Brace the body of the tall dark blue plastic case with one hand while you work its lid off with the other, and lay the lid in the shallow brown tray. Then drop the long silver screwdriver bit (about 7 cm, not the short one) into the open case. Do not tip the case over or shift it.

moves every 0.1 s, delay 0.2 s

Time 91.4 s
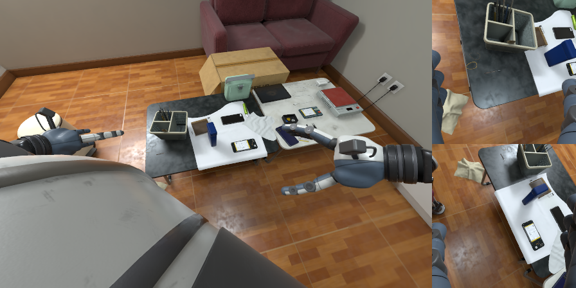C559 R542579286434566536517467593126t500425645i523574647m500574647r477574647e623514203 L398605322528568568595471491126t500576645i523426647m500426647r477426647e368488270

hold
R500505500e498494504 L500503500e498505491
R500513500499500501500e496487511 L499510499499500501500e497513481
R500517500e495486515 L499516500e499519478
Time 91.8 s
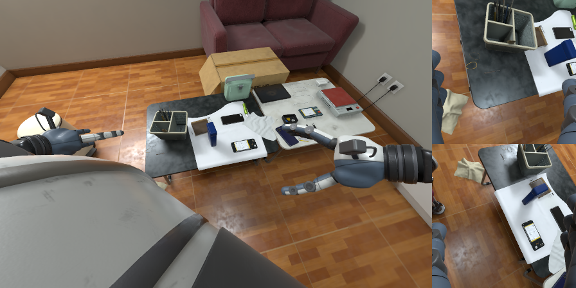C559 R541580286434566536517467593126t500425645i523574647m500574647r477574647e622512204 L397605322527568568595471491126t500576645i523426647m500426647r477426647e367488268

R500514501e495488513 L501515501e501520479
R500505500501500499500e493486508 L501508501501500499500e500515479
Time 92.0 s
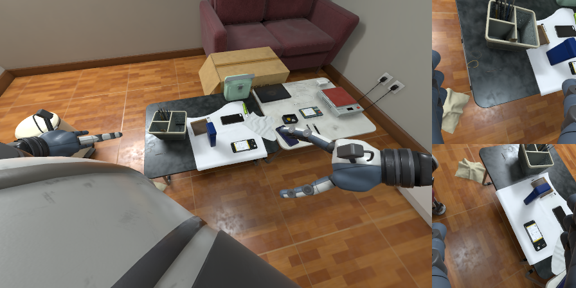C559 R540580283434566535518468593126t500425645i523574647m500574647r477574647e620506205 L396605319527569567595472491126t500576645i523426647m500426647r477426647e365489261

R500498500e494487503 L500500500e498508484
hold
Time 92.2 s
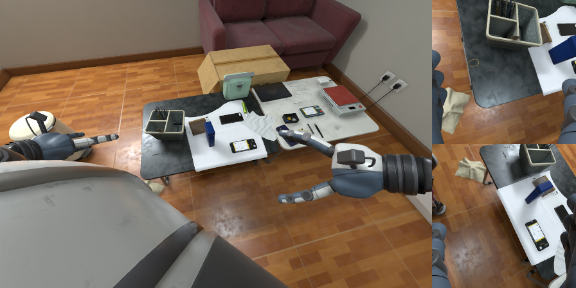C559 R538579281434566536518467593126t500425645i523574647m500574647r477574647e617500204 L394604317527569568595471491126t500576645i523426647m500426647r477426647e363489254

hold
hold
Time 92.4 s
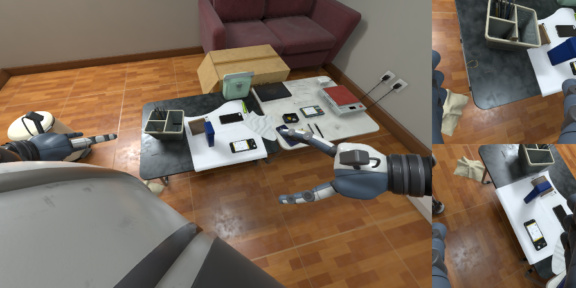C559 R539578281434566536518467593126t500425645i523574647m500574647r477574647e616499205 L395604317528568568595471491126t500576645i523426647m500426647r477426647e363490253

R500500500
Ri500503499r500503499
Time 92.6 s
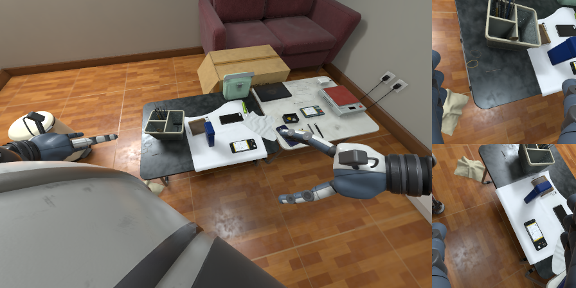C559 R539579281434566536518467593126t500425645i523574647m500574647r477574647e616499205 L394604317527568568595471491126t500576645i523426647m500426647r477426647e363490253

Ri500511495r500511495
Ri500517491r500517491
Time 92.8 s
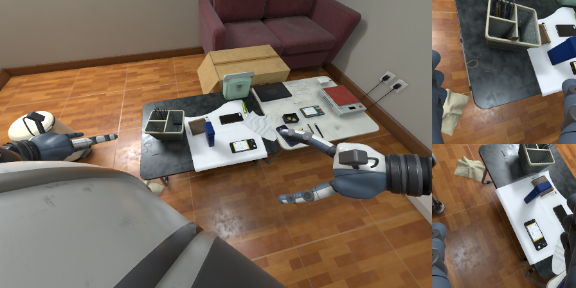C559 R539578281434566536517467593126t500425645i523575646m500574647r477575646e616499205 L395604317528568568595471491126t500576645i523426647m500426647r477426647e363490253

Ri500520489r500520489
hold
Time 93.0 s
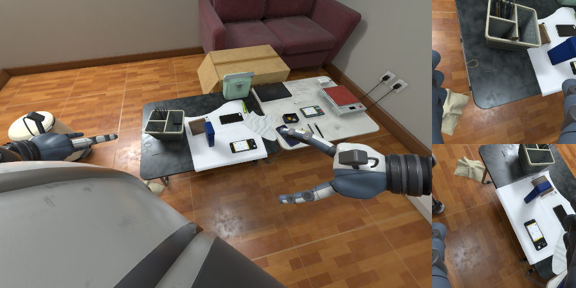C559 R539578281434566536517467593126t500425645i523582643m500574647r477582643e616499205 L395604317528568568595471491126t500576645i523426647m500426647r477426647e363490253

Ri500513491r500513491
Ri500507494r500507494
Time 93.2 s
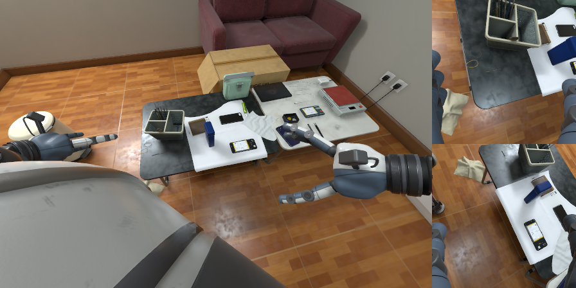C559 R539578281434566536517467593126t500425645i523595636m500574647r477595636e616499205 L395604317528568568595471491126t500576645i523426647m500426647r477426647e363490253

hold
Rt500501500i500504496m500499500r500504496 Lt500499500i500501500m500501500r500501500
R499502502500501500500t500509500m500491500 L501502499499500499500t500491500i500509500m500509500r500509500
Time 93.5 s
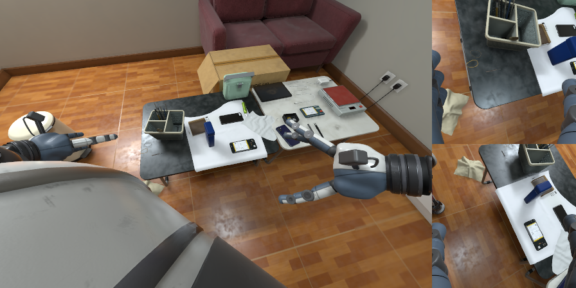C559 R539578281434566536518467593126t500424645i523599632m500574647r477599632e616499205 L395604317528568568595471491126t500576645i523426647m500426647r477426647e363490253

R497505504500502501500t500512500m500488500 L502505498498501498500t500488500i500512500m500512500r500512500
R494511509500504502500t500511500m500489500 L506511499495502496500t500489500i500511500m500511500r500511500
R491516514499506503500t500509499m500490499 L513518501492503494500t500491500i500511500m500511500r500511500
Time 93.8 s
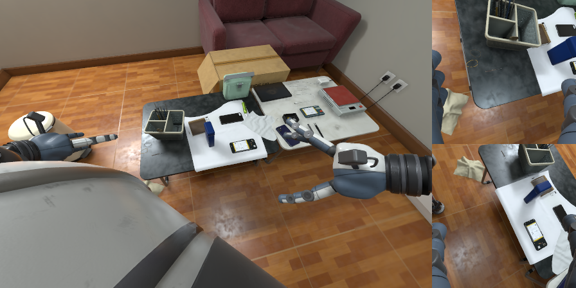C559 R538579282434566537519467593122t500429646i523599633m500569647r477599633e616499206 L395604317528569567595470491123t500571645i523431647m500431647r477431647e363490254

R488522519499508504500t500508499m500489499 L519525503489504492500t500493500i500511500m500511500r500511500
R485526522499509504500t500507500m500489500 L523529504487505491500t500494500i500511500m500511500r500511500
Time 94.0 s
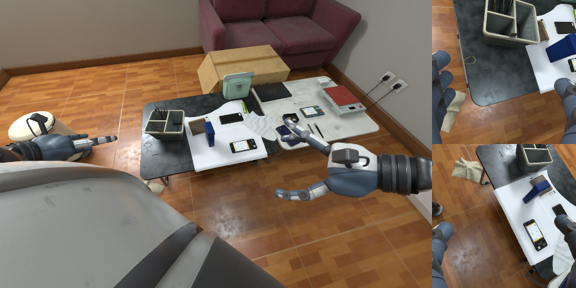C559 R537582284434565539522467592108t500436645i523599633m500561647r477599633e616501211 L397607317532571563594466491108t500564645i523438647m500438647r477438647e362493257

R483528524499510505500t500506500m500488500 L527531504485505492500t500494500i500511500m500511500r500511500
R483530526499511505500t500507500m500488500 L529531506484505493500t500493500i500511500m500511500r500511500
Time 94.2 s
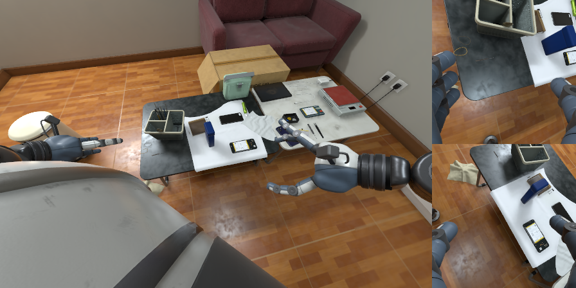C559 R534587289435563542529469591097t500440645i523599633m500555646r477599633e615505218 L401613317539573556591459491098t500561646i523445647m500445647r477445647e360498263

R483531526499512505500t500508500m500495500 L532531509484505495500t500492499i500504500m500504500r500504500
R482531527500512505500t500509500m500495500 L534530511484505497500t500491499i500504500m500504500r500504500
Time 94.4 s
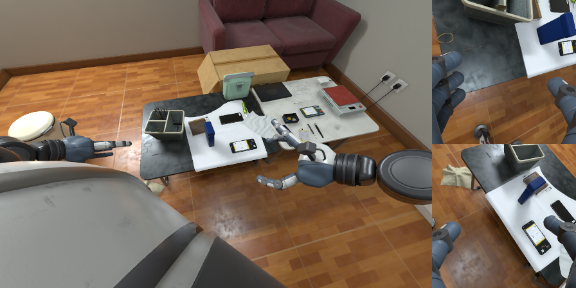C559 R530593294436561546537472589088t500443645i523599633m500548647r477599633e613510226 L408620318545577545588453493089t500558646i523451647m500451647r477451647e359504272

R482532527500512506500t500509500 L535528513484504499500t500491500i500503500m500503500r500503500e508528545
R482532527499512506500t500509500m500497500 L536527516485503501500t500498500e511530544
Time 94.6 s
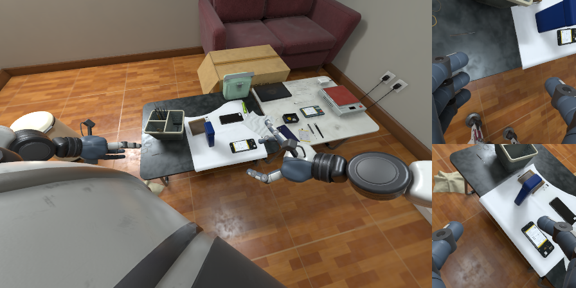C559 R526600300438559551545474585079t500447645i523599633m500544647r477599633e610517234 L415627320549580534586449495081t500553645i523455647m500455647r477455647e359510281

R483531526499512505500t500503500i500503497m500490499r500503497 L538524519487502502500t500482499i500512499m500512499r500512499
R483530526499512505500t500518498i500501499m500467492r500501499 L538519521489501503500t500496500i500501500m500501500r500501500
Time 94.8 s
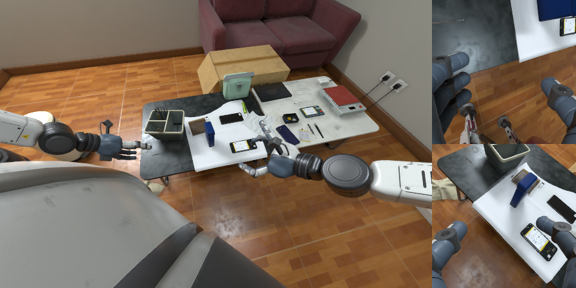C559 R522607306440557556554476581073t500451645i523599633m500542647r477599633e607525240 L423633322550584523586449499075t500549645i523456647m500456647r477456647e362517291

R483530526499511505500t500502500i500504496m500501500r500504496 L539515524490500505500t500500499
R482531526499511506500t500502500 L541513527492499507500t500503500
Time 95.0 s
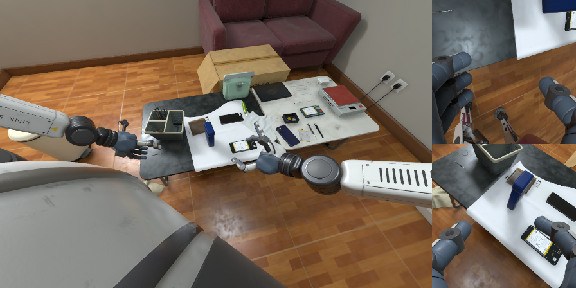C559 R519613312443555561561479576066t500454645i523598633m500538646r477598633e604533245 L432639326549586514587450502065t500544645i523461647m500461647r477461647e364526296

R482531527500512506500t500496500i500504496r500504496 L543509530494497508500
R482531527500512505500 L544505531496496509500
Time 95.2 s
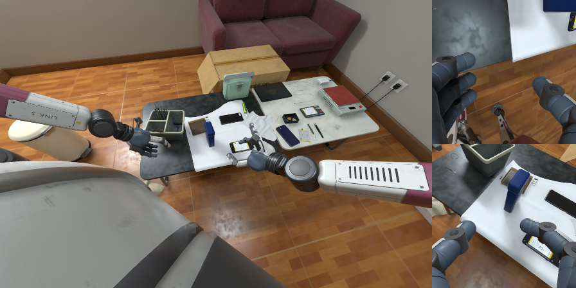C559 R515620318445553565568483571048t500461645i523597634m500527645r477597634e599542249 L440642331545589507589454506067t500544645i523459647m500459647r477459647e367535302

R482532527499512505500 L545501531497495510500
R482531527499512505500m500501500 L545497531499494509500
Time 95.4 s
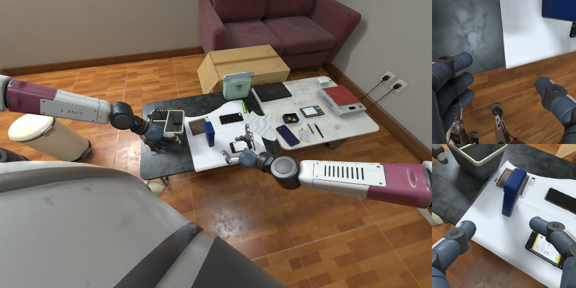C559 R511627324449551569575486565063t500458645i523597634m500539646r477597634e594551252 L450644338539592505591460510069t500545645i523458647m500458647r477458647e372543308

R483531526499512505500 L546493530501493509500
R483529525499511505500i500504497r500504497 L546489529502492508500
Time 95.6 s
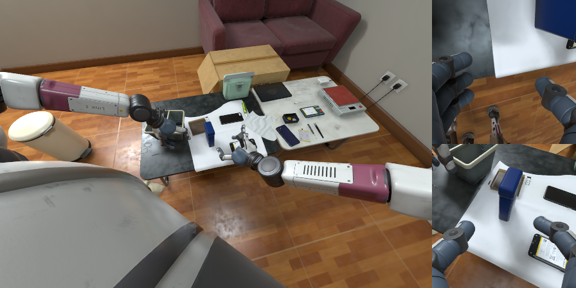C559 R507634330453550573580490559065t500458645i523597634m500541646r477597634e587559254 L460644345532595504593467514069t500544645i523458647m500458647r477458647e380551315

R484527523499510505500 L543487527503492507500
R487523520500509504500 L539487524504492507500e539516520
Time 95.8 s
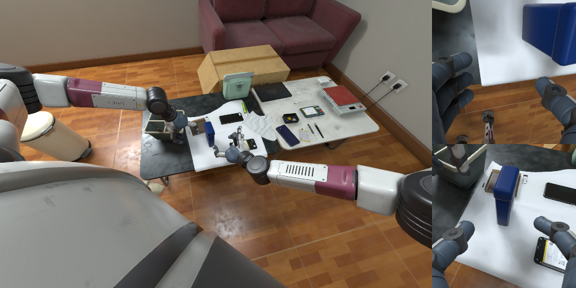C559 R504640336458549576585494552066t500458645i523597634m500541646r477597634e580567255 L470642351526596506594473519069t500544645i523458647m500458647r477458647e389556321

R490518516500507503500i500504496r500504496 L531489519504493505500
R493513511500505502500i500504497r500504497 L522493513502495503500
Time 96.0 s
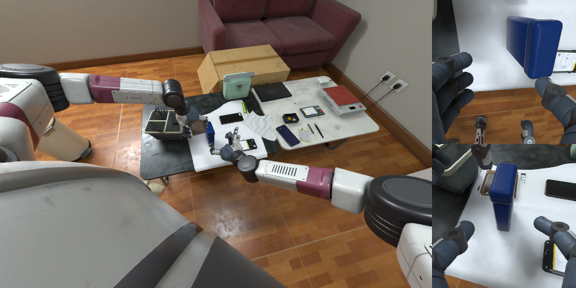C559 R500646341461548579589497546066t500458645i523599633m500541646r477599633e574574256 L479639357520597510594478524069t500544645i523458647m500458647r477458647e398559325

R496506506500503501500 L513496508
L505499503501499501500
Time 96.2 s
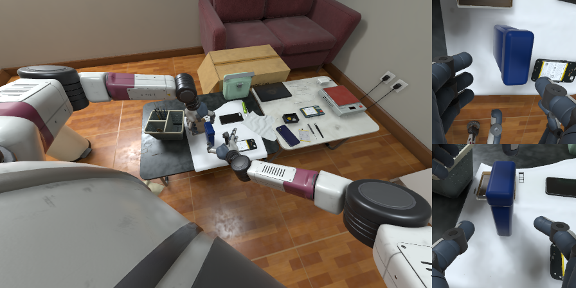C559 R498649344464547580591499542066t500458645i523599632m500541646r477599632e569577255 L485636360517598513594480529069t500544645i523458647m500458647r477458647e403560327

L501500501501500500500
R500500500
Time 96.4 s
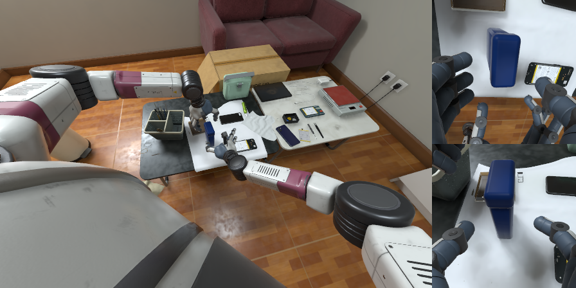C559 R498650345465547581592500540066t500458645i523602630m500541646r477602630e568578256 L487636362516598513594481530069t500544645i523458647m500458647r477458647e405561328

hold
hold
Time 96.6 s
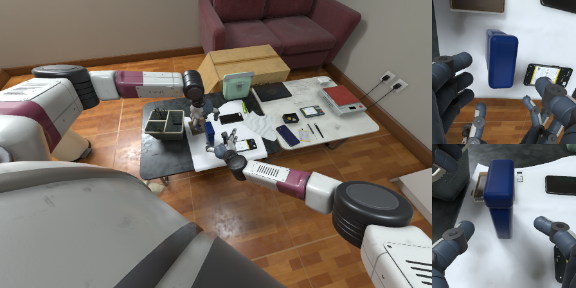C559 R498650345465547581592500540066t500458645i523603629m500541646r477603629e568578256 L487636362516598514594481530069t500544645i523458647m500458647r477458647e405561328

Re501506495
Rt500501500m500499500e502511491 Lt500499500i500501500m500501500r500501500
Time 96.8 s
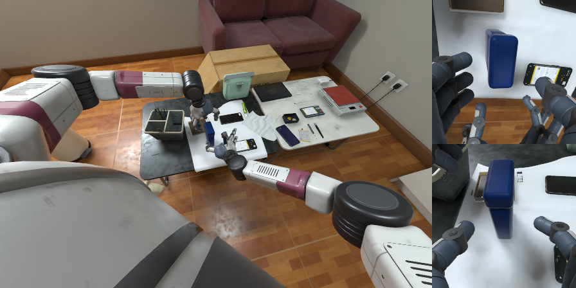C559 R498650345465547581592500540066t500458645i523603629m500541646r477603629e568578256 L487636362516598514594481529069t500544645i523458647m500458647r477458647e405561328

R499502503t500505500m500495500 L500504500t500495500i500505500m500505500r500505500
R496505507 L500509501
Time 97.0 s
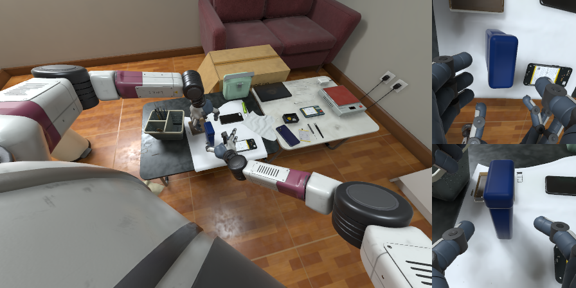C559 R498650345465547581592500540065t500458645i523603629m500541646r477603629e569580254 L487636362516598514594481529069t500544645i523458647m500458647r477458647e405561328

R492509512t500505500m500495500 L501516502t500495500i500505500m500505500r500505500
R489512517t500505500m500495500e473514499 L501521502t500495500i500504500m500504500r500504500
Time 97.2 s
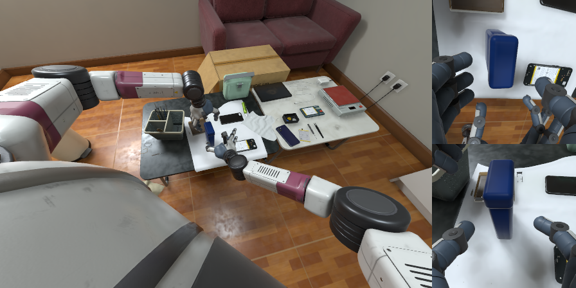C559 R497651346465547581592500540062t500459645i523603629m500539646r477603629e567581254 L487637362516598514594481529065t500543645i523460647m500460647r477460647e405561328

R489513519t500506499i500499501m500491499r500499501e469516498 L501523503t500494499
R491511518t500521495i500495504m500469491r500495504 L502520503t500479495i500511498m500511498r500511498
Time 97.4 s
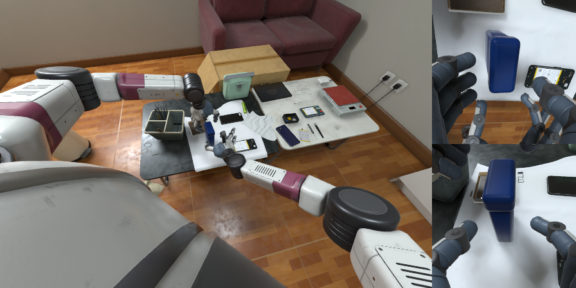C559 R495653349465547581592500540057t500462645i523603629m500536646r477603629e561584254 L487641363516598514594481530060t500540645i523463647m500463647r477463647e407563328

R493508514t500508499i500499501m500488498r500499501 L503515502t500493499i500504499m500504499r500504499
R496506509t500498501i500501499m500506502r500501499 L502510501t500502501i500499500m500499500r500499500
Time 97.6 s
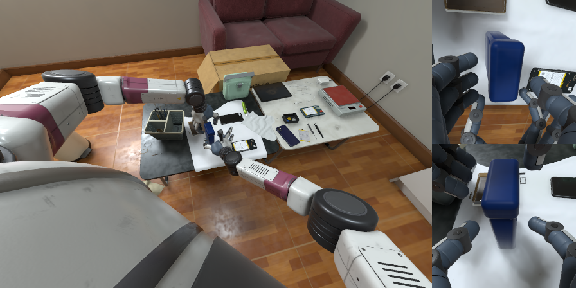C559 R493656353465547581592500540049t500465645i523602629m500531646r477602629e554586254 L488646363516598514594481530055t500537645i523464647m500464647r477464647e408565328

R498504505t500493502m500514504 L500506501t500509502
Rt500493501m500514502
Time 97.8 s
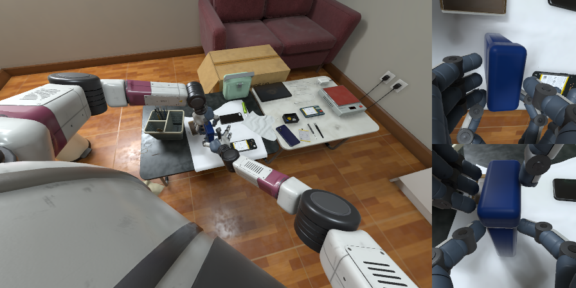C559 R492657356465547581592500540033t500471644i523600631m500522644r477600631e550587254 L488649364516598514594481529041t500528643i523470646m500470646r477470646e409566328

Rt500497500m500505500
Rt500499500
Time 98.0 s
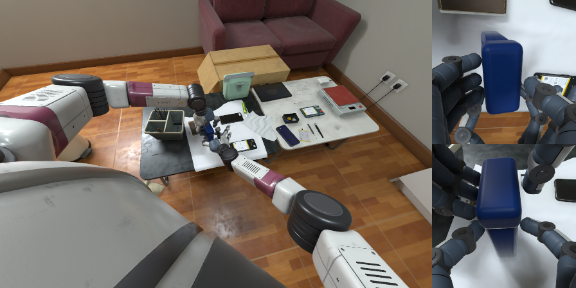C559 R491658357465547581592500540046t500467645i523602629m500531647r477602629e549588254 L488650364516598514594481529050t500534645i523466647m500466647r477466647e409566327

Rm500498500
hold
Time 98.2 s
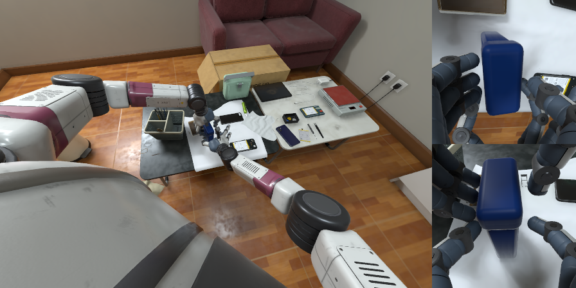C559 R491658357465547581592500540051t500465645i523603629m500534647r477603629e549588254 L488650364516598514594481529053t500536645i523465647m500465647r477465647e409566327

Rm500499500e499504497
hold
R499500501e499503498 L499500501500497501500
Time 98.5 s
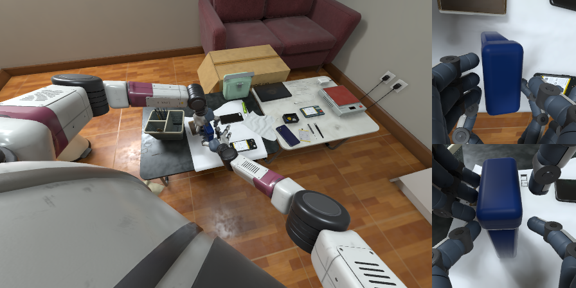C559 R491658357465547581592500540050t500465645i523603629m500533647r477603629e549588253 L488650364516598514594481529054t500537645i523465647m500465647r477465647e409566327

R498499502499500499500e499499502 L497500502499493502500
R498498501498499499500e499497503 L497500502499494502500
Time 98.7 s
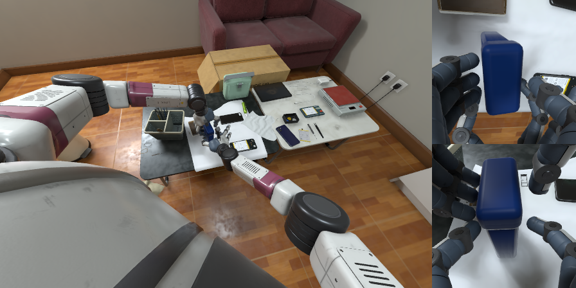C559 R491658357465547581592500540050t500465645i523603629m500533647r477603629e548589253 L488650364515598514593481531054t500537645i523465647m500465647r477465647e410566328

Re500497502 L498500501500497501500
L500500500500499501500
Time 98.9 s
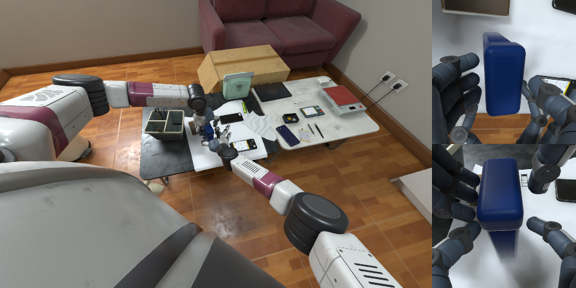C559 R491657357465548580592499540050t500465645i523603629m500533647r477603629e548588253 L487650364513598514592483535054t500537645i523465647m500465647r477465647e410566328

L500501500
Rt500501500m500499500 Lt500499500i500501500m500501500r500501500
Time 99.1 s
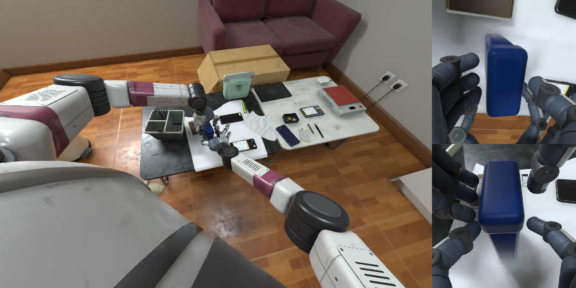C559 R491657357465549580591500541050t500465645i523603629m500533647r477603629e548588254 L487650365512598515591483537054t500537645i523465647m500465647r477465647e410567328

Rt500505500m500495500 Lt500495500i500505500m500505500r500505500
hold
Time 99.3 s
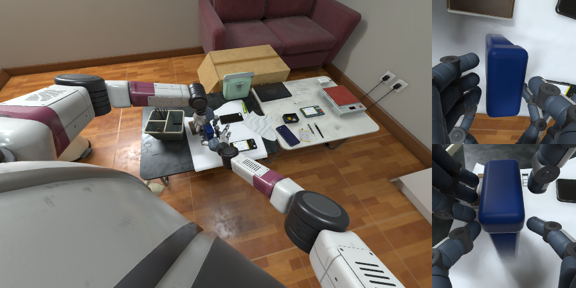C559 R491657357465549580591500541050t500465645i523603629m500533647r477603629e549588253 L487650365512598514592484537054t500537645i523465647m500465647r477465647e411566328

Rt500505500m500495500 Lt500495500i500505500m500505500r500505500
Rt500505500m500495500 Lt500495500i500505500m500505500r500505500
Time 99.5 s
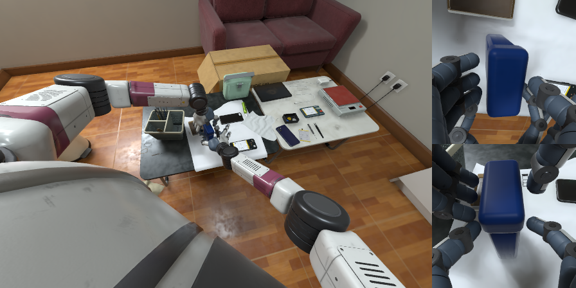C559 R491657357465549580591500541047t500467645i523603629m500531647r477603629e548588253 L487650365512598514592484537050t500535645i523467647m500467647r477467647e411566328

Rt500505500m500495500 Lt500495500i500505500m500505500r500505500
Rt500505500m500495500 Lt500495500i500505500m500505500r500505500
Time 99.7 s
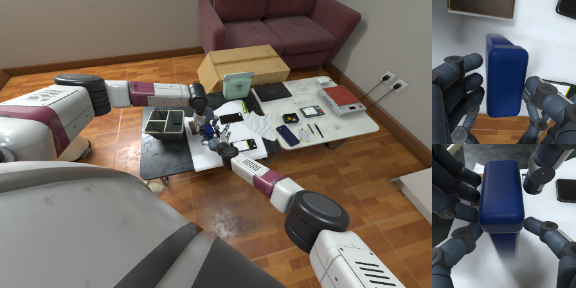C559 R491657357465549580591500541041t500469645i523603629m500528647r477603629e549588253 L487650365512598514592484537045t500532645i523470647m500470647r477470647e411566328

Rt500505500m500495500 Lt500498500i500505500m500505500r500505500
Rt500499500m500495500 Lt500492498i500504499m500504499r500504499
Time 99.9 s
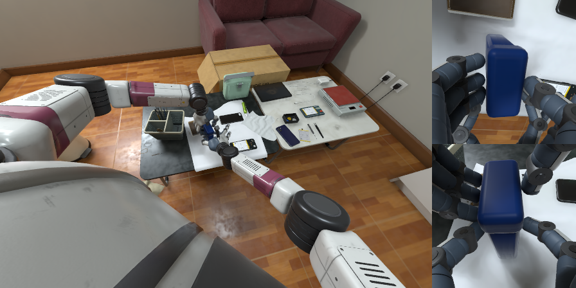C559 R491657357465549580591500541036t500472645i523603629m500525647r477603629e549588253 L487650365512598514592484537040t500530645i523473647m500473647r477473647e411566328

Rt500508498i500499501m500487496r500499501 Lt500478492i500510497m500510497r500510497
Rt500522492i500494505m500468485r500494505 Lt500465485i500516495m500516495r500516495
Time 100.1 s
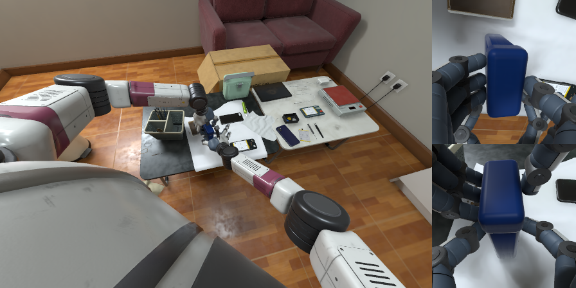C559 R491657357465549580591500541033t500473645i523603629m500524647r477603629e549588254 L487650365512598514592484537038t500530645i523474647m500474647r477474647e411566328

Rt500535483m500454471 Lt500464483i500518494m500519494r500519494
Rt500536482i500494505m500453469r500494505 Li500520493m500520493r500520493
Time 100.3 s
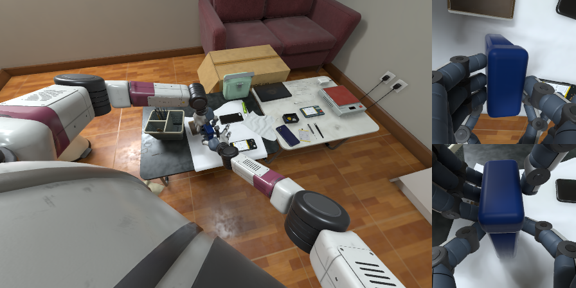C559 R491657357465549580591500541032t500473645i523602629m500522647r477602629e549588253 L487650365512598514592484537036t500528645i523474647m500474647r477474647e411567328

Rt500536482i500494505m500452469r500494505
Ri500494505r500494505
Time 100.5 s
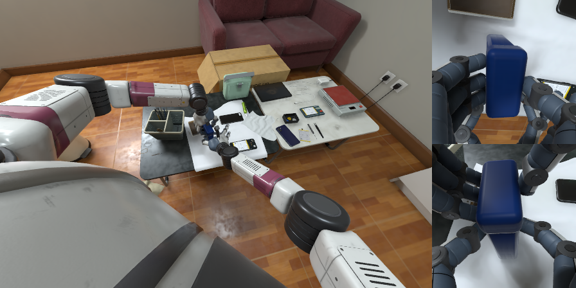C559 R491657357465549580591499541029t500475645i523598633m500521646r477598633e548588254 L487650365512598514592484537035t500527644i523474647m500474647r477474647e411567328

Ri500493505r500493505e499506496
R500501500i500493504r500493504
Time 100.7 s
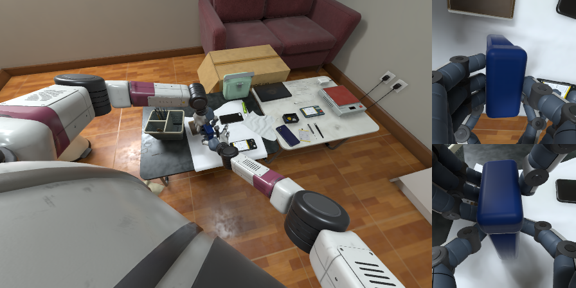C559 R491657357465549580591499541029t500475644i523595635m500521646r477595635e548588253 L487650365512598514592484537035t500527644i523475646m500474646r477474646e411567328

R500503500 L500499500
R500504500i500495503r500495503 L500497500
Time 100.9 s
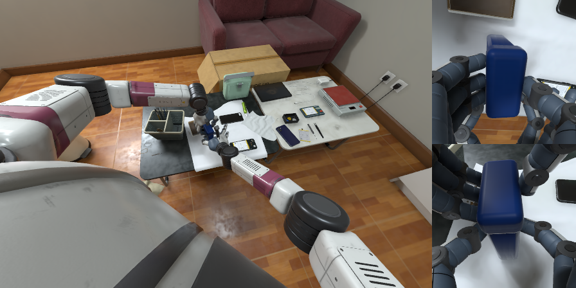C559 R491657357465549580591500541029t500475644i523591638m500521646r477591638e548589252 L487650365512598514592484537035t500527644i523475646m500474646r477474646e411567328

R501505499i500493504r500493504 L500495500
L500493500
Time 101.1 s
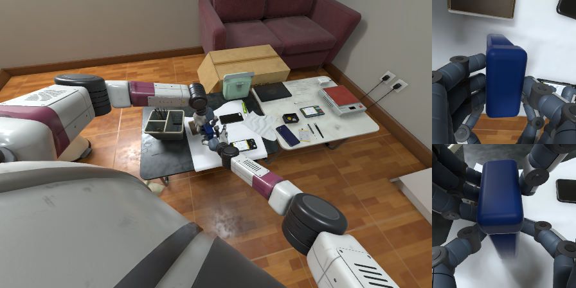C559 R490658357465549580591499541029t500475644i523587640m500522646r477587640e547590252 L487650365511598514592484537035t500527644i523475646m500474646r477474646e411566328

L500494500
L500493500
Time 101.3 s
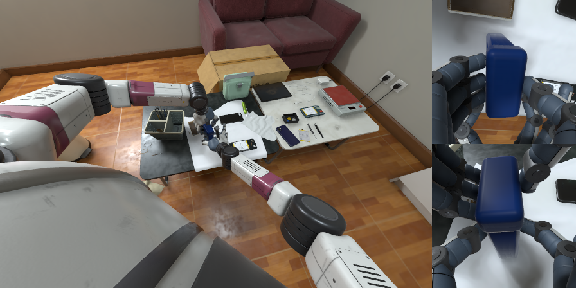C559 R491658358465548580591499541029t500475644i523583643m500522646r477583643e547590252 L487648365512598515592484537035t500527644i523475646m500474646r477474646e410566328

R500503500i500498501r500498501e498504497 L500492500
Re499504497 L500494501
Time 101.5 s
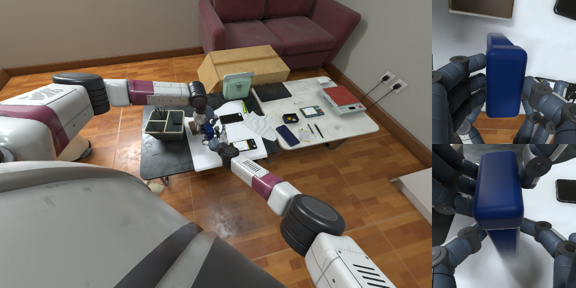C559 R491658358465548580591499541029t500475644i523581644m500522646r477581644e547590252 L487647365512598514592484537035t500527644i523475646m500474646r477474646e410565328

R500503499 L500497501
hold
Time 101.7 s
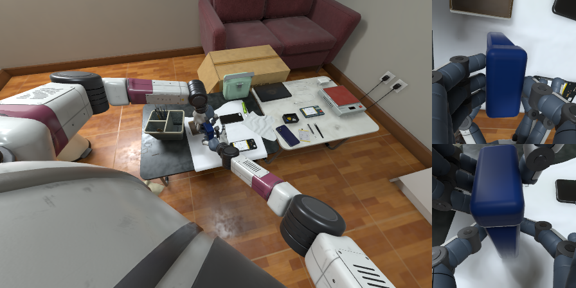C559 R491658358465549580591499541029t500475644i523581644m500522646r477581644e547591251 L487645365512598515592484537035t500527644i523475646m500474646r477474646e409565329

hold
R500502500 L500497500
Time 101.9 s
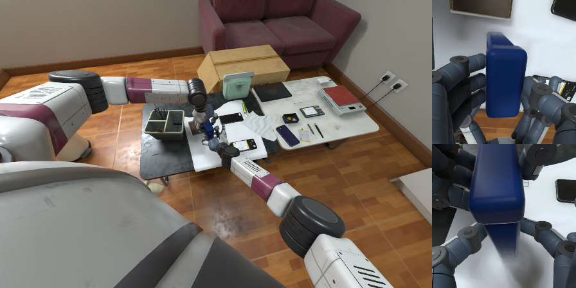C559 R491658357465549580591499541029t500475644i523580644m500522646r477580644e547591251 L487645364512598514592484537035t500527644i523475646m500474646r477474646e409564328

L500492501
R500501499 L499486503500499500500
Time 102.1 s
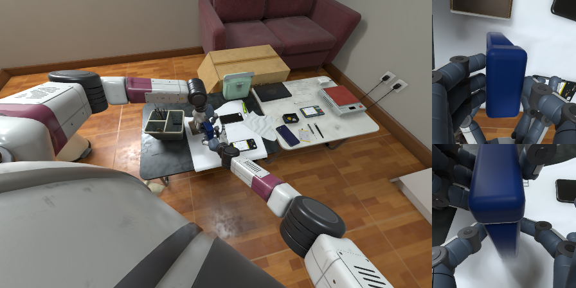C559 R491658358465549580591499541029t500475644i523580644m500522646r477580644e547591251 L487645364512598514592484537035t500527644i523475646m500474646r477474646e409564328

L498482505500496500500
L495481510500492500500e496495500
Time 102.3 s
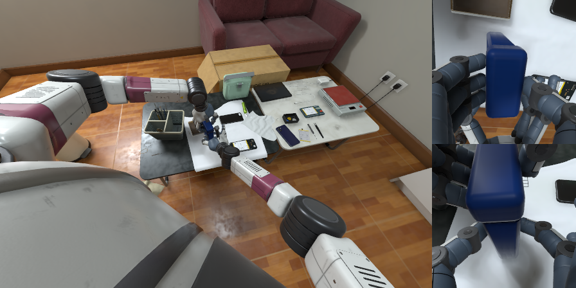C559 R491657358465549580591499541029t500475644i523580644m500522646r477580644e548591251 L487642365512598514591484537035t500527644i523475646m500474646r477474646e409563329

R500500500 L491482515500489500500
L488487521500485500500
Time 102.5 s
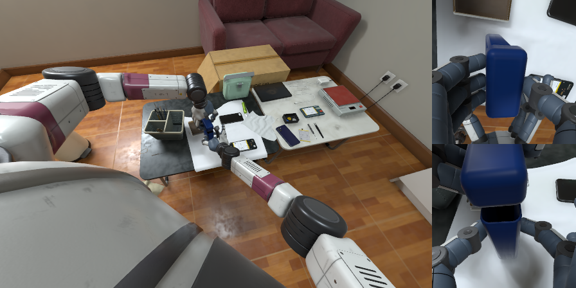C559 R491657357465549580591499541029t500475644i523580644m500522646r477580644e548591251 L486638366511598515590483541035t500527644i523475646m500474646r477474646e408561329

L487490524500482500500
L486495525500482500500
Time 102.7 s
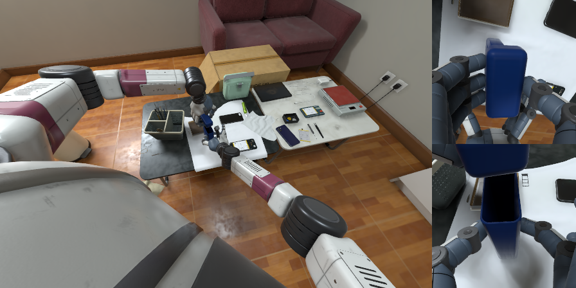C559 R491657357465549580591499541029t500475644i523580644m500522646r477580644e548591251 L484635370510598516586483549035t500527644i523475646m500474646r477474646e407560329

L486500525500482500500
L487509524500482500500
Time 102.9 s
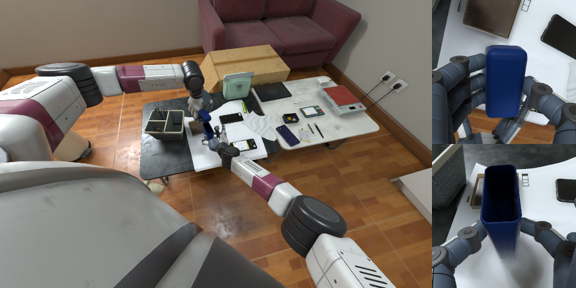C559 R491657357465549580591500541029t500475644i523580644m500522646r477580644e548591251 L481633375508598517578483560035t500527644i523475646m500474646r477474646e408560329

L488518522500484500500
L489531519500486500500
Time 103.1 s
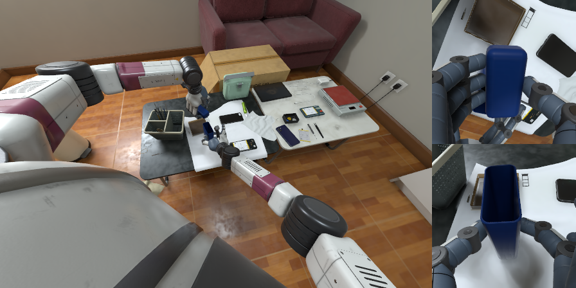C559 R491657357465549580591500541029t500475644i523580644m500522646r477580644e548591251 L478633381505598518569484571035t500527644i523475646m500474646r477474646e409560330

L491542517501487500500
L492548515501489501500e521523497
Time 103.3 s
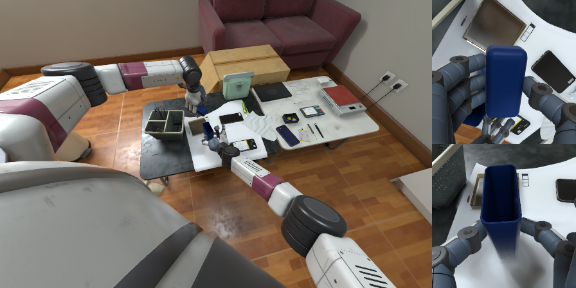C559 R491657357465549580591500541029t500475644i523580644m500522646r477580644e548591251 L476638386503598518560484578035t500527644i523475646m500474646r477474646e412562330

L492550513501491501500e524525495
L494548510501492500500
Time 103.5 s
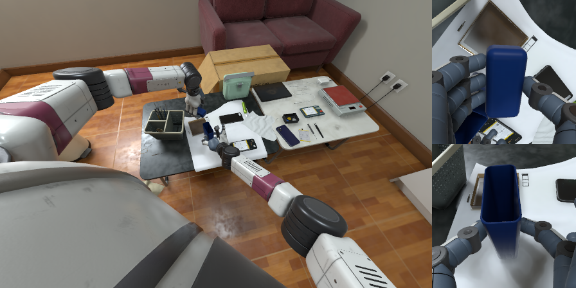C559 R491657357465549580591500541029t500475644i523580644m500522646r477580644e548591251 L474648389502598518552484584035t500527644i523475646m500474646r477474646e417567330

L496543507501495500500
L498537503501498500500
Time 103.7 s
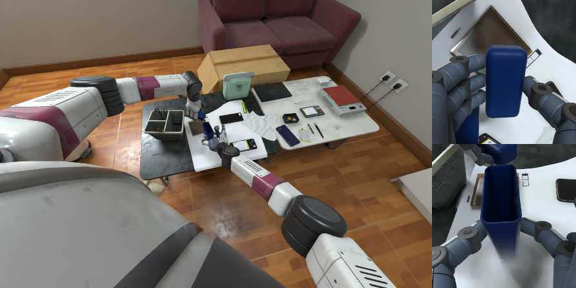C559 R491658357465549580591500541029t500475644i523580644m500522646r477580644e548590251 L472659392500598518547484587035t500527644i523475646m500474646r477474646e422572328

L500530501
L500522500
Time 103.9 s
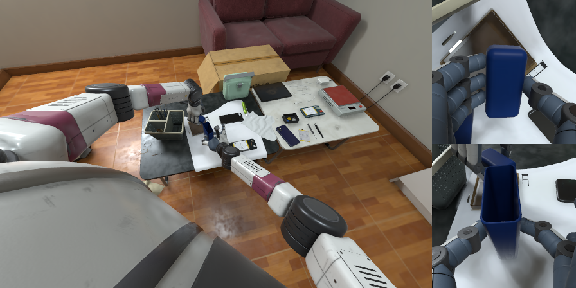C559 R491658357465549580591500541029t500475644i523580644m500522646r477580644e548591251 L471670393499598518544484588035t500527644i523475646m500474646r477474646e427576327

L500516500
L500510500
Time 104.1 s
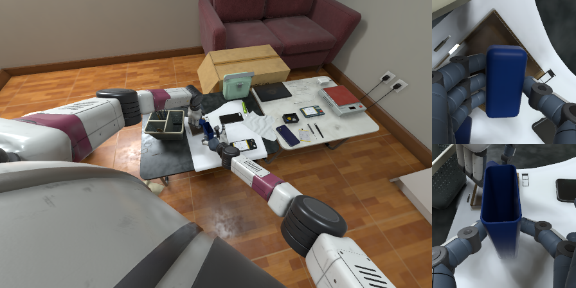C559 R491658357465549580591500541029t500475644i523580644m500522646r477580644e548591251 L471675393500598518544484588035t500527644i523475646m500474646r477474646e431578326

L500506499
L500503500
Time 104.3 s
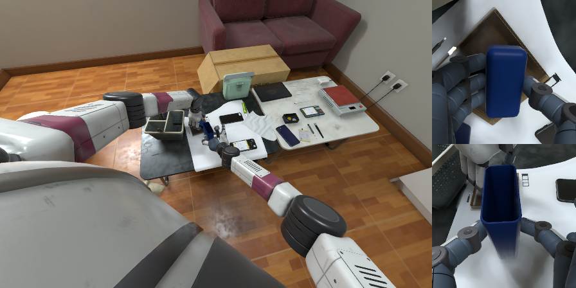C559 R491658357465549580591500541029t500475644i523580644m500522646r477580644e548591251 L471677394500598519544483588035t500527644i523475646m500474646r477474646e433579326

hold
hold
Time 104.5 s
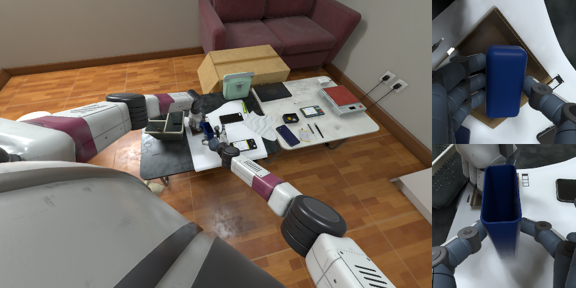C559 R491658357465549580591500541029t500475644i523580644m500522646r477580644e548591251 L471678393499598519544483588035t500527644i523475646m500474646r477474646e434580326

hold
Rt500519493m500472488 Lt500482494i500511497m500511497r500511497
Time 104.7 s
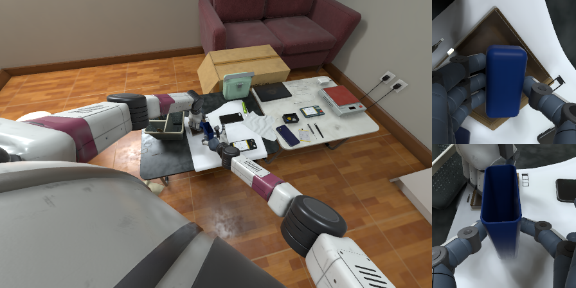C559 R491658357465549580591500541029t500475644i523580644m500522646r477580644e548591251 L471678394499598519544483588035t500527644i523475646m500474646r477474646e434580326

Rt500501500m500499500 Lt500501500i500501500m500501500r500501500
Rt500498500m500501500 Lt500502500i500499500m500499500r500499500
Rt500497500m500502500 Lt500502500i500497500m500497500r500497500
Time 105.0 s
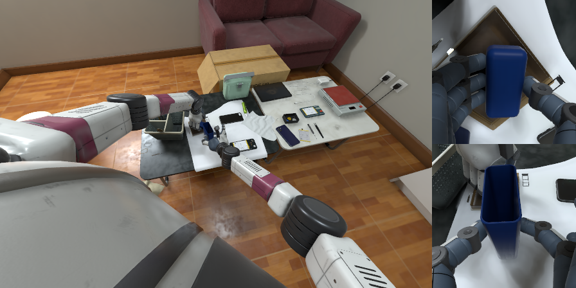C559 R491658357465549580591500541029t500475644i523580644m500522646r477580644e548591251 L471678394499598519544483588035t500527644i523474646m500474646r477474646e434580326

Rt500496500m500502500 Lt500502500i500496500m500496500r500496500
Rt500492500i500506497m500508500r500506497 Lt500506500i500492500m500492500r500492500
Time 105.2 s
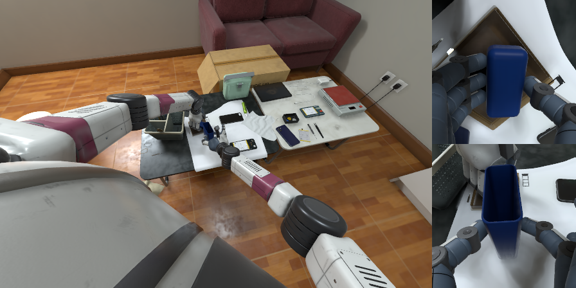C559 R491658357465549580591500541033t500474644i523580644m500525647r477580644e548591251 L471678394499598519544483588039t500530644i523473647m500473647r477473647e434580326

Rt500489500i500513492m500511500r500513492 Lt500507500i500494500m500494500r500494500
Rt500492500i500517489m500509500r500517489 Lt500505501
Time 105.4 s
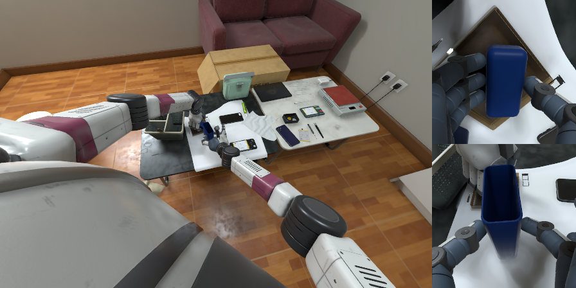C559 R491658357465549580591500541036t500472644i523580644m500526646r477580644e548591251 L471678393499598519544483588042t500530644i523471647m500471647r477471647e434580326

Ri500516489m500505500r500516489
Ri500511491r500511491 Lr500498500
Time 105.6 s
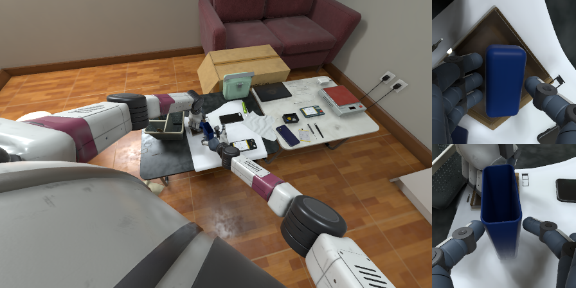C559 R491658357465549580591500541051t500465644i523590639m500534647r477590639e548591251 L471678394500598519544483588051t500535644i523466647m500466647r477467647e434580326

R501499499i500507495r500507495 L500498500
R502497496t500500501 L500494500r500498500
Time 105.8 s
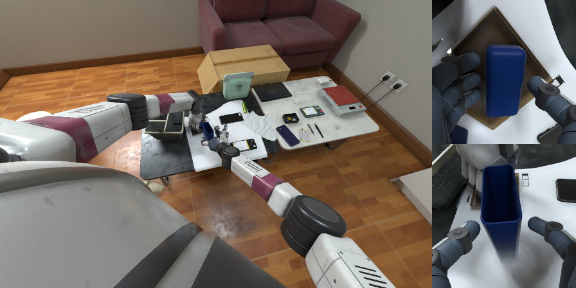C559 R491658357465549580591500541053t500464644i523598633m500535647r477598633e547591251 L471678394500598519544483588052t500536645i523466647m500466647r477466647e434580326

R504494491i500503497r500503497 L499487500r500499500
R506491486 L499480499
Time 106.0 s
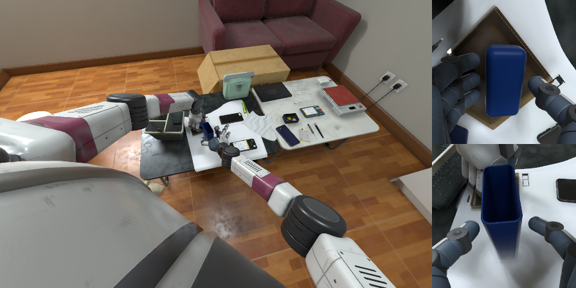C559 R491657357465549580591500541054t500463644i523600632m500535647r477600632e549591251 L471677393500598519544483588053t500536645i523466647m500466647r477465647e433579326

R511488481 L499473496r500501500
R516485476 L498468492
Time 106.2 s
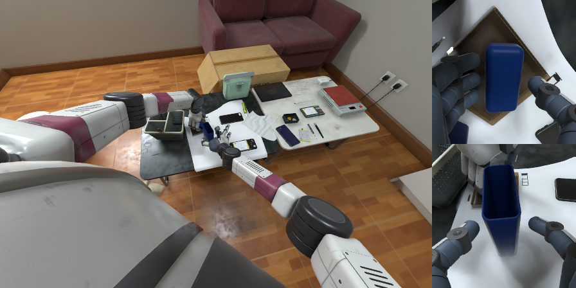C559 R492656354465549580591500541054t500463645i523602630m500535647r477602630e555590250 L471674393499598519544483588053t500536645i523466647m500466647r477465647e429577327

R522482473 L496465485e467485501
R527479471 L495464479e464485498
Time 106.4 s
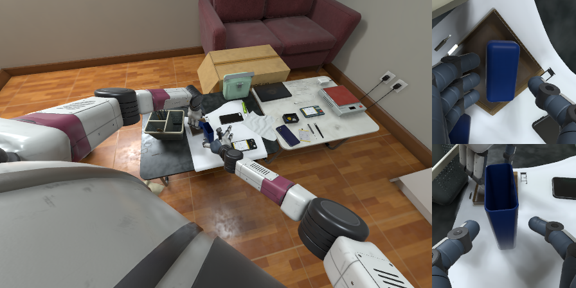C559 R495653350465549580591499541054t500463645i523602629m500535647r477602629e564590248 L471667392499598519544483588053t500536645i523466647m500466647r477465647e422573328

R528479470 L494464476499499500500
R528479471 L494465476
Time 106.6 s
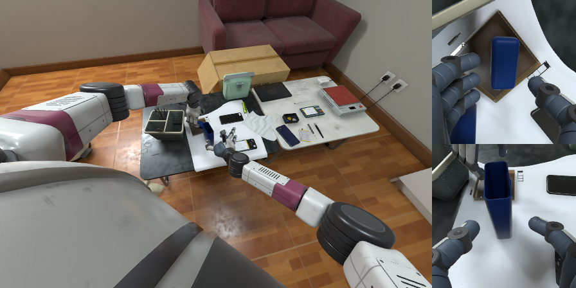C559 R500649344465549580591499540054t500463645i523603629m500535647r477603629e574588244 L470659389499598519544483588053t500536645i523466647m500466647r477466647e414570328

R524482477 L495471480
R516488484 L497481487
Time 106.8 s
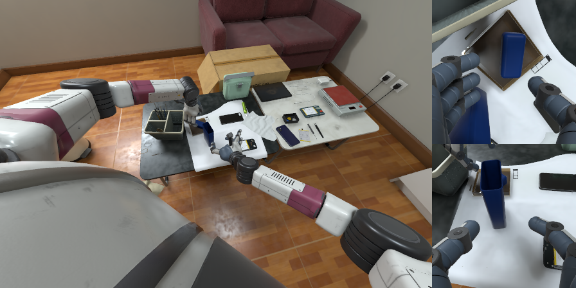C559 R506644337465549580591499540054t500463645i523603629m500535647r477603629e584585240 L469651383499598519543483589053t500536645i523466647m500466647r477466647e408566327

R509494492 L499490493
R503498497
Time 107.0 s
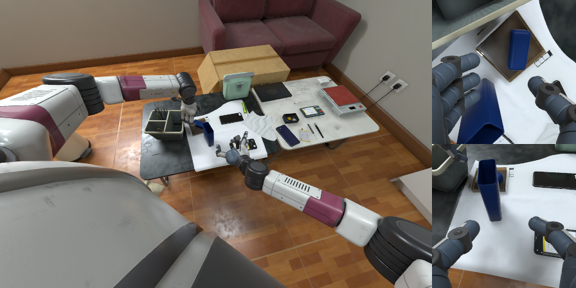C559 R511640332465549580591499541054t500463645i523603629m500535647r477603629e589583238 L467646379499598519543483589053t500536645i523466647m500466647r477466647e404563327

hold
hold
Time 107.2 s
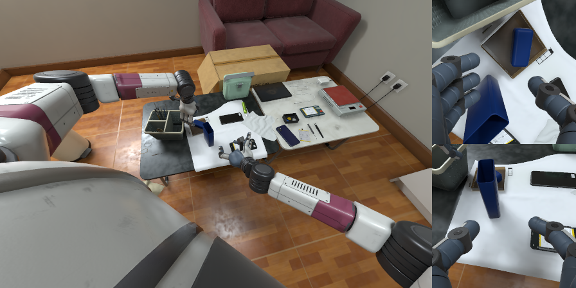C559 R512639331465549580591499541054t500463645i523603629m500535647r477603629e590582237 L467644378499598519543483589053t500536645i523466647m500466647r477466647e404563326

R500500500 Li500499500r500499500
Lt500506502i500490501m500494502r500491501
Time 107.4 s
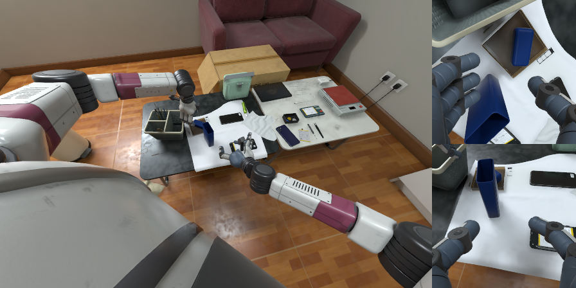C559 R512639331465549580591500541054t500463645i523603629m500535647r477603629e590582237 L467644378499598519543484589053t500536645i523466647m500466647r477466647e404563327

Lt500519504i500471501m500481503r500471501
Lt500528502i500448493m500469501r500448493
Lt500531499i500444484m500467498r500444484
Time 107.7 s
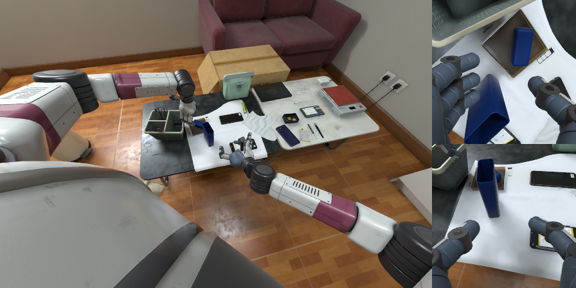C559 R512639331465549580591500541054t500463645i523603629m500535647r477603629e590582237 L467644378499598519543484589064t500541647i523457648m500460649r477457648e404563327

Li500458482m500476497r500458482
Lt500517496i500481488r500480488
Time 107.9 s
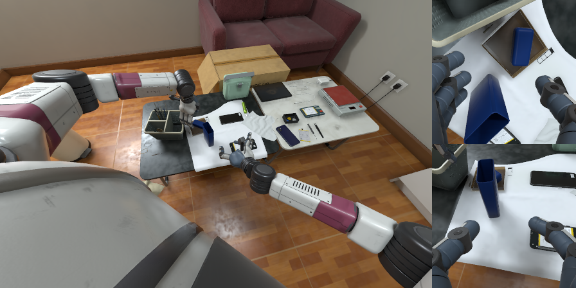C559 R512639331465549580591500541054t500463645i523603629m500535647r477603629e590582237 L467644378499598519543484589093t500554649i523430647m500444650r477430647e404563327

Li500491493r500491493
Lt500506498i500496496
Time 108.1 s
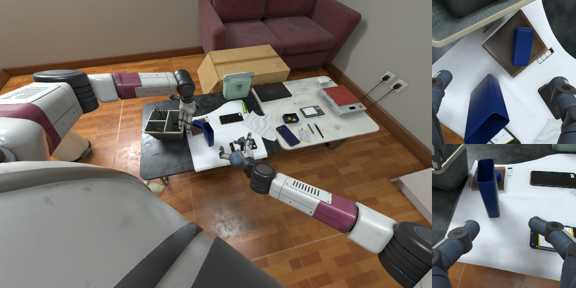C559 R512639331465549580591500541054t500463645i523603629m500535647r477603629e590582237 L467644378499598519543484589122t500568647i523403634m500429647r477403634e404563327

L499500499t500498500m500504500
L498501496500499499500t500488500m500512500
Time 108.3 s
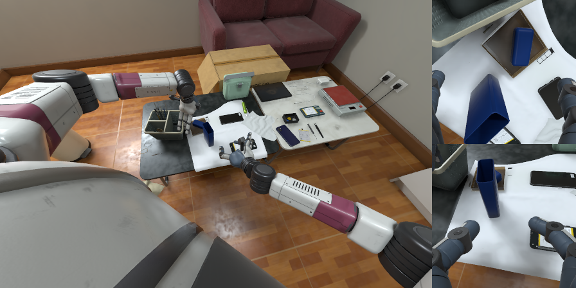C559 R512639331465549580591500541054t500463645i523603629m500535647r477603629e590582237 L467644378499598519543484589126t500573645i523399631m500426647r477400631e404563327

L495503491499498498500r500499499
L492506482498495497500t500490499m500511499
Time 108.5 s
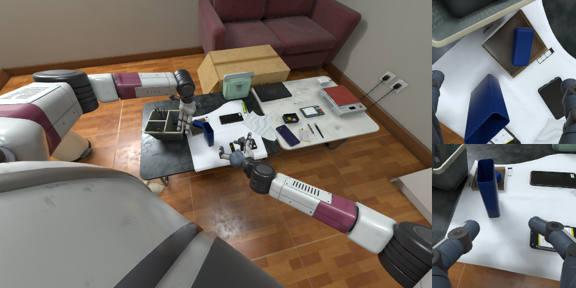C559 R512639331465549580591500541054t500463645i523603629m500535647r477603629e590582237 L467644378499598519543483589126t500573645i523400632m500428647r477398630e403563326

L488508474497493495500t500493499m500510499
L485510468495491494500t500494500m500511500
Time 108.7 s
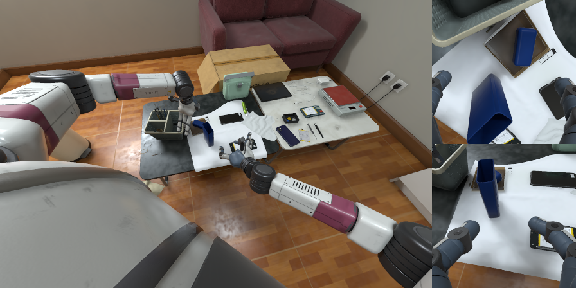C559 R512639331465549580591500541054t500463645i523603629m500535647r477603629e590582237 L466645375501598518541484590109t500564646i523402633m500437647r477398630e400562325

L482512464495489493500t500494500m500512500
L480512461495489493500t500494500m500513499
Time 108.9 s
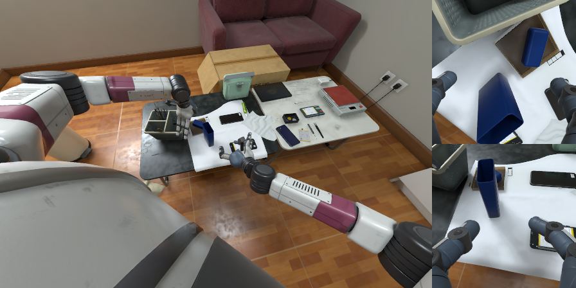C559 R512639331465549580591500541054t500463645i523603629m500535647r477603629e590582237 L463647369504599516534484593100t500560645i523402633m500443646r477398629e395561322

L477511462494489492500t500493500m500512495e470490481
L474509465494488492500t500492499m500512489
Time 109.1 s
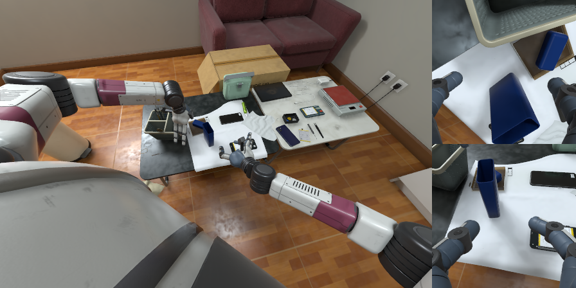C559 R512639331465549580591500541054t500463645i523603629m500535647r477603629e590582237 L458650359508599512523487596087t500557645i523402633m500452646r477397629e388559319

L471507468494487492500t500492499m500513485
L468504471494488492500t500491498m500511489
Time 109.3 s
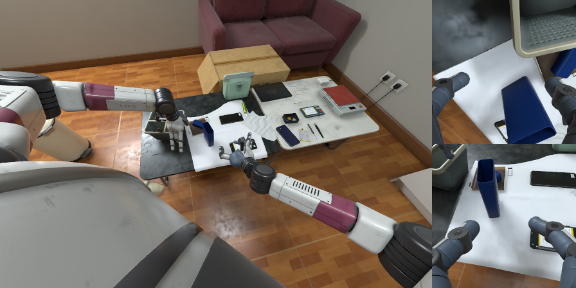C559 R512639330465549580591500541054t500463645i523603629m500535647r477603629e590582237 L454651352512599509516489598078t500554645i523402633m500458644r477397629e382556315

L466502474494488491500t500491495m500510494
L465502476494488491500t500490491m500510498
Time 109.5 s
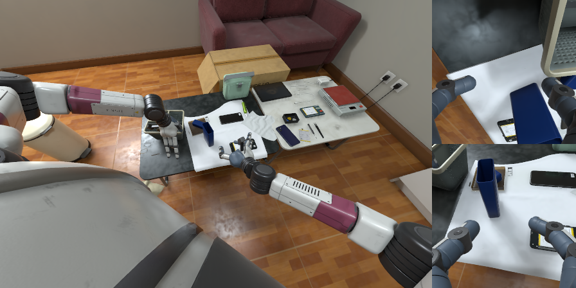C559 R512639330465549580591500541054t500463645i523603629m500535647r477603629e590582237 L447653346517598506506493600065t500550645i523402633m500467634r477397629e376551311

L465503478493488492500t500490488m500513499
L465506483494488493500t500488488m500508500
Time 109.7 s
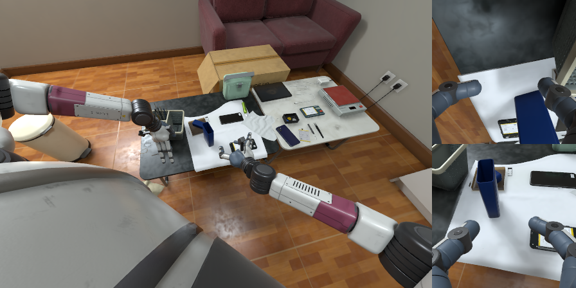C559 R512639330465549580591500541054t500463645i523603629m500535647r477603629e590582237 L440653340523597504496497600055t500544643i523402633m500472631r477397629e371544307

L466510488495489493500t500490492m500505500
L468516495496492494500t500492496m500504500
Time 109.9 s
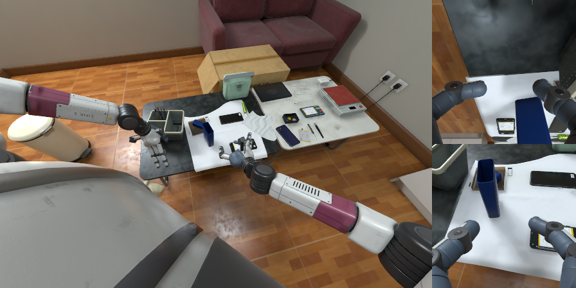C559 R512639330465549580591500541054t500463645i523603629m500535647r477603629e590582237 L432654336529596502487502599040t500537635i523402633m500479631r477397629e369539304

L470523502497494495500t500494499
L474528509498495497500t500494500m500502500
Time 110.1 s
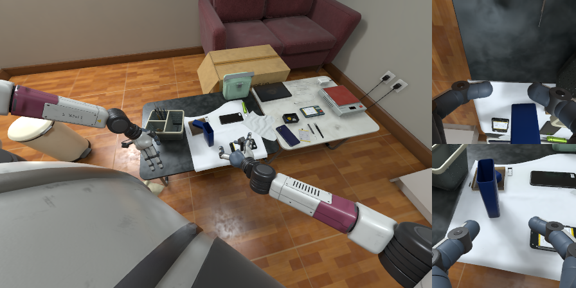C559 R512639330465549580591500541054t500463645i523603629m500535647r477603629e590582237 L425656334533594501479506598032t500531629i523402633m500481631r477397629e368538303

L476531513498496498500t500492500
L479529514498497498500t500494500
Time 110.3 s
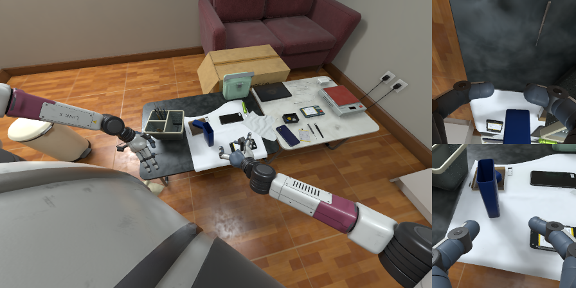C559 R512639330465549580591500541054t500463645i523603629m500535647r477603629e590582237 L417663335537593501475509596025t500527629i523402633m500484631r477397629e369541304

L483525512499497498500t500495500
L488518508t500495500
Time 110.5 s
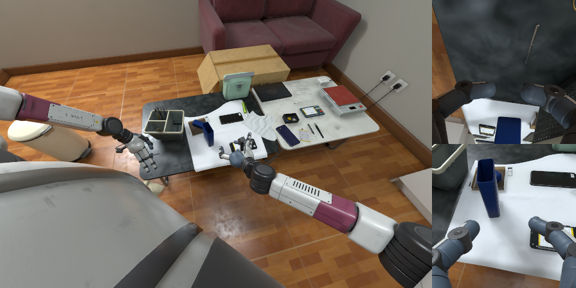C559 R512639330465549580591500541054t500463645i523603629m500535647r477603629e590582237 L414668338538593500473511596022t500524629i523402633m500484631r477397629e370547305

L492511505500499500500t500499499m500503499
L496505502t500493496i500498498m500512493r500504503
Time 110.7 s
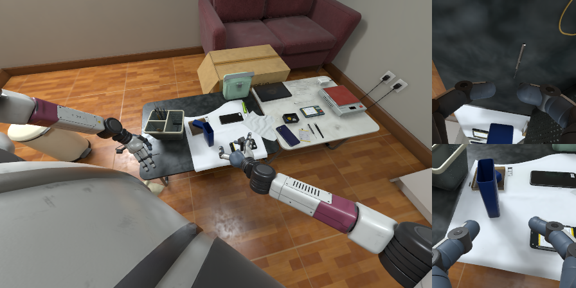C559 R512639330465549580591500541054t500463645i523603629m500535647r477603629e590582237 L410674341539592500471512595019t500521629i523402633m500484631r477397629e372551306

Lt500498498i500496496m500504498r500501500
Lt500498500i500498498m500497501r500499499
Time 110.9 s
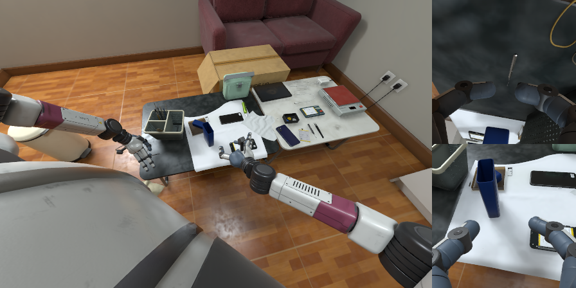C559 R512639330465549580591500541054t500463645i523603629m500535647r477603629e590582237 L409675341539592500471512595017t500520629i523402633m500485630r477397629e372552306

Li500498498
L501501500r500498499
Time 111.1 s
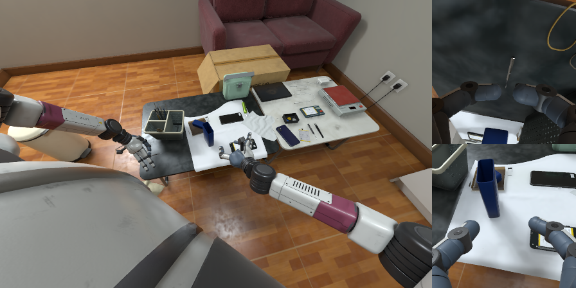C559 R512639330465549580591500541054t500463645i523603629m500535647r477603629e590582237 L409676341539592500471512595009t500517627i523403634m500491627r477400631e372552306

L501505501500501500500t500500501
L501510502500502500500e503512498
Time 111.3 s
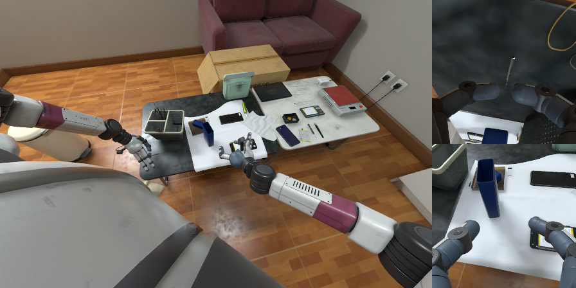C559 R512639330465549580591500541054t500463645i523603629m500535647r477603629e590582237 L409676341539592500471512595014t500518628i523404635m500485630r477397629e372552306

L501515502500503500500i500495496
L501518501500503500500
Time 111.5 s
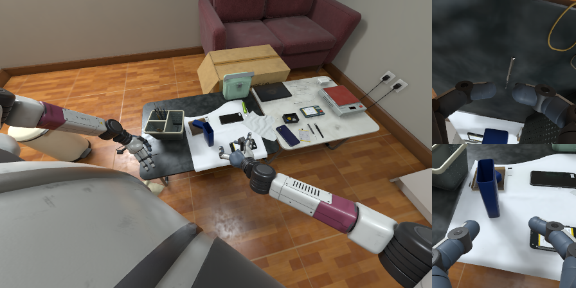C559 R512639330465549580591500541054t500463645i523603629m500535647r477603629e590582237 L409677342539592500472512595016t500518629i523405635m500484630r477397629e373555306

L502516502500502500500i500496496
L501512501500501500500i500496496
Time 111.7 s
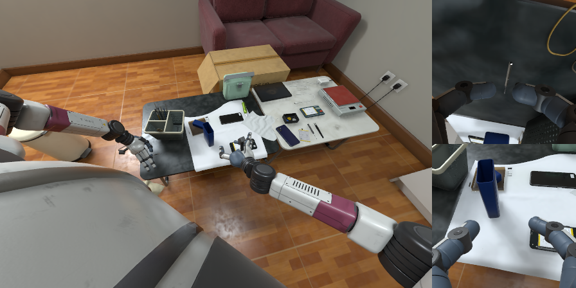C559 R512639331465549580591500541054t500463645i523603629m500535647r477603629e590583237 L410681342539592499474512596016t500518629i523404635m500484630r477397629e375559306

L500507500i500496496
L500506499i500496496
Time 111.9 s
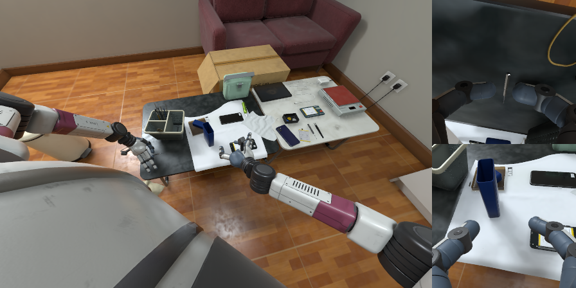C559 R512640331465549580591500541054t500463645i523603629m500535647r477603629e590583237 L410685343539592498475512596015t500517628i523402634m500484630r477397629e376562306

Li500496496
Lt500502502
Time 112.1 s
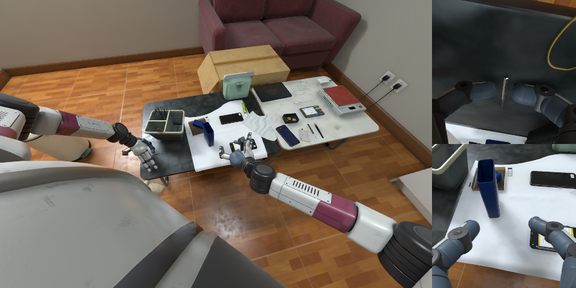C559 R512640331465549580591500541054t500463645i523603629m500535647r477603629e590583237 L410685343539592499475512596014t500516627i523402633m500484630r477397629e376562306

Lt500503503
Lt500504504
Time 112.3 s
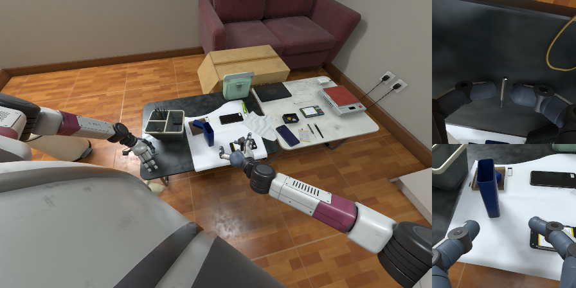C559 R512640331465549580591500541054t500463645i523603629m500535647r477603629e590583237 L410685343539592499475511596014t500516626i523403634m500484630r477397629e376562306

Lt500499503i500495495m500504500
Lt500498503m500505500
hold
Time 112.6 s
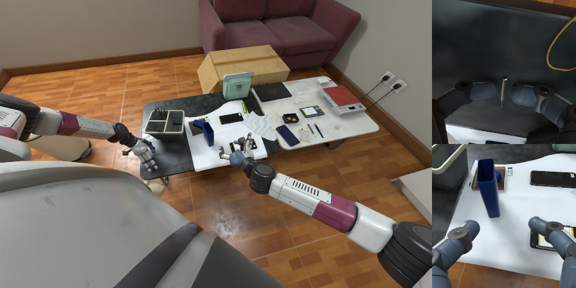C559 R512640331465549580591500541054t500463645i523603629m500535647r477603629e590583237 L410685343539592499475511596012t500515627i523403634m500485630r477397629e376562306

Lt500498502m500505500
Lt500498502m500505500
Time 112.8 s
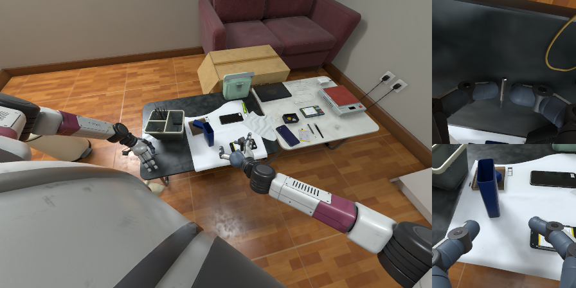C559 R512640331465549580591500541054t500463645i523603629m500535647r477603629e590583237 L410685343539592499475511596008t500513627i523402634m500488630r477397629e376562306

Lm500505500
Lt500504502m500505500
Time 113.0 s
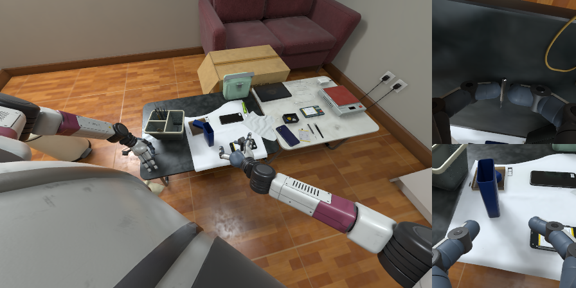C559 R512640331465549580591500541054t500463645i523603629m500535647r477603629e590583237 L410685343539592499475512596003t500512627i523402633m500491630r477397629e376562306

Lt500503502m500501500
Lt500500501i500497497m500503498r500502502
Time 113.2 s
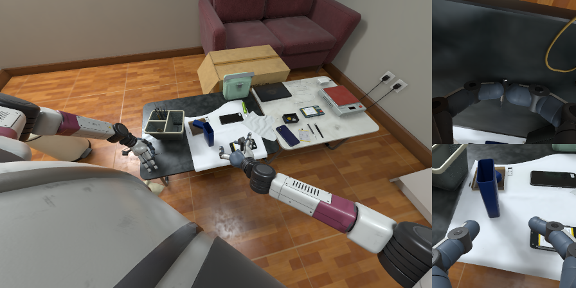C559 R512640331465549580591500541054t500463645i523603629m500535647r477603629e590583237 L410685343539592499475512596000t500511626i523402633m500493630r477397629e376562306

Li500501500m500503498r500506505
Lt500499501i500503502r500508506
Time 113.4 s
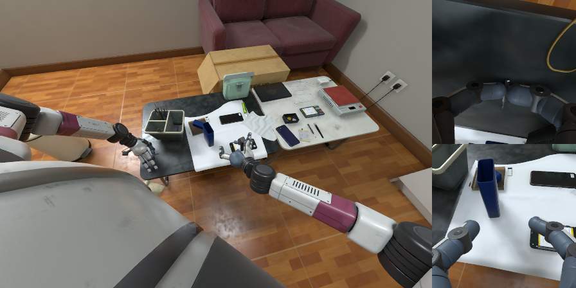C559 R512640331465549580591500541054t500463645i523603629m500535647r477603629e590583237 L410685343539592499475512596000t500512626i523402634m500494630r477397629e376562306

L501500499i500504503r500507506
L501497499t500499501r500506505
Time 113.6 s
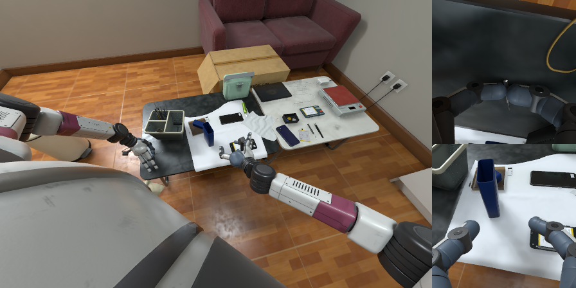C559 R512640331465549580591500541054t500463645i523603629m500535647r477603629e590583237 L410685343539592499475512596000t500511626i523404635m500495629r477402633e376562306

L500494500i500503502m500503499r500507505
R500500500 L498490500t500498500r500504503
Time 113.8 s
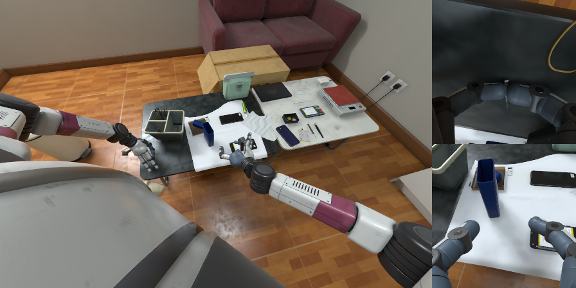C559 R512640331465549580591500541054t500463645i523603629m500535647r477603629e590583237 L410685342539592498475513596000t500512627i523407637m500495629r477405636e376562306

L497487500t500499500i500498498m500501500r500500499
L497486500t500498500i500494496r500499499
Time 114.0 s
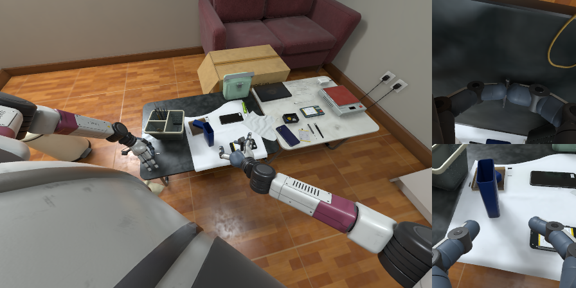C559 R512639331465549580591500541054t500463645i523603629m500535647r477603629e590583237 L410683342539592498475512596000t500512627i523411640m500495630r477410639e375560306

L497485499i500493495r500498499
L497486499i500493495m500502499r500502501
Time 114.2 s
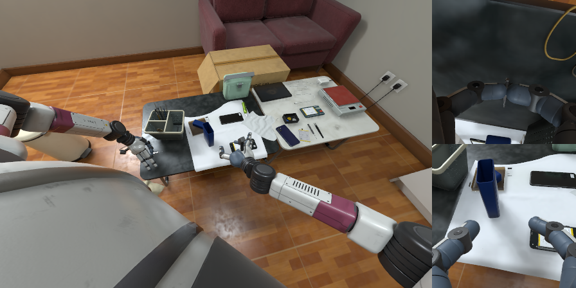C559 R512640331465549580591500541054t500463645i523603629m500535647r477603629e590583237 L409679342539592499475512596000t500511628i523412640m500495630r477409638e374557306

L497491500r500501501
Lr500500499
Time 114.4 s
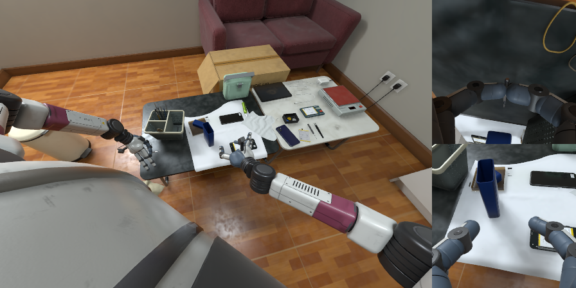C559 R512640331465549580591500541054t500463645i523603629m500535647r477603629e590583237 L408676342539592499475512596000t500511628i523408638m500495630r477408638e372554306

Lr500500499
Lr500500499
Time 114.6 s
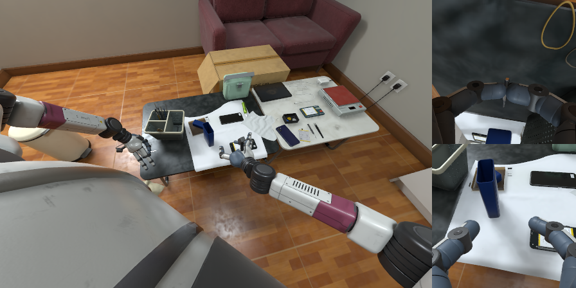C559 R512640331465549580591500541054t500463645i523603629m500535647r477603629e590583237 L408675342539592498475512596000t500511628i523406637m500495630r477409638e372553305

L501500499
L504498496501501501500
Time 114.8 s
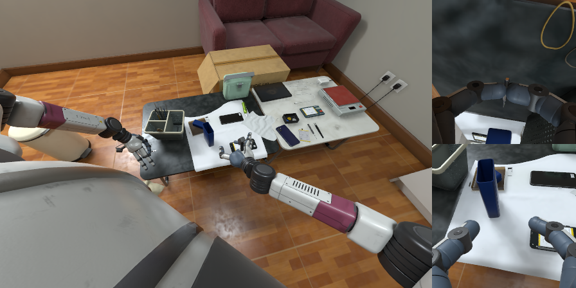C559 R512640331465549580591500541054t500463645i523603629m500535647r477603629e590583237 L408675342539592498475512596000t500511628i523406636m500495630r477410638e372553305

L508495492501503502500
L516491485501505503500
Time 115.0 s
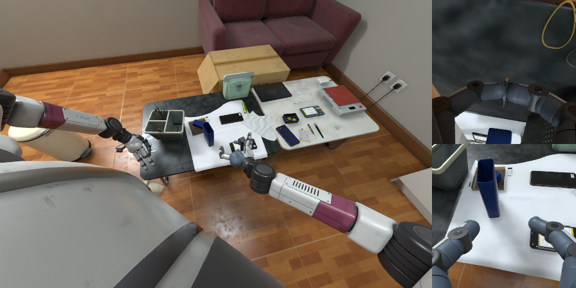C559 R512640331465549580591500541054t500463645i523603629m500535647r477603629e590583237 L409675341539592499476512596000t500511628i523406636m500495630r477409638e372552305

L522488477501507504500
L528485477502510505500
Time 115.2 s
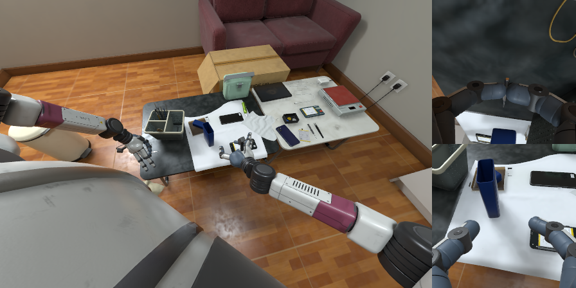C559 R512640331465549580591500541054t500463645i523603629m500535647r477603629e590583237 L412673338537593498479510597000t500511628i523406636m500495630r477409637e371550305

L532484480502512506500
L533484490503513507500
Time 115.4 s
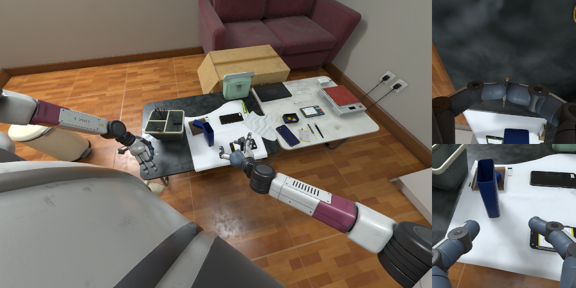C559 R512640331465549580591500541054t500463645i523603629m500535647r477603629e590583237 L418670333533594497486508599000t500511628i523406636m500495630r477409637e371547306

L532485499503514508500
L531486506504515509500
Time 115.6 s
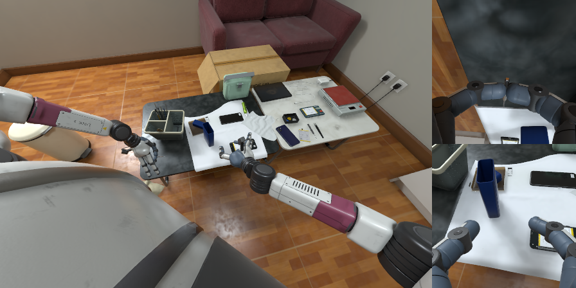C559 R512640331465549580591500541054t500463645i523603629m500535647r477603629e590583237 L425667330528596496495505600000t500511628i523406636m500495630r477409637e371546306

L531486510504516509500t500499500m500502500r500500501
L531486511504516509500
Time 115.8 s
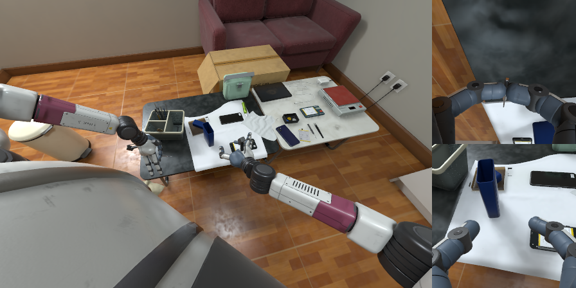C559 R512640331465549580591500541054t500463645i523603629m500535647r477603629e590583237 L431663331521598496506502600000t500511628i523406636m500495630r477409637e373547308

L531486510504515509500m500502499e516518512
L531486510504515510500t500498499m500503498r500502501
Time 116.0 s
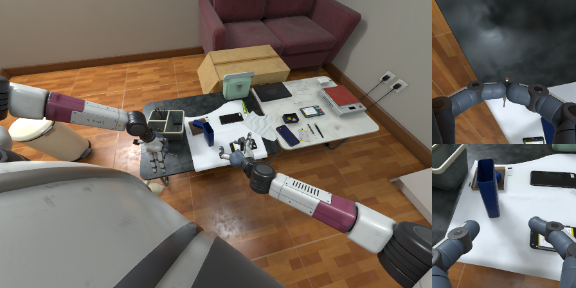C559 R512640331465549580591500541054t500463645i523603629m500535647r477603629e590583237 L438660334514599497518500598000t500511628i523406636m500495631r477408638e376550310

L531487510504516510500t500497499i500500499m500504498
L532486511504516509500i500501500r500503501
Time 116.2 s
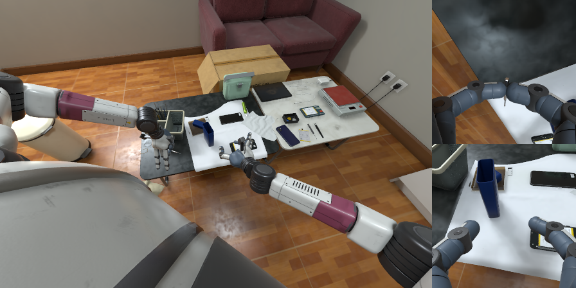C559 R512639331465549580591500541054t500463645i523603629m500535647r477603629e590583237 L445657335506600499530499596000t500511628i523406636m500495631r477409638e379554313

L531486509503515509500i500502501r500505503
L531487509504515509500m500505497r500505503
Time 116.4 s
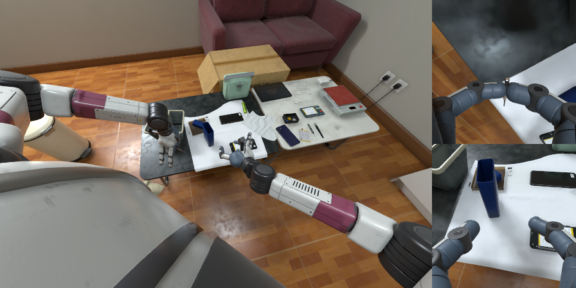C559 R512639331465549580591500541054t500463645i523603629m500535647r477603629e590582237 L451654338500600502541498591000t500511629i523408638m500495631r477411639e385557317

L531487510504516509500i500498499r500505503
L531487510504516509500
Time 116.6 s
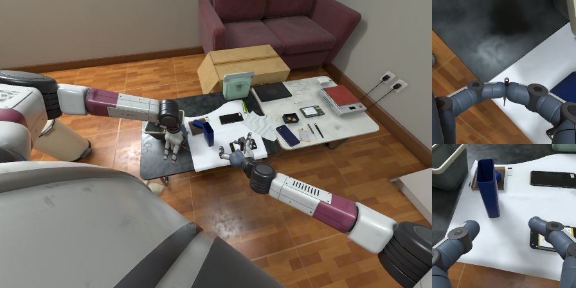C559 R512639331465549580591500541054t500463645i523603629m500535647r477603629e590582237 L460650340492599506554499584000t500511629i523412641m500495631r477414641e391560320

L531487509504516509500
L531486509504516509500
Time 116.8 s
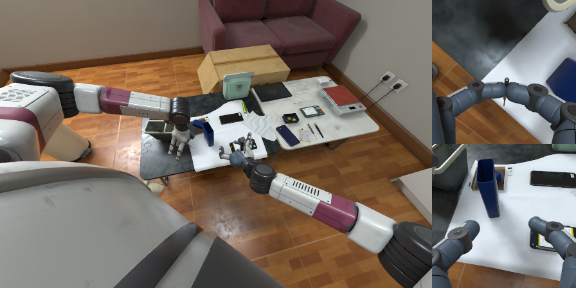C559 R512639331465549580591500541054t500463645i523603629m500535647r477603629e590583237 L465648342488599509562500579000t500511629i523411640m500495631r477416642e398563324

L531486510504515509500
L530487511504515509500e537507511
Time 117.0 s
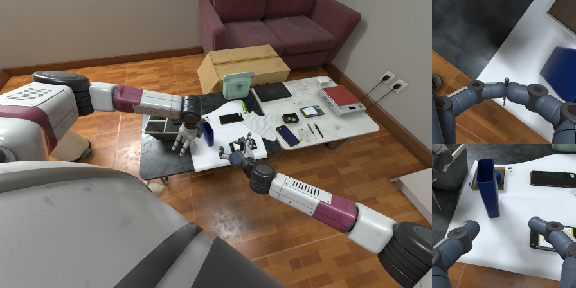C559 R512639331465549580591500541054t500463645i523603629m500535647r477603629e590583237 L471645344482597514571502571000t500511629i523410639m500495631r477417642e406564327

L528488514504515509500
L522489522503514508500
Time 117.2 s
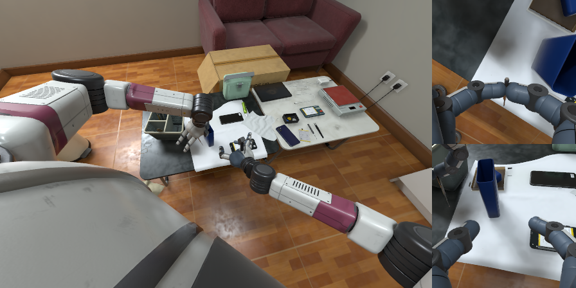C559 R512639331465549580591500541054t500463645i523603629m500535647r477603629e590583237 L478642347478596519578506562000t500511629i523410639m500495631r477417642e414565330

L516489530503512507500
L509491534503509505500
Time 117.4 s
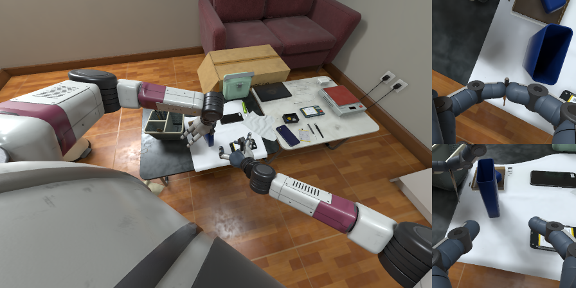C559 R512639330465549580591500541054t500463645i523603629m500535647r477603629e590582237 L483639351474594524584509553000t500511629i523410639m500495631r477417642e421565331

L504493534502507504500
L501495526502505503500
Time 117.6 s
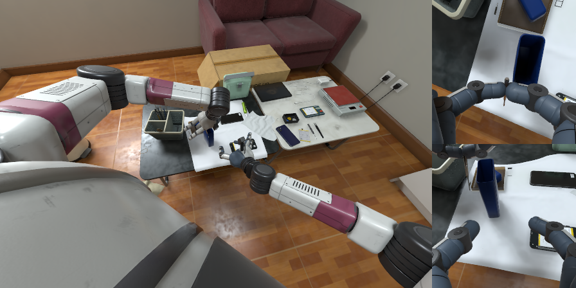C559 R512639331465549580591500541054t500463645i523603629m500535647r477603629e590582237 L485637359472592528587512548000t500511629i523410639m500495631r477417642e425563333

L501497517501503501500
L500499508501502500500t500498500
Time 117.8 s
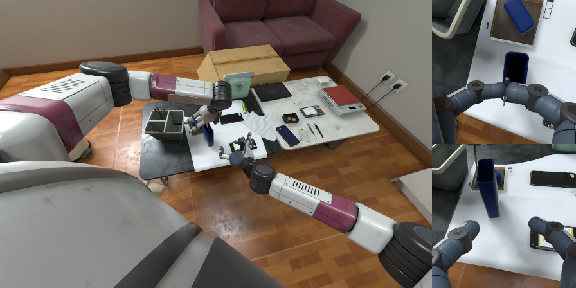C559 R512639330465549580591500541054t500463645i523603629m500535647r477603629e590582237 L486636365471591530589514544000t500511629i523410639m500495631r477417642e427562334

Lt500499500i500498498m500504497r500498499
Li500496497r500496498
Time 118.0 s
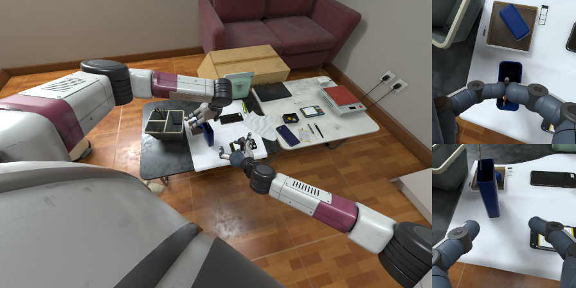C559 R512639330465549580591500541054t500463645i523603629m500535647r477603629e590582237 L486636367471591531589514543000t500511629i523410639m500495631r477417642e427561334

Lt500498499r500495497
L500501500i500495496r500495497
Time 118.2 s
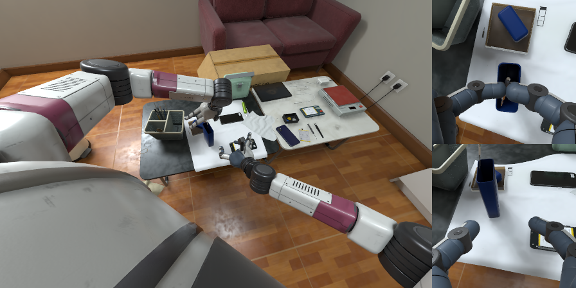C559 R512639331465549580591500541054t500463645i523603629m500535647r477603629e590582237 L486636367471590531589514543000t500511629i523410639m500495631r477415642e427561334

L501505501
L501509502
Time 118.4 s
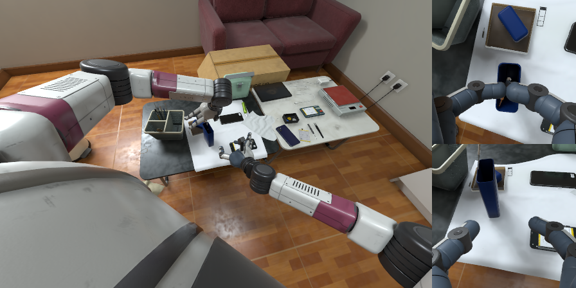C559 R512639331465549580591500541054t500463645i523603629m500535647r477603629e590582237 L486636367471590531589514543000t500511629i523408638m500495630r477412640e427561334

L501514502
L501517501
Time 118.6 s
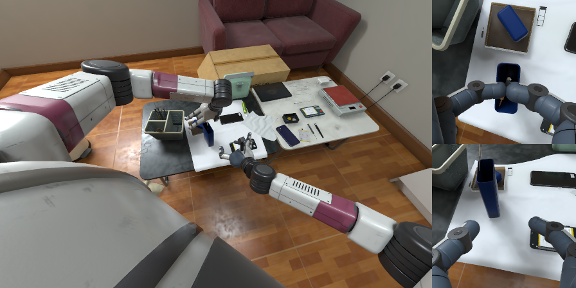C559 R512639330465549580591500541054t500463645i523603629m500535647r477603629e590582237 L486638368471590531589514543000t500511629i523409639m500495630r477411639e428562334

L501518500
L501516500e504510496
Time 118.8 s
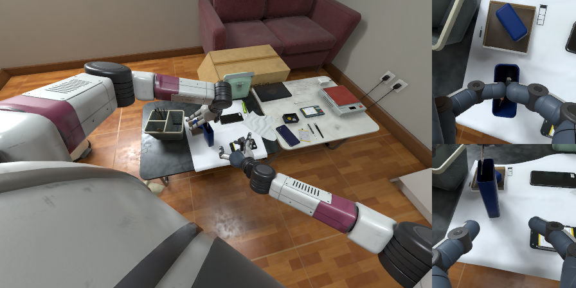C559 R512639330465549580591500541054t500463645i523603629m500535647r477603629e590582237 L486641368471590531589514543000t500511629i523410639m500495630r477411639e429564333

L500512501
L500509500
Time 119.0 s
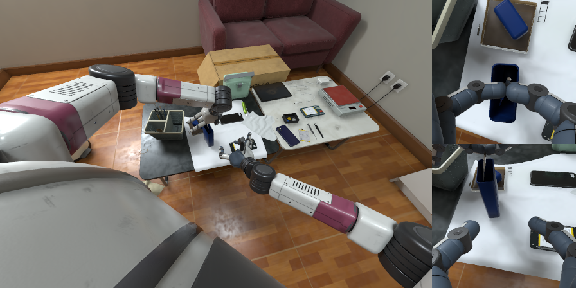C559 R512639331465549580591500541054t500463645i523603629m500535647r477603629e590582237 L486645368471590531589514543000t500511629i523410639m500495630r477411639e430566333

L500505500
hold
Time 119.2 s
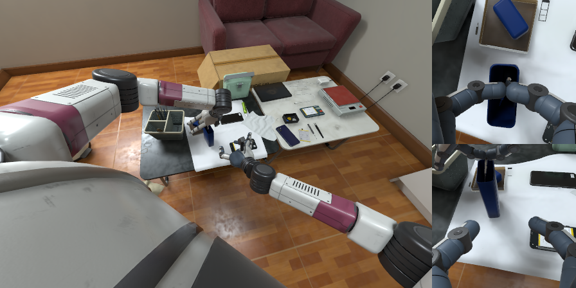C559 R512639331465549580591500541054t500463645i523603629m500535647r477603629e590583237 L486647368471590531589514543000t500511629i523410639m500495630r477411639e431567332

hold
Lt500499499m500503498r500499499
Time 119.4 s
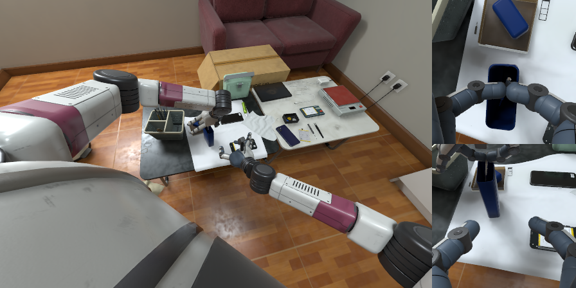C559 R512639331465549580591500541054t500463645i523603629m500535647r477603629e590583237 L486648368471590531589514543000t500511629i523410639m500495630r477411639e431567332

L500499500t500499500i500498499m500501500r500499500
L500498500t500501500i500499500m500499500r500501500
L500497500t500502500m500498500r500501500
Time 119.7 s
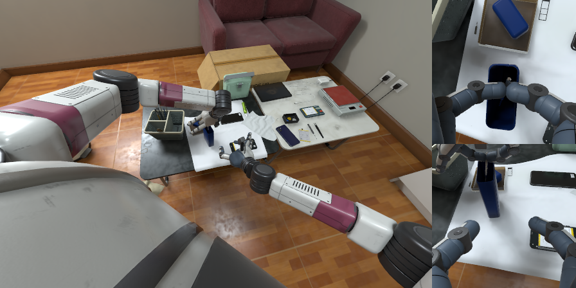C559 R512639331465549580591500541054t500463645i523603629m500535647r477603629e590583237 L486648368471590531589514543000t500511629i523410639m500495630r477410639e430567332

L500495500t500510501i500495496m500488500r500495496
L500493500t500517500m500480500r500491494
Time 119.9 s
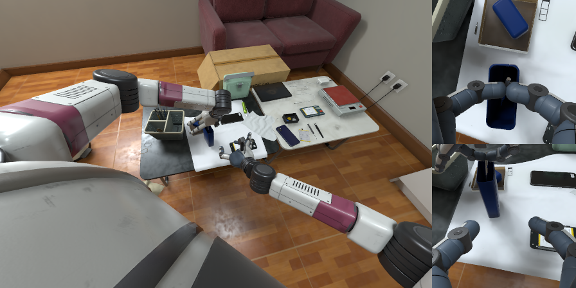C559 R512639331465549580591500541054t500463645i523603629m500535647r477603629e590583237 L486647368471590531589514543000t500511629i523409639m500495631r477411639e430567332

L497488501t500522502i500495496m500474502r500489492
L494483503t500522509i500490492m500473512r500492494
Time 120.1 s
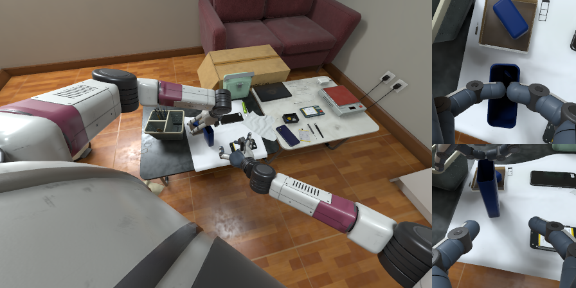C559 R512640331465549580591500541054t500463645i523603629m500535647r477603629e590583237 L486646368471590531589514543008t500515630i523409639m500490631r477409637e430566332

L489479505t500518510r500494496
L486478505
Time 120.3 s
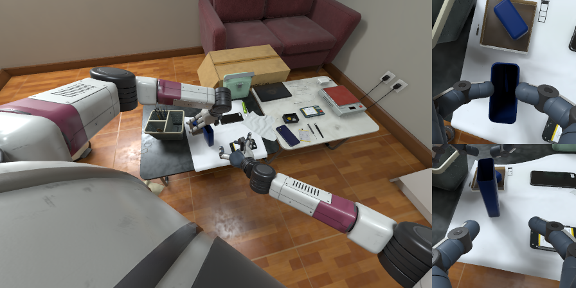C559 R512639331465549580591500541054t500463645i523603629m500535647r477603629e590583237 L485642369471590532589513543042t500530632i523407637m500470634r477401632e428564333

L483478507i500496497
L482480507t500502502i500497497
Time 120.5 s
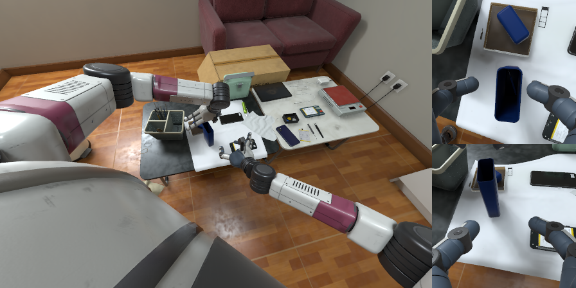C559 R512639331465549580591500541054t500463645i523603629m500535647r477603629e590583237 L483638370471590532589513543060t500538638i523402633m500461641r477398630e424561334

L485484506r500498498
L490490504
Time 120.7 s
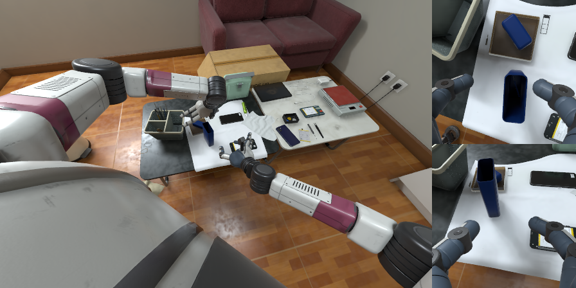C559 R512640331465549580591500541054t500463645i523603629m500535647r477603629e590583237 L479633371471590532590513543065t500542640i523400631m500459643r477399631e420558334

L495495502
Lt500501500
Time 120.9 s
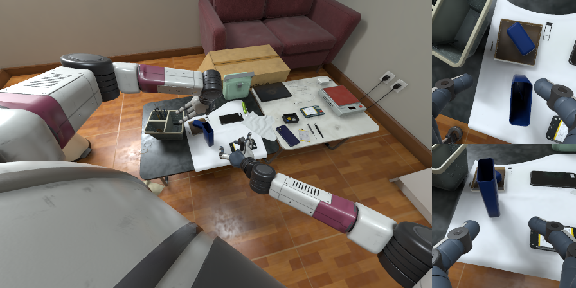C559 R512640331465549580591500541054t500463645i523603629m500535647r477603629e590583237 L476630372471590532589513543065t500542641i523399630m500459643r477399631e418557334

hold
Lt500501500
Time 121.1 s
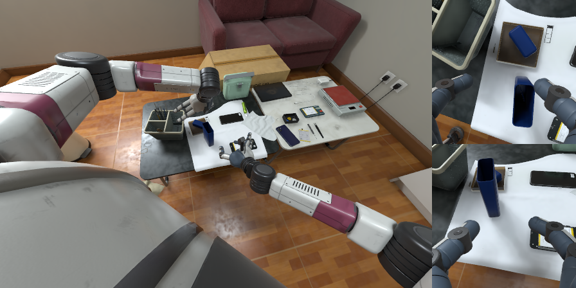C559 R512640331465549580591500541054t500463645i523603629m500535647r477603629e590583237 L475629372471591531589514543065t500542641i523398629m500459643r477399631e418557334

hold
hold
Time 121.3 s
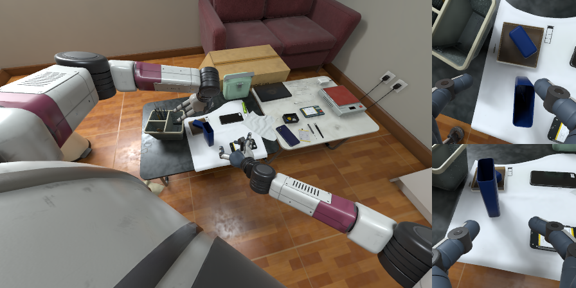C559 R512640331465549580591500541054t500463645i523603629m500535647r477603629e590583237 L475629372471591531589514543066t500543641i523398629m500459643r477399631e418557334

hold
hold
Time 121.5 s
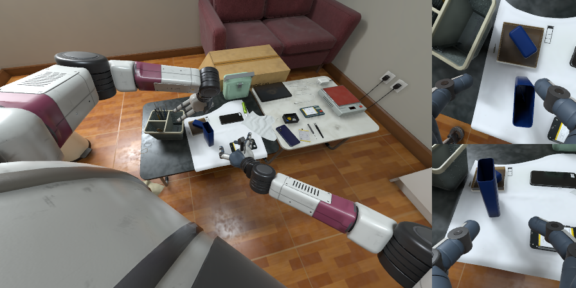C559 R512640331465549580591500541054t500463645i523603629m500535647r477603629e590583237 L475629372471590531589514543066t500543641i523398629m500459643r477399631e418557334

hold
hold
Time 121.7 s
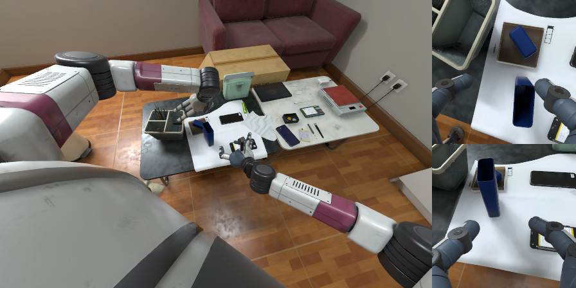C559 R512639331465549580591500541054t500463645i523603629m500535647r477603629e590583237 L475629373471590531589514543066t500543641i523398629m500459643r477399631e418557334

hold
hold
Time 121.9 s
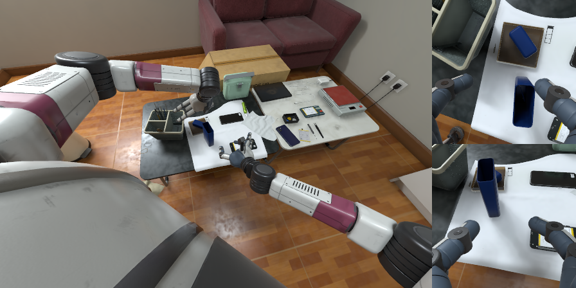C559 R512639331465549580591500541054t500463645i523603629m500535647r477603629e590583237 L475629373471590531589514543066t500543641i523398629m500459643r477399631e418557334

done
